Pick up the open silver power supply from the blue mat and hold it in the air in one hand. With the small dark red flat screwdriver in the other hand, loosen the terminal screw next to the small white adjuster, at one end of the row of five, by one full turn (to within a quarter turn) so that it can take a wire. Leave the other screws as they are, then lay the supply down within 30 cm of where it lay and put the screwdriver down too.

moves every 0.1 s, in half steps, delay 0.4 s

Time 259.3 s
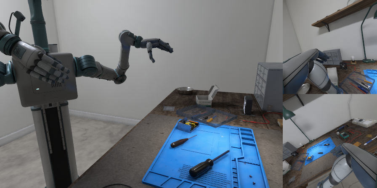C515 R433515394563552557554523419093t515490622i521603619m504605623r487605619l472601598e303484399 L525512490551576460414546478093t515510622i521397619m504395623r487394619l472398598e458551561

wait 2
Ri501500500r500493502l500498501
Ri502500500m501500500r500464501l501481507
Rm502500500r501442485l504457503
Rm502500500r503440464l509440482
Ri501500500r504463462l509453467
Rr503485473l507476471
Rl502495487
Rr500499495l501499498
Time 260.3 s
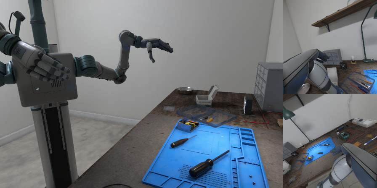C515 R433515394563552557554523419093t515490622i523603619m505605623r487569620l473581605e303484399 L525512490551576460414546478093t515510622i521397619m504395623r487394619l472398598e458551561

Rl501499498
Rr500499498 Li501500500r500508502l500502501
Rl501499498 Li502500500m501500500r500536501l501519507
Rl501500498 Li502500500m502500500r501558485l504543503
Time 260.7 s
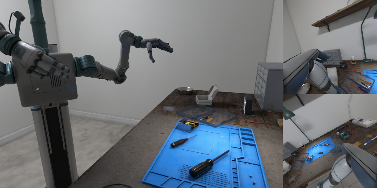C515 R433515394563552557554523419093t515490622i524603619m506605623r491532580l481533574e303484399 L525512490551576460414546478093t515510622i521397619m504395623r487394619l472398598e458551561

Rr500500499 Lr503560464l509560482
Lr504537462l509547467
Lr503515473l507524471
Ll502506488
Rt500501500i500499500m500499500 Lt500499500i500501500m500501500r500501494l502502494
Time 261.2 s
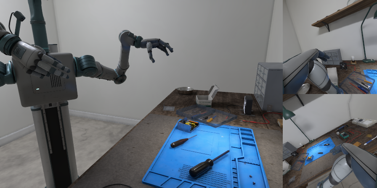C515 R433515394563552557554523419093t515490622i524603619m506605623r491531579l481532571e303484399 L525512490551576460414546478093t515510622i523397619m505395623r487443614l474430605e458551561

R500502498498498502500t500505500i500496501m500495500 L501502494500502500500t500495500i500504501m500505500
R499502494495498503500 L501506484502506502500
R501506486491494504500t500505500m500495500 L501514464505512505500t500495500m500505500l501500499
R502510478484490507500t500501500i500496501m500499500 L504522442509518508500t500499500i500504502m501500500
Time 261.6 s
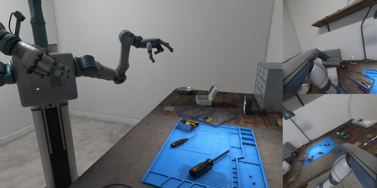C515 R433515394563552557554523419093t515490622i524603619m506605623r491531578l481532570e303484399 L525512490551576460414546478093t515510622i523397619m506395623r491468580l481467574e458551561

R502514470478486510500t500503500i500497501m500497500 L506530422510524510500t500497500m500503500
R503514466473484511500 L506536407510528512500
R502512468473484511500 L505538403512530513500
R502510470473484511500 L503538403512530513500m500501500
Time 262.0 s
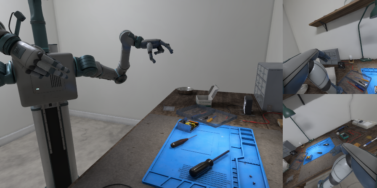C515 R433516392560557557556520420089t515496622i524599620m506600623r491531578l481532570e305484398 L525514484546578459412544485088t515504622i523400620m506401623r491468578l481468571e461549560

R501510474473484513500 L503536403512530513500
R503510476471482513500 L506538399511532515500
R504506480473484511500 L508538402512530513500
R501506484478488510500 L509536404512528511500
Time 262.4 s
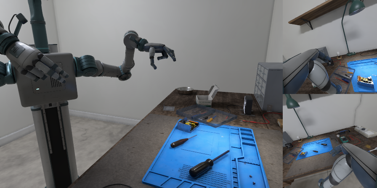C515 R433520385548572550564510424084t515498622i524597621m506597623r491531578l481532570e309485396 L525523464530586458407536508083t515502622i523404621m506403623r491468578l481468571e471541555

R500504490482490507500 L514534409517526507500
R501502494489492504500 L522532419522522502500
R501500496493496503500 L528530424527518497500
L533528429530514492500
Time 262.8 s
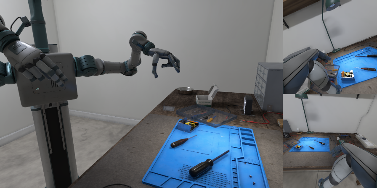C515 R433522380534585540573502432084t515498622i524597621m506597623r491531578l481532570e313484395 L525531442512592463408525532083t515502622i523404621m506403623r491468578l481468571e482532544

L533524435533514488500
L529522445533512488500
L521516457533508488500
L512510470533508486500
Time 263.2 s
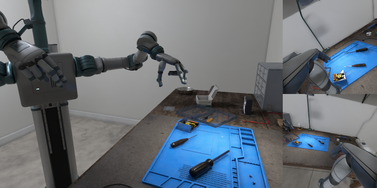C515 R433523378530589535576500435084t515498622i524597621m506597623r491531578l481532570e314483395 L529538427506597476414517548083t515502622i523404621m506403623r491468578l481468571e489523533

L506506481533506486500
L502504488533504486500
L500502492531504486500
L498500491527504487500
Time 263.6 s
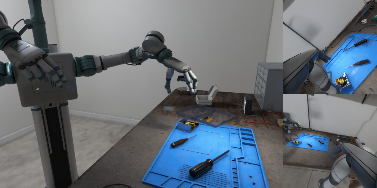C515 R433523378530589534576500435084t515498622i524597621m506597623r491531578l481532570e314483395 L535543415514599504420509559083t515502622i523404621m506403623r491468578l481468571e493511512

L499500494520502490500
L501502496515502495500
L500502498509502498500
hold
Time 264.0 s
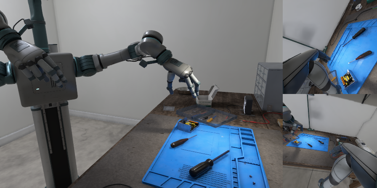C515 R433522378530589534576500435084t515498622i524597621m506597623r491531578l481532570e314483395 L536544413525593526423503564083t515502622i523404621m506403623r491468578l481468571e492505503

hold
hold
R500506500e499512496 L500504500
R500520500e499524496 L500518500e502522500
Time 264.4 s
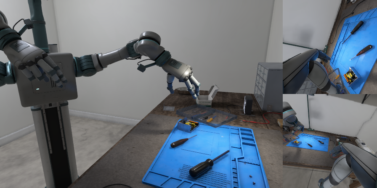C515 R433522378530589534576500435084t515498622i524597621m506597623r491531578l481532570e314483395 L536544413529589535424500565083t515502622i523404621m506403623r491468578l481468571e492504500

R500536500e500534498 L500536500e502536500
R500546500e500540500 L500548500e500542500
R500548500e500542500 L500546500e500544500
R500542500e500542500 L500542500e500542500
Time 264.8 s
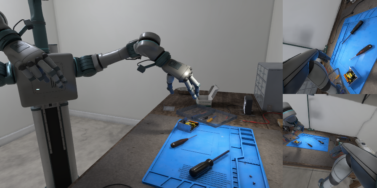C515 R432524378530589534576500435084t515498622i524597621m506597623r491531578l481532570e314486394 L536546413529589534424500565083t515502622i523404621m506403623r491468578l481468571e492506500

R500530500e502540500 L500530500e498538500
hold
hold
hold
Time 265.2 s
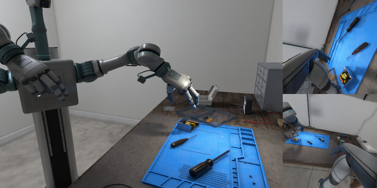C515 R433534378530589534576500435084t515498622i524597621m506597623r491531578l481532570e314495394 L536556413529589535424500565083t515502622i523404621m506403623r491468578l481468571e492515500

hold
hold
L503510505
L508520512
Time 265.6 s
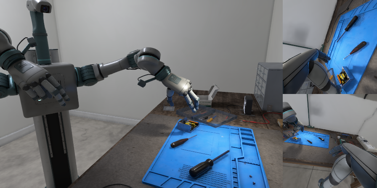C515 R433536378530589534576500435084t515498622i524597621m506597623r491531578l481532570e314497394 L536557413529589534424500565083t515502622i523404621m506403623r491468578l481468571e492518500

L514534519
L522546525
L523552529500502498500
L521554529
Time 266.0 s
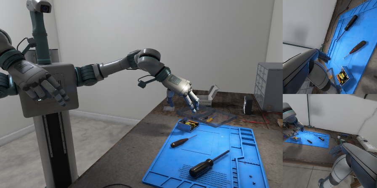C515 R432536378530589534576500435084t515498622i524597621m506597623r491531578l481532570e314498394 L537560414529589534424500565083t515502622i523404621m506403623r491468578l481468571e492519501

L518550524
L511546516
L505540507
L502536502
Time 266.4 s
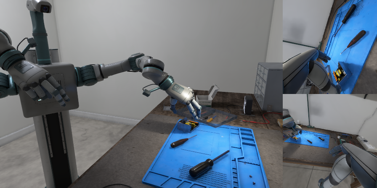C515 R433536378530589534576500435084t515498622i524597621m506597623r491531578l481532570e314498394 L541569419530589534425500566083t515502622i523404621m506403623r491468578l481468571e493522505

L500528500
L500522500
L500516500
L502512502
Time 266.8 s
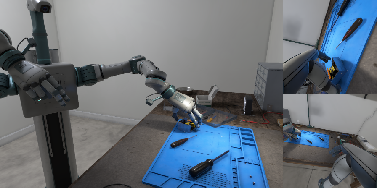C515 R433536378530589534576500435084t515498622i524597621m506597623r491531578l481532570e314498394 L543579422530589534425500566083t515502622i523404621m506403623r491468578l481468571e494526508

L504512503
Lt503500500
Lt504500500
hold
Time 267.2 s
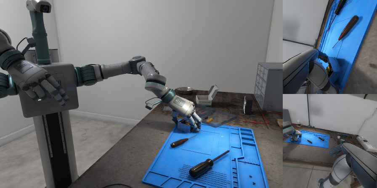C515 R432536378530589534576500435084t515498622i524597621m506597623r491531578l481532570e314497394 L543582421530589534425500566083t513502622i523404621m506403623r491468578l481468571e494527507

Lt505500501
L503508505
L503506505t504495500i500505501m500505500
L501506504t502495500
Lm500505500
Lt501495500i500507501m500505500
Li500509501m500505500
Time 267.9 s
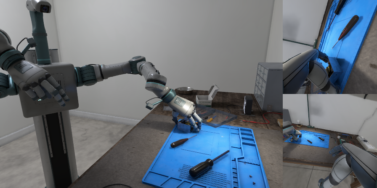C515 R432536378530589534576500435084t515498622i524597621m506597623r491531578l481532570e314498394 L543582421530589535425500566084t514502622i523404621m506403623r491468578l481468571e494527507

Lm500505500
Lt502495500m500505500
Li501505500m500505500
Lt502495500i501500500m500505500
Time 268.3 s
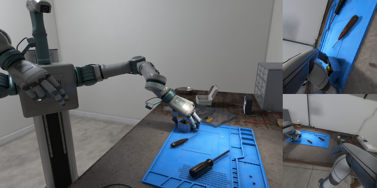C515 R432536378530589534576500435084t515498622i524597621m506597623r491531578l481532570e314498394 L543582422530589535425500566072t513499622i523412623m506411623r491468578l481468571e494527507

Lt502495500m500505500
Lt502495500m500505500
Lt502494500m500505500
R502502498 Lt502493500m500505500
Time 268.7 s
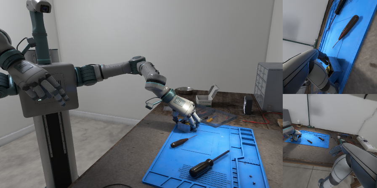C515 R432536378530589534576500435084t515498622i524597621m506597623r491531578l481532570e314497394 L543582422530589534425500566066t513497622i523414623m506417623r491468578l481468571e494527507

Lt502494500m501500500
Lt501495500
Lm500499500
Lt500496500
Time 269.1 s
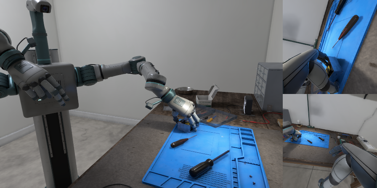C515 R432536378530589534576500435084t515498622i524597621m506597623r491531578l481532570e314498394 L543582422530589534425501566057t514491622i523415623m506423623r491468578l481468571e494527507

Lt500496500
Li500502500m500503499
Lt501487497i500507500m500508498r500501496l501500497
Lt502478495i499512500m500512497l502501496
Lt502477494i499513500m500513497r500501496
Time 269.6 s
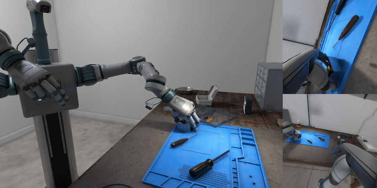C515 R432536378530589534576500435084t515498622i524597621m506597623r491531578l481532570e314498394 L543582422531589534425501566052t515486622i523414623m506422623r491468578l481468571e494527508

Lm500515496r500501496l502500496
Lt501478495i500513500r500501496l502500496
Lr500501496l501501496
Lr500501496l501501496
hold
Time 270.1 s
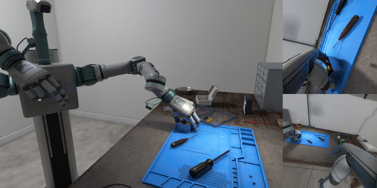C515 R432536378530589534576500435084t515498622i524597621m506597623r491531578l481532570e314498394 L543582421531589533425501566049t515483622i523415623m506422623r491469575l482469567e494527508

Lr500501496l501500497
Lr500501496l501500497
hold
L502504502r500500496l500499498
L500500502
L500494502
L500486502
L498472502
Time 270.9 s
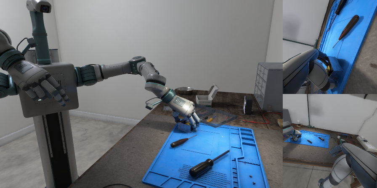C515 R432536378530589534576500435084t515498622i524597621m506597623r491531578l481532570e314498394 L543582421531589533425502566049t515484622i523416623m506422623r492472567l483470558e494527508

L493464503e499498506
L491462504
L491462504
L493468503
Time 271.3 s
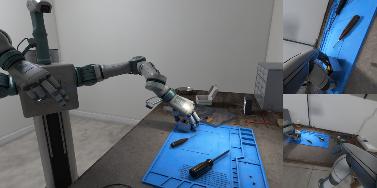C515 R433536378530589534576500435084t515498622i524597621m506597623r491531578l481532570e314498394 L543580422530589534425500566049t515484622i524416623m507422623r492471565l483469556e494526508

L495482503
L500492502
hold
hold
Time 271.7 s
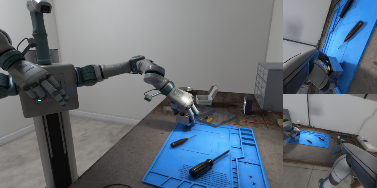C515 R433536378530589534576500435084t515498622i524597621m506597623r491531578l481532570e314498394 L542572423531589534425501566049t515484622i524416623m507422623r492471565l483469556e494525510

hold
L487500493
L473500484
L453500470
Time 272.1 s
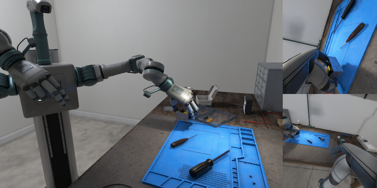C515 R433536378530589534576500435084t515498622i524597621m506597623r491531578l481532570e314498394 L542570423530589534425500566049t515484622i524416623m507422623r492471565l483469556e494525510

L435502458
L424504452t503477495r500500498
L420504451e497486454
L420504451
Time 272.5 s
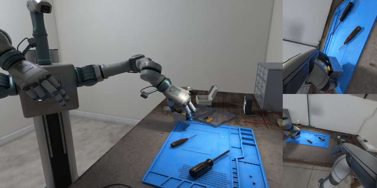C515 R433536378530589534576500435084t515498622i524597621m506597623r491531578l481532570e314498394 L536570420530589534425500566049t515484622i524416623m507422623r492471565l483469556e493523507

L422504452
L420504451
L420504451
L429508455
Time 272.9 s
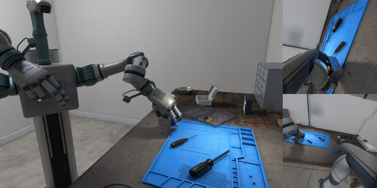C515 R433536378530589534576500435084t515498622i524597621m506597623r491531578l481532570e314498394 L520571411531589534425501566049t516484622i524416623m507423623r492471564l483469556e493520500

L438512461e488500451
L460522476e494508468
L482534490
L495536497
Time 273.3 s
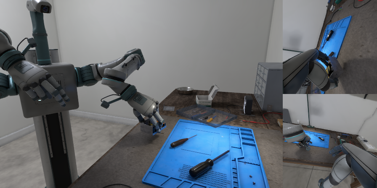C515 R433536378530589534576500435084t515498622i524597621m506597623r491531578l481532570e314498394 L501573400531589534425500566049t516484622i524416623m507423623r492471564l483469556e489515485

L498532498
L500524500
L502516500
L500510500
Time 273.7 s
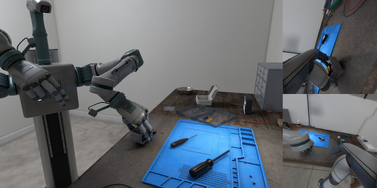C515 R433536378530589534576500435084t515498622i524597621m506597623r491531578l481532570e314498394 L495579397530589534425500566049t516484622i524416623m507423623r492471564l483469556e488518479

L500512502
hold
hold
Lt501488498i500505500m500507498r500500499
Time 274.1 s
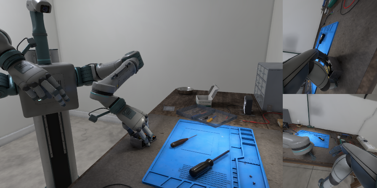C515 R432536378530589534576500435084t515498622i524597621m506597623r491531578l481532570e314498394 L495582396531589534425501566049t516484622i523417623m506423623r492471564l483469556e488519479

Lt501500500i501500500m501500500r500500501
Lt500502500i500498500m500498500r499500500
Lt500504500i500496500m500495500r500500499
Lr500500499
L504510503t500503500i501497500m500495500r501500500l500500501
Lt501503500i501497500r500500501
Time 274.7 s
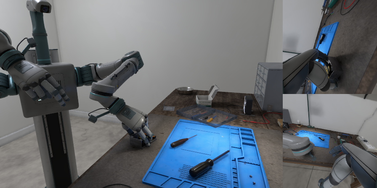C515 R432536378530589534576500435084t515498622i524597621m506597623r491531578l481532570e314498394 L495583396531589533425502566052t515486622i523416623m507423623r492472565l483469556e488519479

Li502496499m500499500
L502508502t501502500
L502504502r500500499
L502500500i502496499
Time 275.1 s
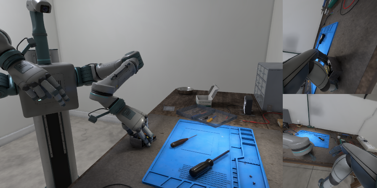C515 R432536378530589534576500435084t515498622i524597621m506597623r491531578l481532570e314498394 L495583396531589533425502566059t515489622i522414623m506417623r492472565l483469557e488519479

L502494500
L502484500
L500472500i500502500m500498500r500500503l500500502
L500464500i499506500l500501506
L500460502t499500500r499498508l500500510
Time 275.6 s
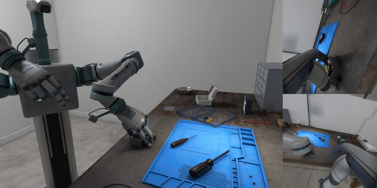C515 R433536378530589534576500435084t515498622i524597621m506597623r491531578l481532570e314498394 L495583397531589534425501566062t516490622i524410623m506417623r492472565l483469557e488519479

L498454500i500502500r499498507l500500505
L497446495r500499505l500499503e495484503
L493440493r500499503l500499502
L491436492r500499504l500498506
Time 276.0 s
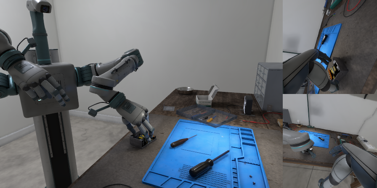C515 R433536378530589534576500435084t515498622i524597621m506597623r491531578l481532570e314498394 L495576397530589534425500566061t516491622i524414623m506415623r492472568l482469561e487516480

L491440492
L495458493
L498478498
L500492498l500500501
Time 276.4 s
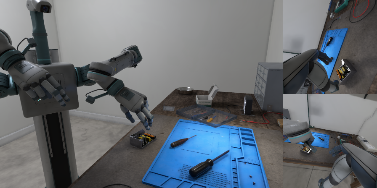C515 R433536378530589534576500435084t515498622i524597621m506597623r491531578l481532570e314497394 L494562395530589534425500566061t515490622i524414623m506415623r492469576l482468567e485510480

hold
hold
hold
R509506504498502500500
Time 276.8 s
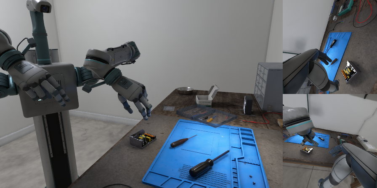C515 R433536378530589534576500435084t515498622i524597621m506597623r491531578l481532570e314498394 L494556395530589534425500566061t515490622i524414623m506415623r491469579l482467570e484508480

R521514506496504501500
R538528512491508502500
R556540517487510502500
R572548527485508501500e578464520 L502500502500502502500
R582552531487504504500e592474519
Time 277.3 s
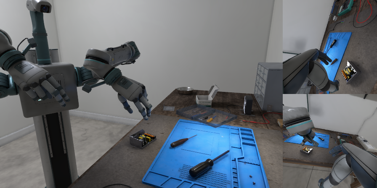C515 R434537379530589533575499434084t515498622i524597621m506597623r491531578l481532570e316496395 L493556394531589534425500566061t515490622i524414623m506415623r491469579l482468570e484508479

R585554533493494505500 L500502500500500500500
R587554536497486504500
R587548536502484500500
R593548545506484499500
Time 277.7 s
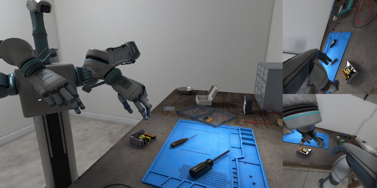C515 R445545382530592525572495431084t515498622i524597621m506597623r491531578l481532570e327490397 L494556395530589534425500566061t515490622i524414623m506415623r491469579l482468570e484508480

R591544547508492502500e592540500
R558522534504498503500
R526512522 L476494489
hold
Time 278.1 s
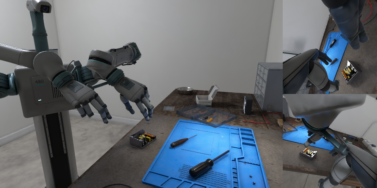C515 R465556387528592527577495437084t515498622i524597621m506597623r491531578l481532570e350496395 L495557395529590531427500568061t515490622i524414623m506415623r491469579l482468570e486510483

hold
hold
hold
L480488490
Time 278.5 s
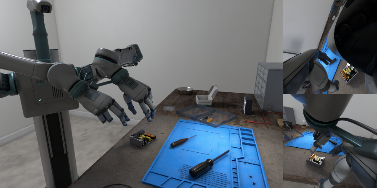C515 R473559390535588534579492439084t515498622i524597621m506597623r491531578l481532570e353500393 L496558396525592531426497567061t515491622i524414623m506415623r491469579l482468570e487511484

L487488493511500486500
L500490498513502486500e475464481
L517494506515504487500e474454489
L534494515517504487500e476454499
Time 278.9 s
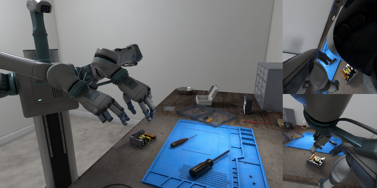C515 R474559391535587534579492439084t515498622i524597621m506597623r491531578l481532570e353500393 L496558396525592531426497567061t515491622i524414623m506415623r491469579l482468570e487511484

L552494525516504491500e478456510
L570496537511504496500e479458524
L579494544506504501500e482460537
L582490551501504504500e483464542
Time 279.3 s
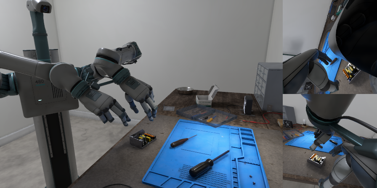C515 R475561392531589533579495439084t515498622i524597621m506597623r491531578l481532570e356499394 L500557397529589535429495570061t515491622i524414623m506415623r491469579l482468570e484505485

L582486557496502507500e482468547
R500500500 L583484562493500507500e482472549
L579480563489500506500e484474550
L573478562485498505500e484478548
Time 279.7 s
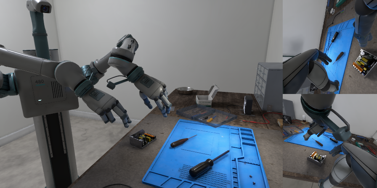C515 R475561392527591531579497439084t515498622i524597621m506597623r491531578l481532570e357499395 L514556404532586541431491572061t515491622i524414623m506415623r491469579l482468570e481498490

L566478558483496503500e485484544
L555480552484496501500e487488536
L545482542486496499500e488490530
L529486528490498500500e492494519
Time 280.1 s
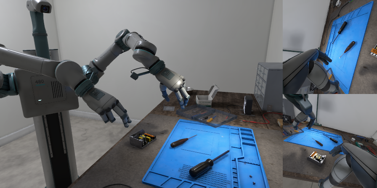C515 R475561392526591531579498439084t515498622i524597621m506597623r491531578l481532570e358499395 L534552418527590535432492573061t515491622i524414623m506415623r491469579l482468570e477491503

L515494515
L507498507
hold
hold
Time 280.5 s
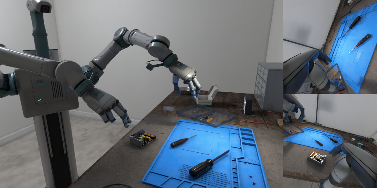C515 R475561392526591531579498439084t515498622i524597621m506597623r491531578l481532570e358499395 L545548428524594525430499572061t515491622i524414623m506415623r491469579l482468570e474489510

R502500500
R510504502502502498500
R519508506505502497500
R536516511509504496500
R552522515511506494500
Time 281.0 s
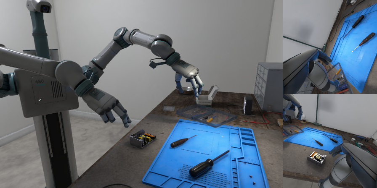C515 R475561392526592531579498439084t515498622i524597621m506597623r491531578l481532570e358499396 L546548430524594524430500572061t515491622i524414623m506415623r491469579l482468570e474489510

R558526516512506492500
R556524515514506493500
R543518511511506494500
R527510507505504495500
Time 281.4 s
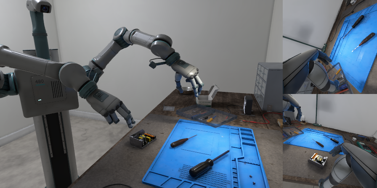C515 R481563394529589534578499437084t515498622i524597621m506597623r491531578l481532570e364502397 L546548429524594524430500572061t515491622i524414623m506415623r491469579l482468570e474489510

R512504502
hold
hold
R500500500
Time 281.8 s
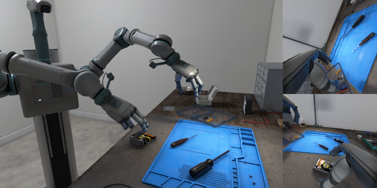C515 R492568397535585540575501434084t515498622i524597621m506597623r491531578l481532570e372508398 L546548429524594524430500572061t515491622i524414623m506415623r491469579l482468570e474489510

R502502500
R504510499
R509520498
R513534496e513530495
R515544497e517536495
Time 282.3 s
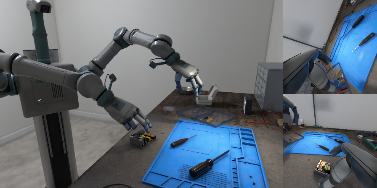C515 R493568397536584540575500433084t515498622i524597621m506597623r491531578l481532570e373508399 L546548429524594524430500572061t515491622i524414623m506415623r491469579l482468570e474489510

R509542496e515524499
R502536498e510514500
R500530500500500498500e508510502
R500524500
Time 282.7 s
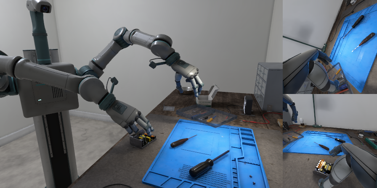C515 R495574396536584540575500434084t515498622i524597621m506597623r491531578l481532570e376514398 L546548430524594524430500572061t515491622i524414623m506415623r491469579l482468570e474489510

R500516500
R500510500
hold
hold
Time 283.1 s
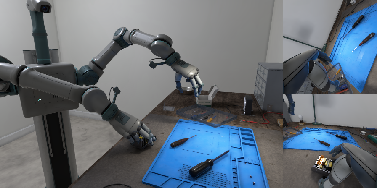C515 R496581396536584540575500434084t515498622i524597621m506597623r491531578l481532570e377516398 L546548429524594524430500572061t515491622i524414623m506415623r491469579l482468570e474489510

R502506500502500502500
hold
hold
R500504502
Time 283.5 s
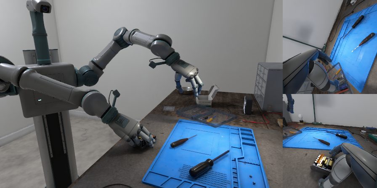C515 R496583396537584540575499433084t515498622i524597621m507597623r491531578l481532570e377516398 L546548430524594524430500572061t515491622i524414623m506415623r491469579l482468570e474489510

R500502502t500505500i500485502m499495500
hold
Rt500505500i500488501
Rt500504500i500494500m500494500
Ri500495500m500494500
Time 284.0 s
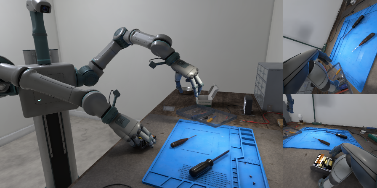C515 R496582396537584540575499433084t515498622i524597621m507597623r491531578l481532570e378516398 L546548430524594524430500572061t515491622i524414623m506415623r491469579l482468570e474489510

Rt500503500i500494500
Rt500504500i500494500m499494501
Rt500504500i500495500
Rt500504500i500495500
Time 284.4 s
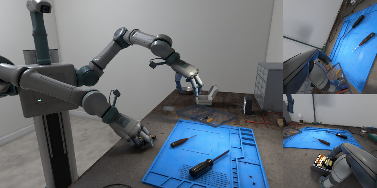C515 R496582396536584540575500434067t515505622i524580623m507593622r491531578l481532570e378516398 L546548430524594524430500572061t515491622i524414623m506415623r491469579l482468570e474489510

Rt500504500i500496500m499495500
Rt500505500i500495500
Rt500505500i500495500
Rt500503500i500495500m499500500
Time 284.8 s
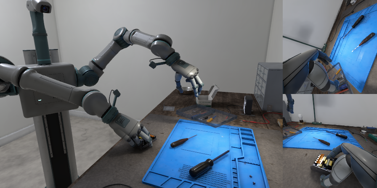C515 R496582396536584540575499433058t515509622i524573623m507590623r491531578l481532570e377516398 L546548430524594524430500572061t515491622i524414623m506415623r491469579l482468570e474489510

Rt500499500i500495500
Rt500505499i499497499m499497500
Rt501515497i499494498m499492499r500499496l501499497
Rt502525494i498490497m499487498l502499496
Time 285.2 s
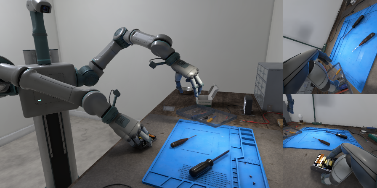C515 R496582396536584540575499433050t515513622i524568623m507589623r491531578l481532570e377516398 L546548430524594524430500572061t515491622i524414623m506415623r491469579l482468570e474489510

Rt502524495i498487497m499487499r500499496
Ri498483496m499488499r500499496l502500496
Rt503522495i498482496r500499496l502500496
Rr500499496l501499496
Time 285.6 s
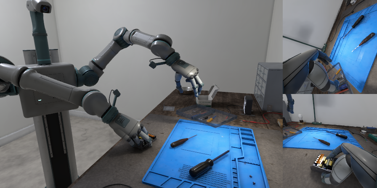C515 R496582396536584540575500433047t514516621i524569623m507587622r492531576l482532569e377516398 L546548430524594524430500572061t515491622i524414623m506415623r491469579l482468570e474489510

Ri498483496r500499496l501499496
hold
Rr500499496l501500497
hold
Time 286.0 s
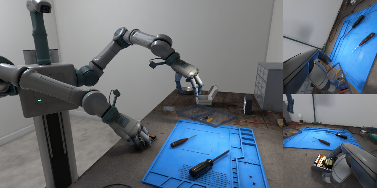C515 R496582396536584540575500433045t514517622i524568623m507585622r492530572l483531564e377516398 L546548429524594524430500572061t515491622i524414623m506415623r491469579l482468570e474489510

Rt504523495r500500496l500500498
R500502500
R500498502
R500490502t504523494r500500497l500501500
R498482500
R496472499
R493466503
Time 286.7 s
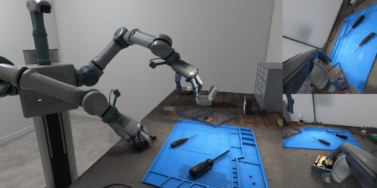C515 R496582396536584540575500434045t515516622i524568623m507585623r492528566l483530557e377516398 L546548429524594524430500572061t515491622i524414623m506415623r491469579l482468570e474489510

R491460504
R491462502
R494470501
R496482501
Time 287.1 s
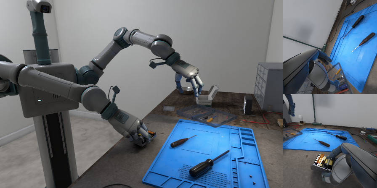C515 R495577396536584541575500433045t515516622i524568623m507584623r492528564l483531557e376513398 L546548429524594524430500572061t515491622i524414623m506415623r491469579l482468570e474489510

R498492502
hold
hold
hold
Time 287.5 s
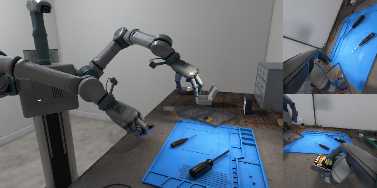C515 R493571397536584541575500433045t515516622i524568623m507584623r492528564l483531557e374510398 L546548429524594524430500572061t515491622i524414623m506415623r491469579l482468570e474489510

R495490495 L493502493500500498500t500488500i500513500m500512500
R490480488 L487504483501500496500
R481470474 L477506471501500494500i500512500m500511500
R471462460 L468510457502502492500t500496500
R460462443e454506466 L458516445502504488500t500497500
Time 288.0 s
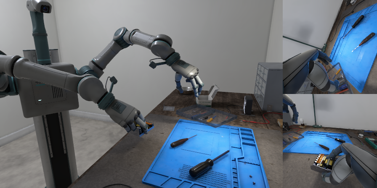C515 R493570397536584541575500434045t515516622i524568623m507584623r492528564l483531557e373509398 L546548429524594524430500572060t515490622i524415623m506415623r491469579l482468570e474489510

R451468429e447514461 L451518437503504486500t500507500
R446476416e446518463 L450518433503504486500t500498499i499504500m500504499r500500498l500500499
R443482409e448522465 L449520431501504486500t500497500i499500500m500501500r500500499l500500501
R443486409e451526470 L448520432501504486500t501491498i500503499m500503499r500500498l501500500
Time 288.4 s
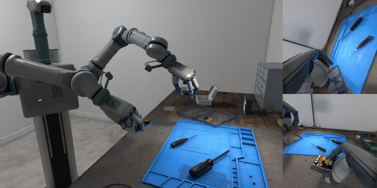C515 R488563390536584540575500433045t515516622i524568623m507584623r492528564l483531557e366509393 L541550422529592525431503572035t515478622i524429623m506428623r491469579l482468570e472486503

R441488409e455528472 L448520432503504486500t501485497i500506499m500506499r500501496l501501497
R443486409e462526478 L450518433503504486500t500500501i501498500m500498500r499500500l500500501
R442486411e465524483 L448518432503504486500m500496501r500500501
R449488420e474522487 L448520434503504486500t499507502l500499502
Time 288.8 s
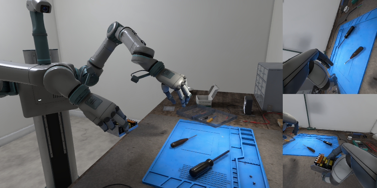C515 R476558372536584541575500434045t515516622i524568623m507584623r492528564l483531557e354513386 L530554407540588525434509574031t515477622i523431623m506431622r491469578l482468570e466483490

R455488430e484518491 L450518435503504486500i500498500
R469492451t502524494m500491499l501500500 L458516445500504488500
R482494470 L465514452500504490500
R492498488 L476510469501502494500
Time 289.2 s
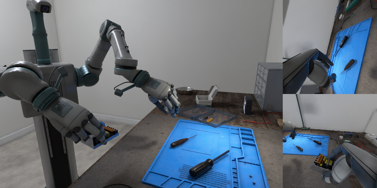C515 R464556355536584541575500434045t515516622i524568623m507584623r492528564l483531557e347517383 L520558395549584525437514576027t515473622i524431623m506430622r491469578l482468570e461483479

L485506483501502496500
R500498500 L492502490
hold
hold
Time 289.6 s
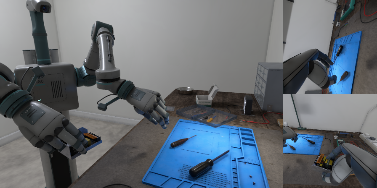C515 R457554344536584541575500434045t515516622i524568623m507585623r492528564l483531556e345520381 L510561382557578525441519578032t515476622i524429623m506429623r492469578l482468570e454485466

hold
L509506506
L518516512500502500500
L529528518500504500500
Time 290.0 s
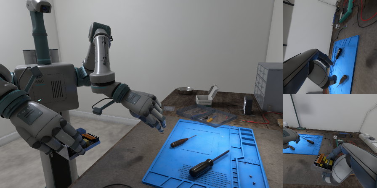C515 R456554343536584541575500434045t514516622i524568623m507585623r492528564l483531556e345520381 L508562380559577524442519579032t515476622i524429623m506429623r492469578l482468570e452486463

L538538524500504500500
L542542525500504500500
L542542525500506500500
L531538518
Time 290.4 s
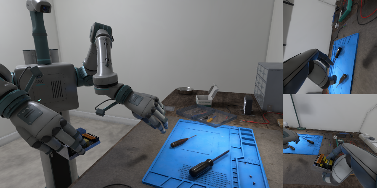C515 R456554343536584541575500434045t514516622i524568623m507585623r492528564l483531556e345520381 L512565382559577524443519580032t515476622i524429623m506429623r492469578l482468570e455487464

Rt504523494i497482495 L522534513
L515532507
L509532504
L505526503
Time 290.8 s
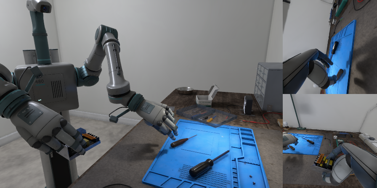C515 R456554343536584541575500434045t514516622i524568623m507585623r492528564l483531556e345520381 L520573386559577522445519582032t515476622i524429623m506429623r492469578l482468570e459489465

Rt504524494i499484496 L504522503
L502514500
L500512500
Lt502501500
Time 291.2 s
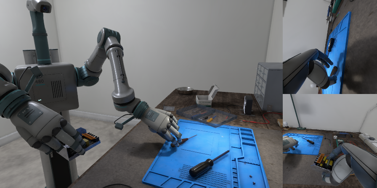C515 R456554343536584541575500434044t515516622i523567623m507584623r492528564l483531556e345520381 L523581388560577522445519582032t515476622i524429623m506429623r492469578l482468570e462493463

Lt504501500
L504508503
Lt505501501
Lt506501501
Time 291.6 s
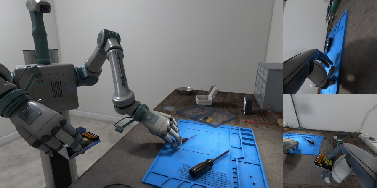C515 R456554343536584541575500434045t516516622i524567623m507584623r492528564l483531556e345520381 L522582387560577522446519582031t512475621i524429623m506429623r492469578l482468570e462494462

Lt506502501
L504506501t505496501i500504500m500506500
Rt502524494 Lt503500501m500501500
Lt503494499i499501500m500503499r500500498l501500499
Lt503488497i499503499m500505498r500501496l501501496
Lt503486496i499504499m500506498r500501496l502501496
Lr500501496l502501496
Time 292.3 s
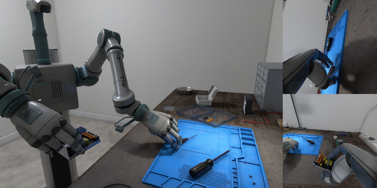C515 R456554343536584541575500434045t516516622i524567623m507584623r492528564l483531556e345520381 L523582388560577522445519582028t513475622i524432623m506432623r492469578l482468570e462494463

Lt502495499i500503500m500502500r500501496l502500496
Lt502498500i500502500r500501496l501501496
Lt501500501i500501500m500501500r500501496l501501496
Lt501498500i500502500m500503500r500501496l500501496
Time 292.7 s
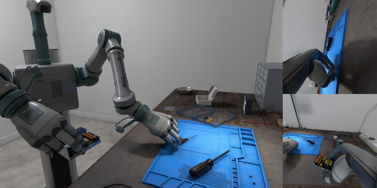C515 R456554343536584541575500434044t516516622i524567623m507584623r492528564l483531556e345520381 L523583388560577522445519582014t514465619i523435622m506436621r492470575l483469566e462494463

Lt501497499m500503499r500501496
Lt502496499i500503500m500504499r500501496l500500498
L500502502t502495498i500503499r500501496l500499498
Lt502494499i500505499m499505499r500500496
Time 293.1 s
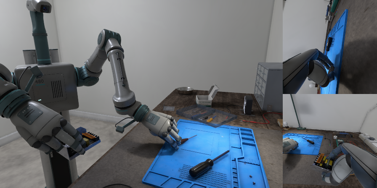C515 R456554343536584541575500434044t516516622i524567623m507584623r492528564l483531556e345520381 L523583388560577522446519582014t514465620i523435622m506436622r492471571l484470561e462494463

hold
Lt501495499i499504499m500504499
L500498500t501498499i499502499m500503499r500499498
L500492500t501499500i499501500m500502499l501500502
L502482502t500501500m500501499r500499500l501500503
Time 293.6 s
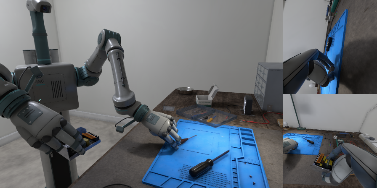C515 R456554343536584541575500434044t516516622i524567623m507584623r492528564l483531556e345520381 L523583388560577522446519582013t514464620i524435622m506437622r492472566l483469557e462494463

L504472503r499499502l500500505
L505466503t500499500i500501500m500500501r499499503l500500505
L505466503t500499500i501500500m500500501r499500503l500500505
L507468505r500500502l500500505
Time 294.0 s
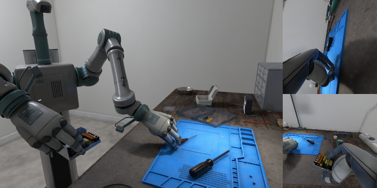C515 R456554343536584541575500434044t516516622i524567623m507584623r492528564l483531556e345520381 L523582388560577522445519582014t515466621i523435623m506437622r492471565l483469557e462493464

Rt501524494 L509470506r500500502
L511470508t501500500i500501500l500499503
L511470508r500500501l501499503
L513472509
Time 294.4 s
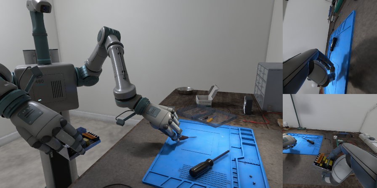C515 R456554343536584541575500434044t516516622i524567623m507584623r492528564l483531556e345520381 L524576388560577522446519582015t515466621i523435623m506437622r492470569l483469561e462491466

L515472509r500500501
L516476511l500500502
L516478511
L513484509
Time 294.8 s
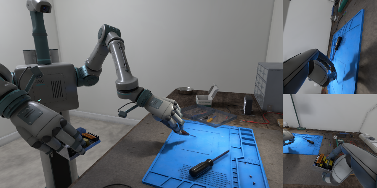C515 R456554343536584541575500434044t514516622i524566623m507584623r492528564l483531556e345520381 L526568390560577522445519582015t515466621i524435623m506438622r492470573l483469565e462488471

L507490505
Rt504524494 L504494503
hold
hold
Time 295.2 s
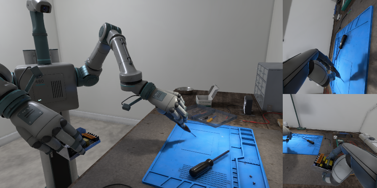C515 R456554343536584541575500434044t514516622i524566623m507584623r492528564l483531556e345520381 L530563392560577522445519582015t515467621i524435623m506438622r492470574l482469566e463486474

hold
Lt500496499i499503499m500502499
Lt501492498i499505499m500504499r500501496l501500497
L500494500t501491497l502500496
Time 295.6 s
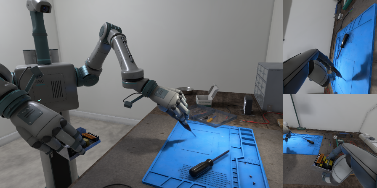C515 R456554343536584541575500434044t515516622i524567623m507584623r492528564l483531556e345520381 L531562393560577522445519582015t515467621i524435623m506438622r492470574l482469566e463486474

L500486500m500503499r500501496
L500472502t501494498i499507499r500501496l501500496
L498462502t501495499r500501496
L498454500498502500500t501496499r500501496l500500497
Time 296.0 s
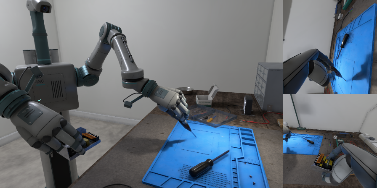C515 R456554343536584541575500434044t515516622i524567623m507584623r492528564l483531556e345520381 L531562393560577522445519582011t515464621i524435623m506441621r492471572l483469564e463486474

L496452497496504499500r500500496l500500497
L487450491488514498500t501495499i500505499m500500501l500500499
L477450483478528498500t501496499
R501498504496502499500 L466446475468542496500t501497499i499504499m500499501r499499499l501500502
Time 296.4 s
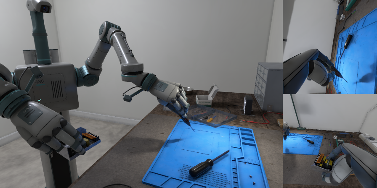C515 R456554343536584541575500434044t515516622i524567623m507584623r492528564l483531556e345520381 L530554393560577521446520582010t515464621i524436623m506442621r492472568l483469559e461484477

R503496507494504499500 L457446469458550496500i499504499r499499500l501500503e549516593
R504492509490506498500 L452450466456556497500r500499501l501500503e580552602
R506492511485510495500 L452452464454558495500t501495499l501500503e597592597
R509490516479514494500 L454454466456560493500t502494499m500501500e598622581
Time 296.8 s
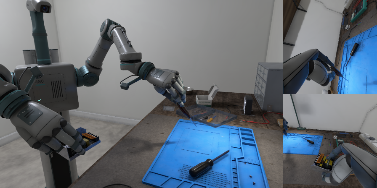C515 R456554343536584540575499433044t515516622i524567623m507584623r492528564l483531556e344520382 L526543388563577496464534587010t515465621i524436623m506442622r492472566l483469558e463481489

R508488520477516493500 L456458473461560492500t502493498i499505499r499500498l500500501
R508486522477516493500 L460466488474562489500m500502499r499500497l500500499
R510488522477514493500 L459478502486564481500t501494498m500501499
R510490522475514493500e517426546 L455486511495568476500t501496499i499505499l501500500
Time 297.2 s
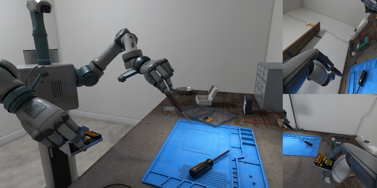C515 R458553345540587530570491429044t515516622i524567623m507584623r492528564l483531556e342517382 L515533379555569452497559581011t515465621i524436623m506441622r492471568l483469560e477491504

R508490520477516493500 L457492520502568472500t501497499m500499500r500500499l501500502
R508490522476516495500 L457492522506568469500m500499501r500500501
R508490520476516495500 L459492520508564469500l501499503
R510490520477516493500 L463492521513562464500
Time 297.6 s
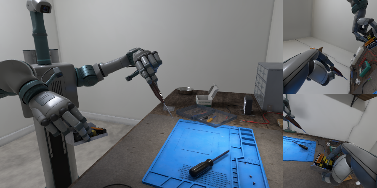C515 R460550349547588506560473425044t515516622i524567623m507584623r492528564l483531556e342499391 L502525376526554420544568559009t515464621i524436623m506443621r492471566l483469559e492519514

R511490518477516491500 L471494525518560459500
R510490520477516491500 L478496528521556455500r499500500l501500502
R512490523475516491500 L480496531522554453500i500504499m500499500
R510490520479514492500 L480496529521550455500t501497499r500500501l500500503
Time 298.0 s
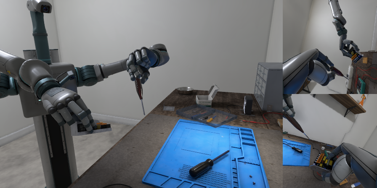C515 R462548353550585484549457424044t515516622i524566623m507584623r492528564l483531556e346492397 L493523382500555417582548532011t515465622i523436623m506442622r492471568l483469561e492520509

R507492514483510494500 L479498522518544459500
R506496511486508497500 L478502508515534468500t501496499
R503498507492506498500 L478508496510520482500t502494498i499504499m500501499r500500498l501500500
L480512486506510491500r500500497l501500499
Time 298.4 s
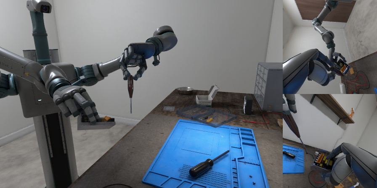C515 R465546356552578464538442428044t515516622i524566623m507584623r492528564l483531556e350492398 L488523389490568428599514500011t515465622i524436623m506441622r492471570l483469562e490512497

L484512480t501496499i499504500m500500501r500500498
L487508483502500500500m500499501l501500501
L492506490
L497502495
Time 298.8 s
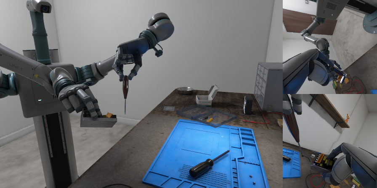C515 R466545358551574457534436431044t515516622i524566623m507584623r492528564l483531556e353492399 L484524389490575434598498482010t515465621i524436623m506442621r492470570l483469562e487508490

hold
hold
Lt501496499i500503500r499500500l501499502
Lt501498499i500502500m500499500r499500502l500499503
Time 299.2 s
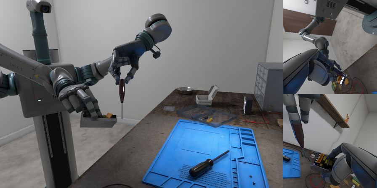C515 R466545357551574457534436431044t515516622i524566623m507584623r492528564l483531556e353492399 L482526386490575435598498482011t515465622i524437623m506441622r492470570l483470562e486507488

L496498501r500500502l500499504
L492496500498498498500r500499502
L486492497497496495500t500498500r500499502l501499503
L480490496497496495500t500497499
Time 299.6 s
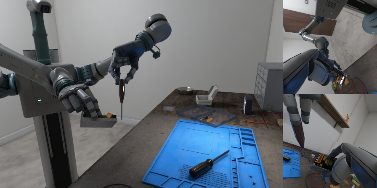C515 R466545357551574457534436431044t515516622i524566623m507584623r492528564l483531556e353492399 L482526386490575435598498482011t515466622i524437623m506441622r492470571l483469563e486507488

L476488497497496495500t501496499
L476488497497496495500
L478490496499496496500t501497499
L483494493
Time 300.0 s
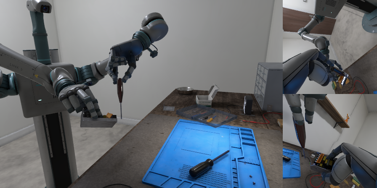C515 R466545357551574457534436431044t515516622i524566623m507584623r492528564l483531556e353492399 L479524386493574434599496484012t515466622i524437623m506440622r492469574l482468567e486506490

L485498491500500498500
L489502492
L495502495
L496502497
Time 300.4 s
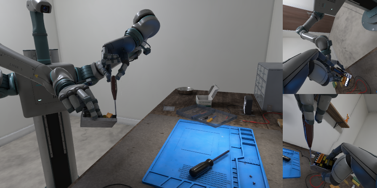C515 R466545357551574457534436431044t515516622i524566623m507584623r492528564l483531556e353492399 L475522385497574433599492487012t515466622i524437623m506440622r492469575l482468567e485504491

hold
hold
hold
L500500500498500500500t501493498i499504499m500502499r500501498l501500499
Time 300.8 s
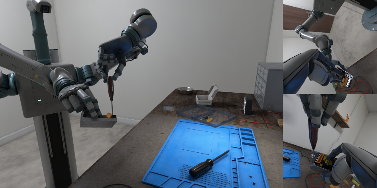C515 R466545357551574457534436431044t515516622i524566623m507584623r492528564l483531556e353492399 L473523384497574433599492487012t515466622i524437623m506440622r492469575l482468567e485504490

L500500502496500501500t501491497m500503499r500501496l501501497
L501500504494500501500i499505499l501501496
L501500504492502500500i499506499r500501496l501500496
L499500504494502501500t502493498i499508499m500501500r500501496l501500496
L500502502496500499500r500501496l501500496
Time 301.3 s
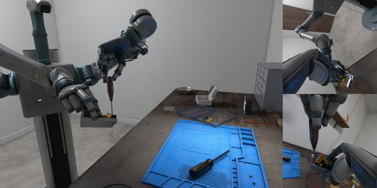C515 R466545357551574457534436431044t515516622i524566623m507584623r492528564l483531556e353492399 L473523383497573432599492487010t515464621i524436623m506442622r492470573l483469565e485504491

L502500502498500500500r500501496
Lt502493498i499505499r500500496
L500500500t502494498m500499500
Ll500500502
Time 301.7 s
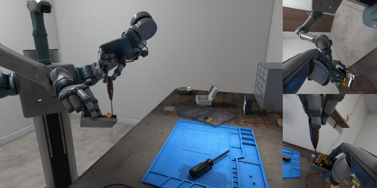C515 R466545357551574457534436431044t515516622i524566623m507584623r492528564l483531556e353492399 L473523384496570428599491487009t515464622i524437623m506443621r492471569l483469560e486506493

Lt502495498i499504499r499499500
Lr499499501l500500503
Lr500499501l501500503
L498502500t502494498
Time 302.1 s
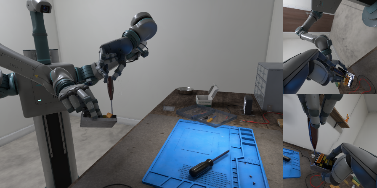C515 R466545357551574457534436431044t515516622i524566623m507584623r492528564l483531556e353492399 L473523384496570428599492487009t515464622i524437623m506443621r492471566l483469558e486506493

L498502500500502502500t502493498
L500502500502502502500
Li499505499r499500498l501500500
hold
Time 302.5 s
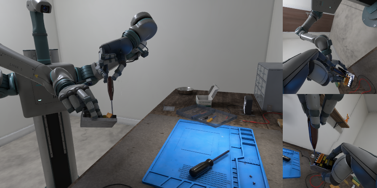C515 R466545357551574457534436431044t515516622i524566623m507584623r492528564l483531556e353492399 L473523384496570428599492487010t515465622i524437623m506443621r492470568l483469561e486506493

hold
L498502498
L497502493
L499502494
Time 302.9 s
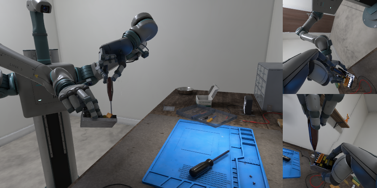C515 R466545357551574457534436431044t515516622i524566623m507584623r492528564l483531556e353492399 L473523384495570429599493486010t515464621i524436623m506443621r492470568l483470561e486506493

L498502498
L500504498
L500504498
L501504496
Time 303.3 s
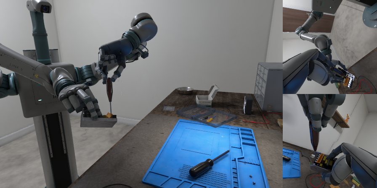C515 R466545357551574457534436431044t515516622i524566623m507584623r492528564l483531556e353492399 L473524383495570429599493486010t515464621i524436623m506443621r492470568l483470560e486506492

L501504496500498502500
L500502498498488512500
L502500500496478520500
R502498502 L505500503495472525500
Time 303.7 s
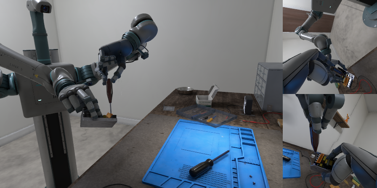C515 R466545357551574457534436431044t515516622i524566623m507584623r492528564l483531556e353492399 L473525382495570429599493486010t515464621i524436623m506443621r492470568l483470560e486506492

L504500503495470525500
L502500500495472525500t503494498
L504500501495472525500
L504500501495472525500
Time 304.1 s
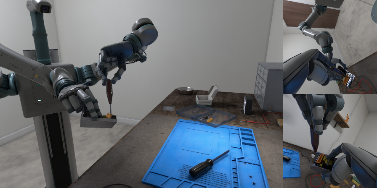C515 R466545357551574457534436431044t515516622i524566623m507584623r492528564l483531556e353492399 L473525382496568427600506500009t515464621i524436623m506443621r492470568l483470560e488508497

L504500503493472525500t502494498
L502500502493472525500
L502500502495470525500
L502502502495472525500
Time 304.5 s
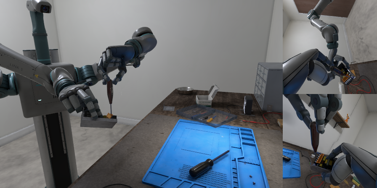C515 R466545357551575457534436431045t515516622i524566623m507584623r492528564l483531556e353492399 L474525382500566424594525521010t516464622i524436623m506443621r492470568l483470560e490512505

L502502502495474524500t502493498
L502500500497484516500t502494498r500500498
Lt502492498i499506499m500501500r500500497l501499500
Lt502494498l501499499
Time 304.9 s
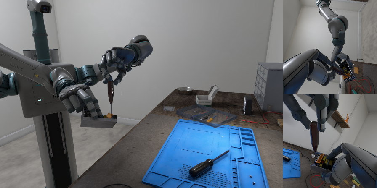C515 R466545357551575457534436431044t515516622i524566623m507584623r492528564l483531556e353492399 L474525382504563423583541538010t516464622i524436623m506443621r492470568l483470560e491514510

Lm500500501l501500500
L500500502500498500500t501495498i499505499m500499500r500500499l501500501
L500502502498488510500m500499500l501500502
L500502502496476520500i499504499r500500501l501500503
L500502502495472524500
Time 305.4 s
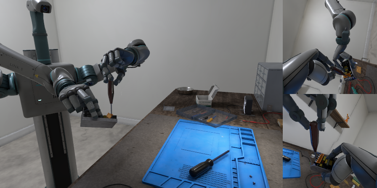C515 R466545357551575457534436431044t515516622i524566623m507584623r492528564l483531556e353492399 L475525382505562422575550545009t516464622i524436623m506443621r492470567l483469559e491516514

L500502502495472525500
L498502502495472525500t502492498i499505499m500501500r499500499
L496502501495472525500t502491497i499506499r499500497l500500499
L497502504495472525500t502490496i499507498m500502499r500501496l500500498
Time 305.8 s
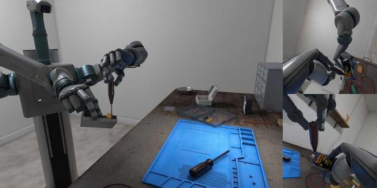C515 R466545357551575457534436431045t515516622i524566623m507584623r492528564l483531556e353492399 L475525383509562422563557552010t515465622i524436623m506442622r492470568l483469560e490516518

L499502504495472524500t502490496i499508498m500502499l501500498
L500502502495470524500t502489496i499509498m500503499r500500496l501499498
L498502502495470525500t503487495i498512498m500503499e475454493
L498500502495470525500t503486494i498513497m500503498e481466492
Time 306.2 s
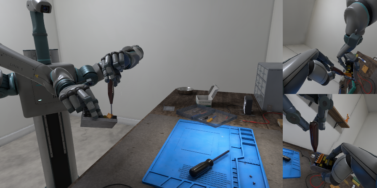C515 R466545357551574457534436431045t515516622i524566623m507584623r492528564l483531556e353492399 L475526383513561422538569561009t515464621i524436623m506443622r492470568l483470560e486508521

L500502502495470525500m500502499l501500500
L500502502495472525500t503488495i498510498m500501500e487476485
L498502502495472524500t503489496m500499501e497490485
L498502502497472524500t503490496i498510498e504498482
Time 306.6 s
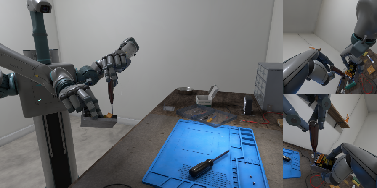C515 R466545357551574457534436431044t515516622i524566623m507584623r492528564l483531556e353492399 L475526384518562423510576564007t515463621i524436623m506446621r492471564l483469557e481499520

L498502500497472526500t503494498i499507499m500497501e506502479
L498500500495472525500t503493498e509504475
L498502502495472525500t502494498l501500501e507504473
L498502502495472524500i498508498l501500502e508504471
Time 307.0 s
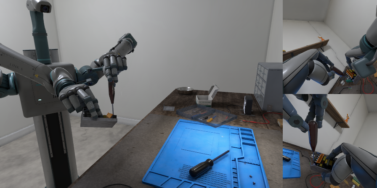C515 R466545357551574457534436431044t515516622i524566623m507584623r492528564l483531556e353492399 L475527384522563425485578561006t515462621i524436623m506446621r492471564l483469557e479496518

L496500501495472524500t502492498m500501500e507504465
L496500499495470525500t503491497l501500501e503498464
L498500500495472525500t503488496i499509498m500503499
L498500502495472525500i499510498l501500500
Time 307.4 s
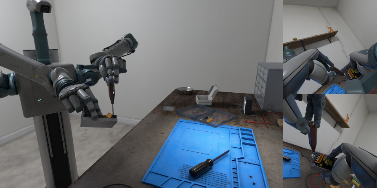C515 R466545357551574457534436431044t515516622i524566623m507584623r492528564l483531556e353492399 L475527385525566429457573553009t515464621i524436623m506443621r492471564l483469557e481497513

L496500501495472525500
L496500499497470526500t502491496i498508498m500499500
L498500500498474522500t502493498i498507499m500498501
L498500500497484514500t502494498m500498501l501500501
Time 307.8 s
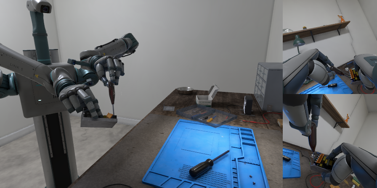C515 R466545357551575457534436431044t515516622i524566623m507584623r492528564l483531556e353492399 L474527385527569433431563537007t516463621i524435623m506445621r492471564l483469557e480495504

Lt502495498l501500502
Lt502496498i499506499m500498500r499500501l501500503
Li500505499r499500502l501500504
Lt501496498r499500503l501499504
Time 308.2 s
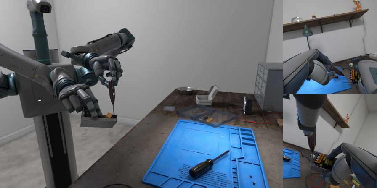C515 R466545357551574457534436431044t515516622i524566623m507584623r492528564l483531556e353492399 L474528385528572436416551521008t515463621i524435623m506445621r492471564l483469557e476491499

L508500500t501495498r500500502l501499504
L519504498500502498500t502493498i499506499m500501500
L534508493t502492498r500500498l501500501
L547512489500504498500l501500499
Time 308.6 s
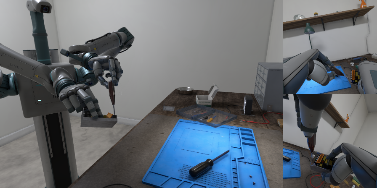C515 R466545357551574457534436431044t515516622i524566623m507584623r492528564l483531556e353492399 L474528385528572436415549518010t515465621i524436623m506442621r492471567l483470559e476490498

L555512489499506496500r500500497
L559514489499506496500t502493498
L562514488499504496500i499505499
L562514486499504496500t502494498l501500501
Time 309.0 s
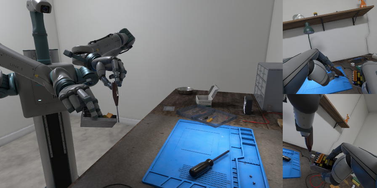C515 R466545358551574457534436431044t515516622i524566623m507584623r492528564l483531556e353492399 L479529384528572436416550520009t515464622i524437623m506443621r492470569l483469561e479493499

L558518483499506496500
L553520480499506494500r499500500l501500502
L545528468499508494500t502493498r499500499e516526481
L533534458497510493500t502491497i499506499l501500500e515526468
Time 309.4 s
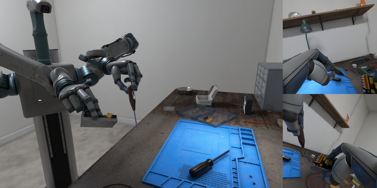C515 R466545358551574457534436431044t515516622i524566623m507584623r492528564l483531556e353492399 L492532381527571435418552523009t515464622i524437623m506443621r492471568l483469560e483499501

L526540450498510491500m500501500r500500497l501500499e508522459
L521542445498510491500t503490496i499507498r500500496l500500498e504520452
L517542446498510491500t503489496m500502499r500500496l500500498e504522452
L514536452498508491500r500500496e503522456
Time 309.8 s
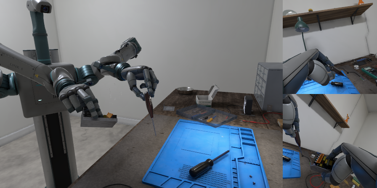C515 R466545358551574457534436431044t515516622i524566623m507584623r492528564l483531556e353492399 L502536375526570434421555527009t515465622i524437623m506443621r492471568l483469561e486503499

L509526465499506494500t503488496i498510498m500502499e500518467
L504516478t503486495i498512498m500503499l501500500
L502506490498502500500t503489495m500502499
Lt503492497i498509498m500499500l501500500
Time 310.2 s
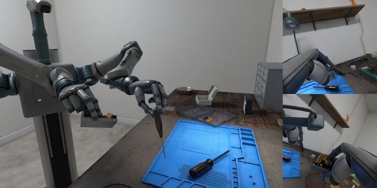C515 R466545357551574457534436431044t515516622i524566623m507584623r492528564l483531556e353492399 L507547362526567431428561532008t515463621i524436623m506444621r492471565l482469558e487509487

Lt503493498i498507499m500498501
Lt503493498m500497502
L498498500500500498500i499506499m500498501r499500500l501499502
R499500496t502524495m500491498 L497494504501504496500t502495498i500505499r499500501
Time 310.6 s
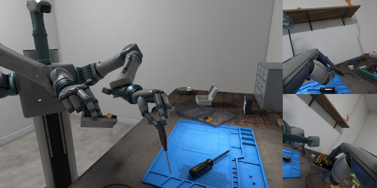C515 R466545357551574457534436431044t515516622i524566623m507584623r492528564l483531556e353492399 L508550358525566430430562534007t515463621i524436623m506446620r492471564l482470557e487511484

R500502492 L495490507501508494500t501496499m500499500r499500503l501500504
R501504486498500502500 L491482515500514488500i499505499r500500503l501500504
R502506480496500501500 L486474520502520480500r500500503l501500504
R503508474496498501500 L485468524502522478500
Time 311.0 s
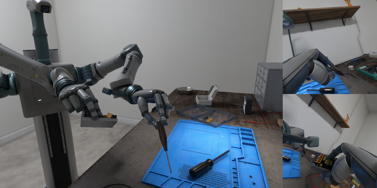C515 R466545357551574457534436431044t515516622i524566623m507584623r492528564l483531556e353492399 L508550358525566430430563534009t516464622i524436623m506443622r492471564l483469558e487511484

R502508472495498503500 L485468525503524476500
R502510472495500503500 L485468525503526476500
R504508472 L482468527503526476500
R501508474498500502500 L481470525503526476500
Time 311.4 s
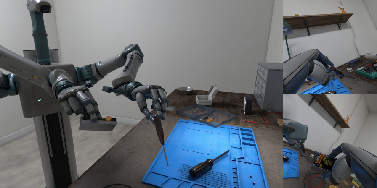C515 R466546354550574456535436432045t515515622i524566623m508583622r492528564l483531556e353493398 L506546361524565428440569541010t515465622i524437623m506443622r492471568l483469561e488511490

R501506476495500503500 L475474522503526476500
R501504484 L472478519503526476500t502494498l501499502
R500502490t504525494 L468482518503526476500t501494498l501499501
L466486516502526478500
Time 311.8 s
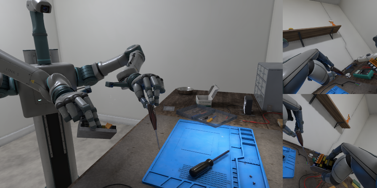C515 R466548348549574454536434434045t515515622i524566623m508583622r492528564l483531556e354496397 L502539366522562424462577552010t515465622i524437623m506443622r492471569l483469562e490512501

L464486515502526478500t502493498m500501500r500500498l501500500
L464486515503526476500t502491497i499506499r500500497l501500499
L464484515503526476500t502490496i499507498m500502499r500500496l501500498
L462488515503526476500t502492497m500501499r500501496l501500497
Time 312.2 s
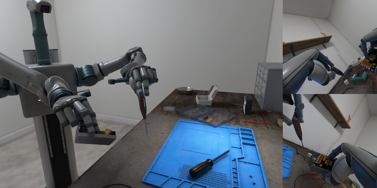C515 R466549344548574452537434435045t515515622i524566623m508583622r492528564l483531556e355497396 L496533371518559422488581558010t515465622i524436623m506443622r492471570l483469562e491515509

L465488513502524478500r500500496
L469492510502518482500t502490496i499510498m500502499
L473496505502514488500t503486495i498511498m499504499r499500497l501500499
L474500497501508494500t502490496i498510498m500502499
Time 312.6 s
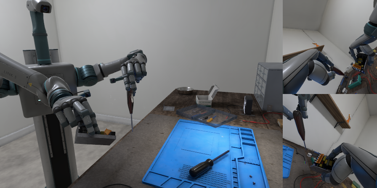C515 R466550344548574452537434435045t515515622i524566623m508583622r492528564l483531556e355497396 L487530375513558419518579559008t515463621i524436623m506444622r492471567l483469560e492520514

L477504491
L478504489t503492497i499508499m500498501
L480506490i499507498m500497501
L487504493t503492498i499506499
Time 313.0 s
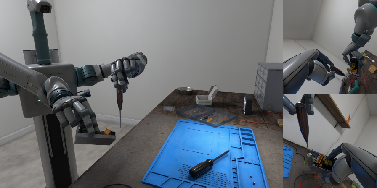C515 R466550344548574452537434435045t515515622i524566623m508583622r492528564l483531556e355497396 L481529377510557418534575557007t515463621i524436623m506445621r492471565l483469558e492522515

L493502495t502495498i499505499m500498501l501500501
L496500497t502496499r500499501l501500503
Lr500499503l501500504
Lr500499503l501499505
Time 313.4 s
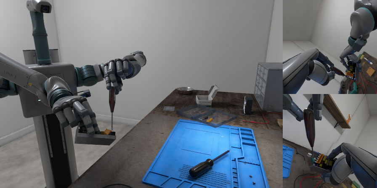C515 R466550344548574452537434435045t515515622i524566623m508583622r492528564l483531556e355497396 L476530375509557418535575556008t515463621i524436623m506445621r492471564l483469557e492520513

Li499504499r499500502
hold
L498502500498500498500
L498504500498498498500
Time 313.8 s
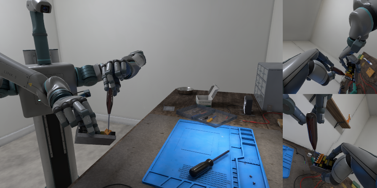C515 R466550344548574452537434435045t515515622i524566623m508583622r492528564l483531556e355497396 L475530374509557418535575556010t515465622i524437623m506443622r492470567l483469560e492519512

L496504499499496496500
L496504499497494495500t501494498r500500501l501500502
L496506499497496495500
L498504498499496496500
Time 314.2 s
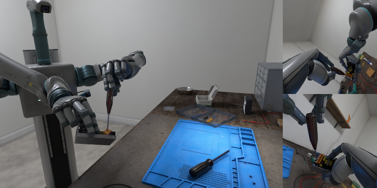C515 R466550344548574452537434435045t515515622i524566623m508583622r492528564l483531556e355497396 L475530374509557418535575556010t515465622i524437623m506443622r492470569l483469562e492519512

L500502498498498498500
hold
hold
hold
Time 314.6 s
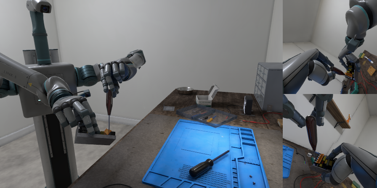C515 R466550344548574452537434435045t515515622i524566623m508583622r492528564l483531556e355497396 L475531374514555418536575556010t515465622i523437623m506443622r492470571l483469563e491517511

L500502498
L501504496
L501504496
L501502496
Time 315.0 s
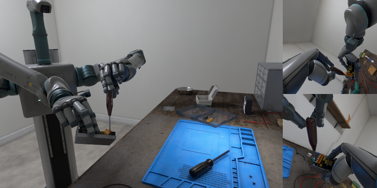C515 R466550344548574452537434435045t515515622i524566623m508583622r492528564l483531556e355497396 L475532373515554417536575556010t515465622i523437623m506443622r492470571l483469563e492518511

L499502496
L498504498
L501506496
L501504494500498502500
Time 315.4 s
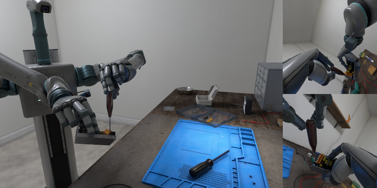C515 R466550344548574452537434435045t515515622i524566623m508583622r492528564l483531556e355497396 L475532373515554417536575556010t515465622i523437623m506443622r492470571l483469563e492518510

L497504495500488512500
L496502499498478522500e491472492
L498500502497474526500t502494498r500500498
L498502502496474528500t503493498i500505499r500500497l501500500
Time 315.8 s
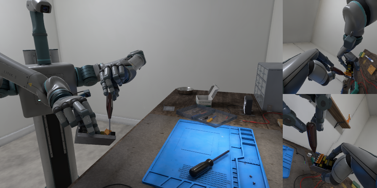C515 R466550344548574452537434435045t515515622i524566623m508583622r492528564l483531556e355497396 L475533372515554417536575556010t515465622i523437623m506443622r492470571l483469563e492518509

L496502499496472528500t503492497m500501499l501500498
L498500500497472526500t503491497i499506499m500502499r500501496l501500497
L496500499497472526500t503490496i498508498r500501496l501500497
L496500499497472526500t503488496i498510498m500503499r500501496l501500497
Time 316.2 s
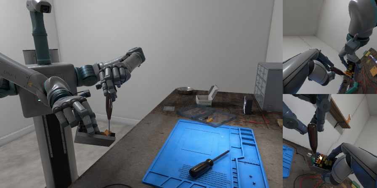C515 R466550344548574452537434435045t515515622i524566623m508583622r492528564l483531556e355497396 L475534372519556419513580558010t514465622i524437623m506443622r492470571l483469563e490513507

L496500499497472526500r500500496
L496500499498474528500
L496500499498474528500i498509498l500500499
L496498499497474524500t503490496i499508498m500499500r499500498
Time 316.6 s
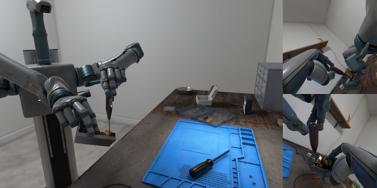C515 R466550344548574452537434435045t515515622i524566623m508583622r492528564l483531556e355497396 L474534372524559423484581557008t515463621i524436623m506444621r492471567l483469559e488507503

L496500499497484514500t503491497i499507499m500498501
L498500498499494506500t503492497i499506499l501500500
Lt503494498m500498501l501500501
Lt502497499i499504499m500498501r500499501l501500503
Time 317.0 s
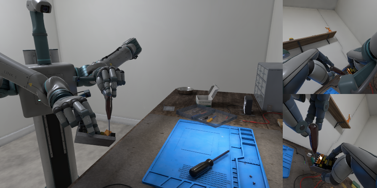C515 R466550344548574452537434435045t515515622i524566623m508583622r492528564l483531556e355497396 L474534372526563426460576551007t515463621i524436623m506446621r492471565l483469557e485502498

Rt503526494m499493499 Lr500499503l501500505
L500500500500498502500i499505499r500499504
L500498500500488512500l501499504
L498498500498478522500
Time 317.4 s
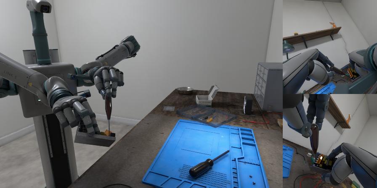C515 R466550344548574452537434435045t515515622i524566623m508583622r492528564l483531556e355497396 L474534372527564428451574547008t515464621i524436623m506444622r492471564l482469557e483500495

L496498497497474526500
L496500497497474526500t503494498r499500500
L498500498496472528500t503493498i499506499m500501500r499500499e486490469
L498498500496472528500t503494498i499505499r500500498l501500500
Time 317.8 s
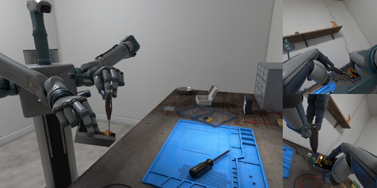C515 R467550344548574452537434435045t515515622i524566623m507583622r492528564l483531556e355497396 L474534372527565429444570543010t515464622i524436623m506443622r492470569l483469562e482498493

L498500498498472528500t503493498i499507499r500500497l501500499
L498498498499474526500t503492497m500501499r500500496l501500498
L498498498497474526500t503494498i499506499m500500499
L498498498497474526500t502496499i499504499m500499500r500500499l501500501
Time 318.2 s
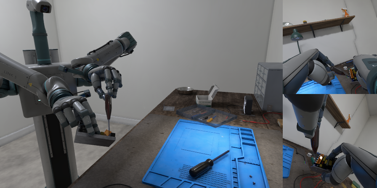C515 R466550344548574452537434435045t515515622i524566623m507583622r492528564l483531556e355497396 L473534372527569433423557528009t515464621i524436623m506443622r492470569l483469562e478496486

L498500498499474526500r500500501l501500503
L498498500498472528500
L500498500496472528500t503494498i499505499
L500498498496472528500
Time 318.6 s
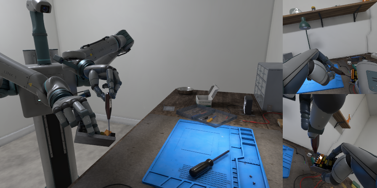C515 R466550344548574452537434435045t515515622i524566623m507583622r492528564l483531556e355497396 L473534371526574437409540510009t515464621i524437623m506444621r492470567l483469560e475494481

L500500498497474526500t502495498r499500500
L498498498497474526500
L500498498497474526500
L500498498496474528500t502494499r500500499
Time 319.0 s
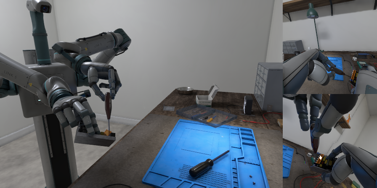C515 R466550344548574452537434435045t515515622i524566623m507583622r492528564l483531556e355497396 L473534371523577441403522492009t515465622i524436623m506443622r492470569l483469562e472493477

L500500498498474528500t503494498i499506499r500500498l501500500
L500500498499474526500t503493498m500501500r500500497l501500499
L500498498496472528500t503494498
Rt505526494 L500498498497474526500
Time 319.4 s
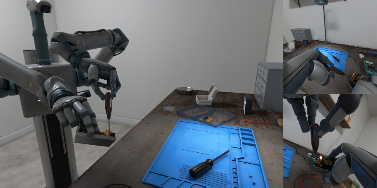C515 R466550344548574452537434435045t515515622i524566623m507583622r492528564l483531556e355497396 L473533371519580444404502472009t515464621i524436623m506443622r492470570l483469562e470494472

L500500500499484516500t503493498r500500498
L500500500t502495498m500499500l501500500
Lt502496499i499505499
Lr499500500l501499502
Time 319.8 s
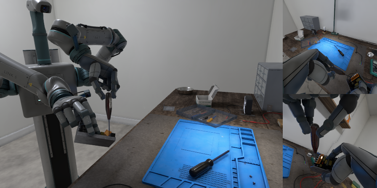C515 R466550344548574452537434435045t515515622i524566623m507583622r492528564l483531556e355497396 L473533371512583446416480450009t515464621i524436623m506444622r492470568l483469561e467495467

L500500500500500502500m500499500r499500501
L502500498498490512500
L502500498498478522500
L502500498497474526500
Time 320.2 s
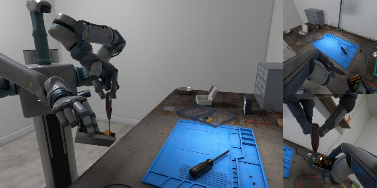C515 R466550344548574452537434435045t516515622i524566623m507583622r492528564l483531556e355497396 L473533371511584446419476447009t515465622i524437623m506443622r492470567l483469560e467495466

Rt503526494 L500498498497474526500
L502498498496472528500t502494498l501500501
L502498498496472528500
L502500498497474526500t503493498i499505499m500501500r500500498
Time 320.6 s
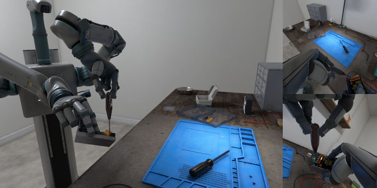C515 R466550344548574452537434435045t516515622i524566623m507583622r492528564l483531556e355497396 L473533370507584446428467439010t515465622i524437623m506442622r492470569l483469562e466497464

L502500498497474526500t503494498l501500500
L502498498496474528500
L502500498496474528500t503493498
L504500499496474528500t502495498
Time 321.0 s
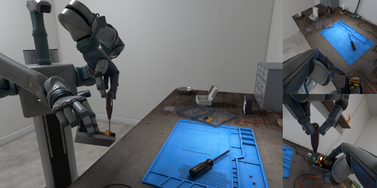C515 R466550344548574452537434435045t516515622i524566623m507583622r492528564l483531556e355497396 L473533370501584445451453427010t515465622i524437623m506442622r492470569l483469562e465499461

L504500499498472528500
L502500500496474528500
L500500500497474526500t502494498
L504500501496472528500t503492498i499506499m500501500r500500498l501500500
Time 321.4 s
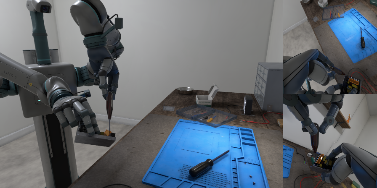C515 R466550344548574452537434435045t516515622i524566623m507583622r492528564l483531556e355497396 L473532370495582443478444421009t515464621i524436623m506443622r492470569l483469561e465502458

L504500501496474528500t502494499m500499500
L504502501496474528500m500500499
L502502500496474528500m500499500
L502502500497474526500t502495498i499505499r500500499
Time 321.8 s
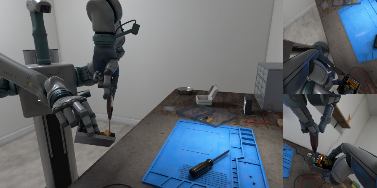C515 R466550344548574452537434435045t516515622i524566623m507583622r492528564l483531556e355497396 L474532369491580440507441420009t515464621i524436623m506443622r492470569l483469561e467505457

L504500501497474526500l501500501
L502502500496474528500r499500500l501500502
L504502501497474526500
L502500500499484516500t503494498i499506499m500501500
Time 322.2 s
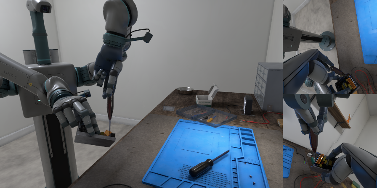C515 R466550344548574452537434435045t515515622i524566623m507583622r492528564l483531556e355497396 L474532369487576436535443425009t515464622i524436623m506443621r492470568l483469561e470509458

Lr500500498l501499500
Rt502526494m499493500
hold
L500500500500498502500
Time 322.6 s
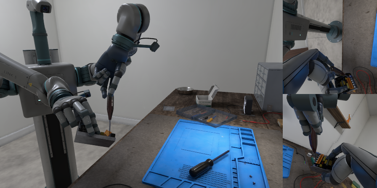C515 R466550344548574452537434435045t515515622i524566623m507583622r492528564l483531556e355497396 L475532369486572432559451435009t515464621i524436623m506443622r492470569l483470562e475513460

L502502500498488512500
Rt505525494m500491499 L502502500498478522500e525532515
L504502501497476526500
L504502501496474528500
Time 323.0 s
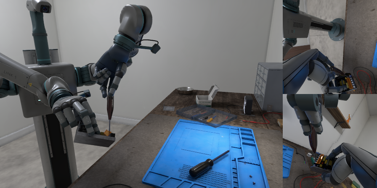C515 R466550344548574452537434435045t514515622i524566623m507584623r492528564l483531556e355497396 L474532369485572432559452436009t515464621i524436623m506443622r492470568l483469561e475513460

L502500500496472528500t503493498l501500500
L502500500496474528500t503491497i499507498m500501499r500500497l501500499
L502502500496474528500t503490497r500500496l501500498
L502502500496474528500i498509498m500502499l501500498
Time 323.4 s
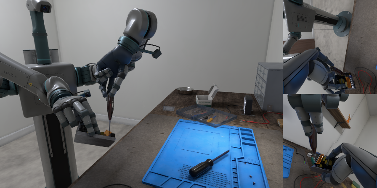C515 R466550344548574452537434435045t515515622i524566623m507584623r492528564l483531556e355497396 L475532369485569429573460445009t515464621i524436623m506443622r492470568l483469561e479518463

L502502502494474527500t503487495i498512497m500503499r500501497
L502502502495474525500t503486495i498513497m500504499l501500499
L502502502496472528500i498513497r499501498
L500502500496474528500t503490496i498510498m500499500
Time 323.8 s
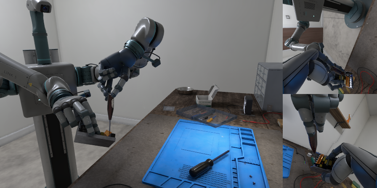C515 R466550344548574452537434435045t515515622i524566623m507584623r492528564l483531556e355497396 L475532369486565425591479465007t516463621i524435623m506444621r492470566l483469559e486528470

L500502500496474528500
L502504502497474526500t503492497i498510498m500497501
L502504502497474526500t503493497i498508498
L500502502494474527500t503493498m500498501
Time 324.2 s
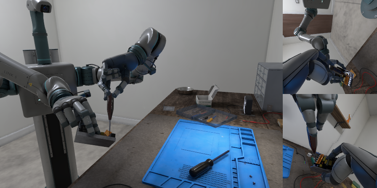C515 R466550344548574452537434435045t515515622i524566623m507584623r492528564l483531556e355497396 L475532369489561421598495483005t515462621i525435623m506447620r492471564l483469557e490534476

L500502502494472527500t503494498e509522545
L500504502496472528500i499507499r500499499
L500502502496474528500l501500501
L500502500497474526500
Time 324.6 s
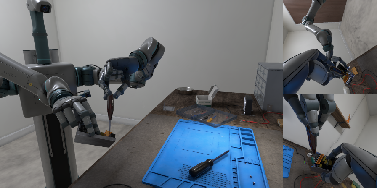C515 R466550344548574452537434435045t515515622i524566623m507584623r492528564l483531556e355497396 L476532370494557418598518505007t515463621i524436623m506445621r492471564l483469557e493543485

L498504500497474526500
L498504502495476524500
L500502502497486516500
Lt504492497
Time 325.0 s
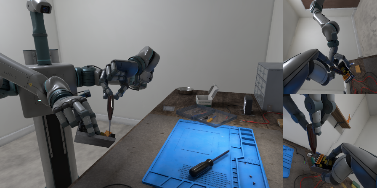C515 R466550344548574452537434435045t515515622i524566623m507584623r492528564l483531556e355497396 L476532370499555416589538524008t515464622i524436623m506444621r492471564l483469557e494547493

Lt502495499i499506499m500499501r499500500l501500502
Lt502496499i499505499m500498501r499500502l501500504
Lr499500503l501500505
L500498502r500500503
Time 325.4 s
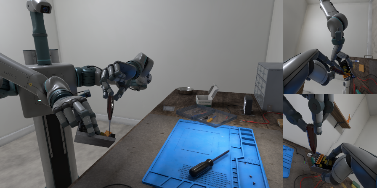C515 R466550344548574452537434435045t515515622i524566623m507584623r492528564l483531556e355497396 L476533370503554416578551535008t515464621i524436623m506444621r492471564l483469557e495548498

L499494506l501499503
L498486512
L498482518
L504480523500498498500e502482521
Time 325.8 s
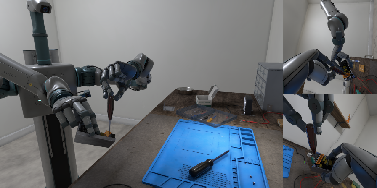C515 R466550344548574452537434435045t515515622i524566623m507584623r492528564l483531556e355497396 L476533370503553416578551535010t516465622i524437623m506442622r492471568l483470561e495548498

R502500502 L513482527502498498500e502472529
R506506509506498501500 L530486533507498497500
R512512521512498502500 L548494534509498496500
R523520537522498504500 L565504531511496496500
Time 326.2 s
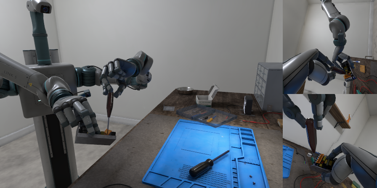C515 R466549344548574452537434435045t516515622i524566623m507583623r492528564l483531556e355497396 L476531373503553416578551535010t516465622i524437623m506442622r492471570l483469562e495547500

R532530551530496504500 L576516528513496495500
R539536559536494505500 L586526519514496493500
R541538561538494506500 L590534510516494493500
R539536561536496505500 L589536506516494493500
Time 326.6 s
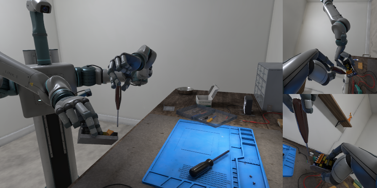C515 R468551346548576456538437433045t516515622i524566623m507583623r492528564l483531556e356497396 L482528379506557418579547539010t516465622i524437623m506442622r492471570l483469562e495543506

R538534563536496505500 L589536506516496493500t501494498m500501500
R539528561534494505500 L588536508516496493500t501493497
R538526563532494502500 L590538508516494493500t501492497i499505499m500501499r500500498l501500500
R538524563530496502500 L589538506514494493500i499506499m500501499r500500497l501500499
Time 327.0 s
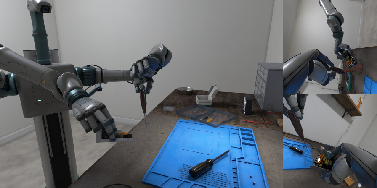C515 R477560361546587482543460419045t516515622i524566623m507583623r492528564l483531556e364499400 L503535383513566426580538547010t516465622i524437623m506442622r492471570l483469562e495541504

R539524561530496504500 L587538505514494493500t502491497m500501499r500500496l501500498
R538524557528496504500e529540496 L572538506513494495500t502489496i499507498m500502499r500501496l501500497
R532526551526496503500 L554536505511496494500i498508498r499500496
R522530535518498502500 L534536503t502489496i498509498r499500496l501500498
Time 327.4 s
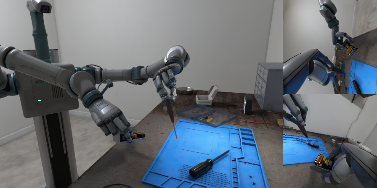C515 R486567375545589506547482413045t516515622i524566623m507583623r492528564l483531556e371503401 L523543385519573434580528553009t515464622i524436623m506443622r492470569l483469562e495539496

R512536521510498502500 L514536501502498498500t503489496i498510498m500501500
R504536509 L501536504t503493497i499509498m500499500
R502532502 L494532509t502497499i499506499m500499501r500500499
R500522500 L486528518t500499500i500502500m500499500r500499500l500500501
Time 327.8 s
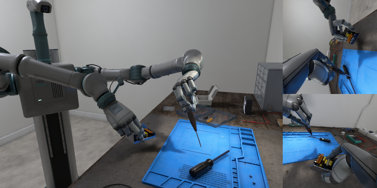C515 R494572388542587526550502413045t516515622i524566623m507583623r492528564l483531556e377511400 L538552385523577441579520557007t515463621i524436623m506445621r492471566l483469558e494537487

R500516500 L483530525t500499500i500499500m500501500r500500501
R500512500 L483532525t500499500
R500510500 L481532523500500500500
L480530520r500500499
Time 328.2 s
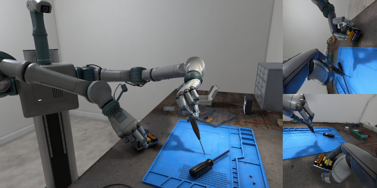C515 R495580390541587528550504414045t516515622i524566623m507583623r492528564l483531556e379514401 L538559387524577441579520558008t515463621i524435623m506444621r492471564l483469557e495541492

L482532519i499501500
L484536517i499502500m500499500e498518528
L487536516
L487538512t500501500i500503500m500497501r500500502l500500502
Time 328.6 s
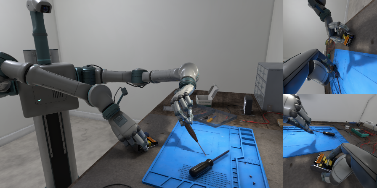C515 R495582390542587528550504413045t516515622i524566623m508583623r492528564l483531556e380514401 L535565392525577441579519558009t515464622i524434623m506445621r492471565l482469558e495543500

L490534508t500502500i500503499m500496501r499500503l500499505
L493530505m500496501r500501506l500499506
L493524503t500502501m500497501r500501506l501500507
L495520503r500500505l501500506
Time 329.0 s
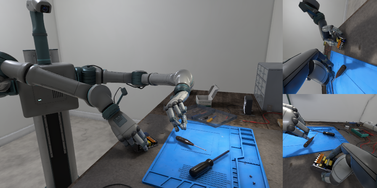C515 R495582390542587528550504413045t516515622i524566623m508583623r492528564l483531556e380514401 L531573396525577441579519558007t515463621i523436623m506445621r492471565l482469558e495547508

Rt502526494m499492499 L498518502m500499501l500499506
L498514500r499499502
L498508500r499499502
Ll500499502
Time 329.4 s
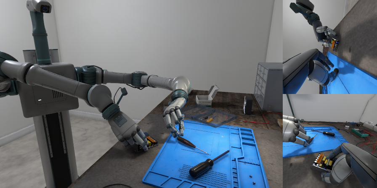C515 R495582390542587528550504413045t516515622i524566623m508583623r492528564l483531556e380514401 L529579397524577441579519558010t515465621i523439622m506440622r492472571l482469564e495548510

Lr500499501
Lr500499501
hold
Rt502519496i498489497m499494499 Lt500506500i500494501m501493500
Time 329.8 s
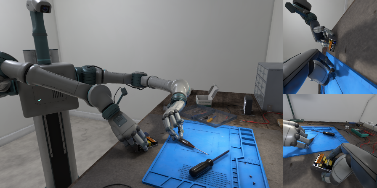C515 R495582390542587528550504413044t515515622i524566623m508584623r492528564l483531556e380514401 L528581398524577441579520558012t515466622i523438622m506439623r491470576l482468569e494548511

Rt501507499i499496499m500498500 Lt500510500i500490501m501488499
Rt500499500i500501500m500501500r500500501 Lm501487499
Rt500497500i500503500m500503500r500500499 Lt501508500i500496500m500495500
Rt500497500i500504500m500504500r500500499 L502502500m499500500
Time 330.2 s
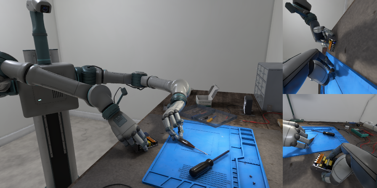C515 R495582390542587528550504413044t515515622i524566623m508584623r492528564l483531556e380514401 L528581398524577441579520558012t515466622i523438622m506439623r491469578l481468570e494548511

Rr500500499 Lt502505500m499503500
Ri500501500 Lt502505500
Rt500501500m500503500
R500498498m500503500e497506493 Lt502504501
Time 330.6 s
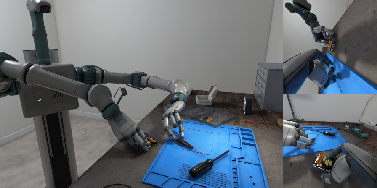C515 R495582390542587528550504413049t515512622i524568623m508585623r492528564l483531556e380514401 L528581398524577441579520558031t514474622i524429623m507427623r491469578l481468570e494548511

R500494498m499504501 L500496500
R500488498i500505500m499499500r500500503l500500502 L500488502
R502476500m499495500 L499476506
R500466500t501501500m500492500l500500502 L496462509t500498500
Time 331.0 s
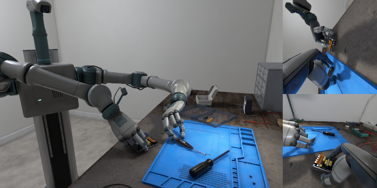C515 R495582390541587528550504413052t515512622i524570623m508588623r493528564l483531556e379515400 L528581398524577441579520558032t514476621i524429623m506429623r491469578l481468570e494548511

R498462500l500500502 L493448515t499497500
R496460501t500501500l500500501 L489440522
R487454505t500501500i500505500m500498500r499500503l500500506 L486428530
R476446509t500502500m499499500l500501505e471468494 L482418539
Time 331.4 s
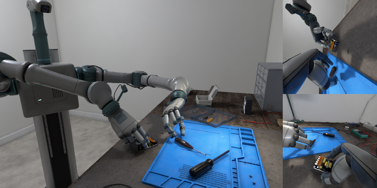C515 R495577390541587528550504413053t515512622i524575623m507584623r493528567l483531558e379513400 L528577399524577441579519558034t516479622i524429623m506429623r491469578l481468570e494547512

R460440514r499503506l500501508e457460491 L480416541
R452436517r500502505l500501506e448452494 L482422537
R450436516500500500500r500502505l500501505e446452495 L486440528
R452442517r500501503l500500504e449460498 L491464516
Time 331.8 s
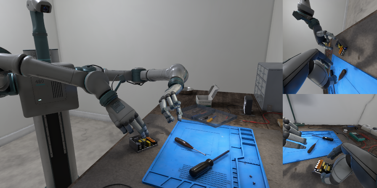C515 R492567391542587528550504413051t515513622i524579623m507580623r492528570l483531563e374507400 L525561406525577441579519558032t515476622i524429623m506429623r491469578l481468570e494542519

R465458513l500501502 L498484508
R478474508l500500502
R491490502
R498498500l500500501 L500502500
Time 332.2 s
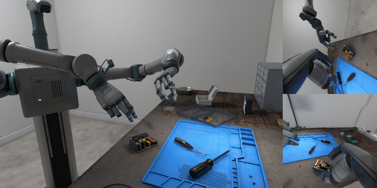C515 R482553395542586528550503413051t515515622i524580623m506580623r492531577l482532569e363497400 L522548412525577441579519558032t515476622i524429623m506429623r491469578l481468570e493539523

R500500500
hold
hold
hold
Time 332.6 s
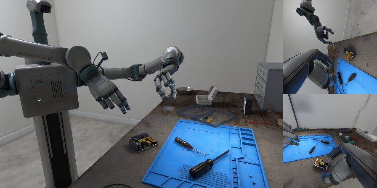C515 R479550396542586528550504413051t515515622i524580623m506580623r492531578l482532570e360495400 L522547412524577441579519558032t515476622i524429623m506429623r491469578l481468570e493539523

R500500500
hold
hold
hold
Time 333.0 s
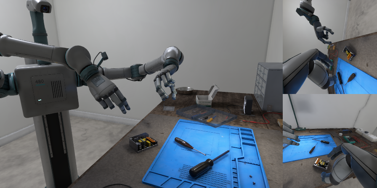C515 R479550396542586528550504413051t515515622i524580623m506580623r492531578l482532570e360495400 L522548412524577441579519558032t515476622i524429623m506429623r491469578l481468570e493539523

hold
hold
hold
hold
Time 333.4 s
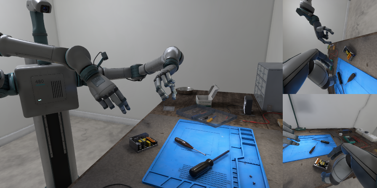C515 R479550396542586528550504413051t515515622i524580623m506580623r492531578l482532570e360495400 L522548412524577441579519558032t515476622i524429623m506429623r491469578l481468570e493539523

done
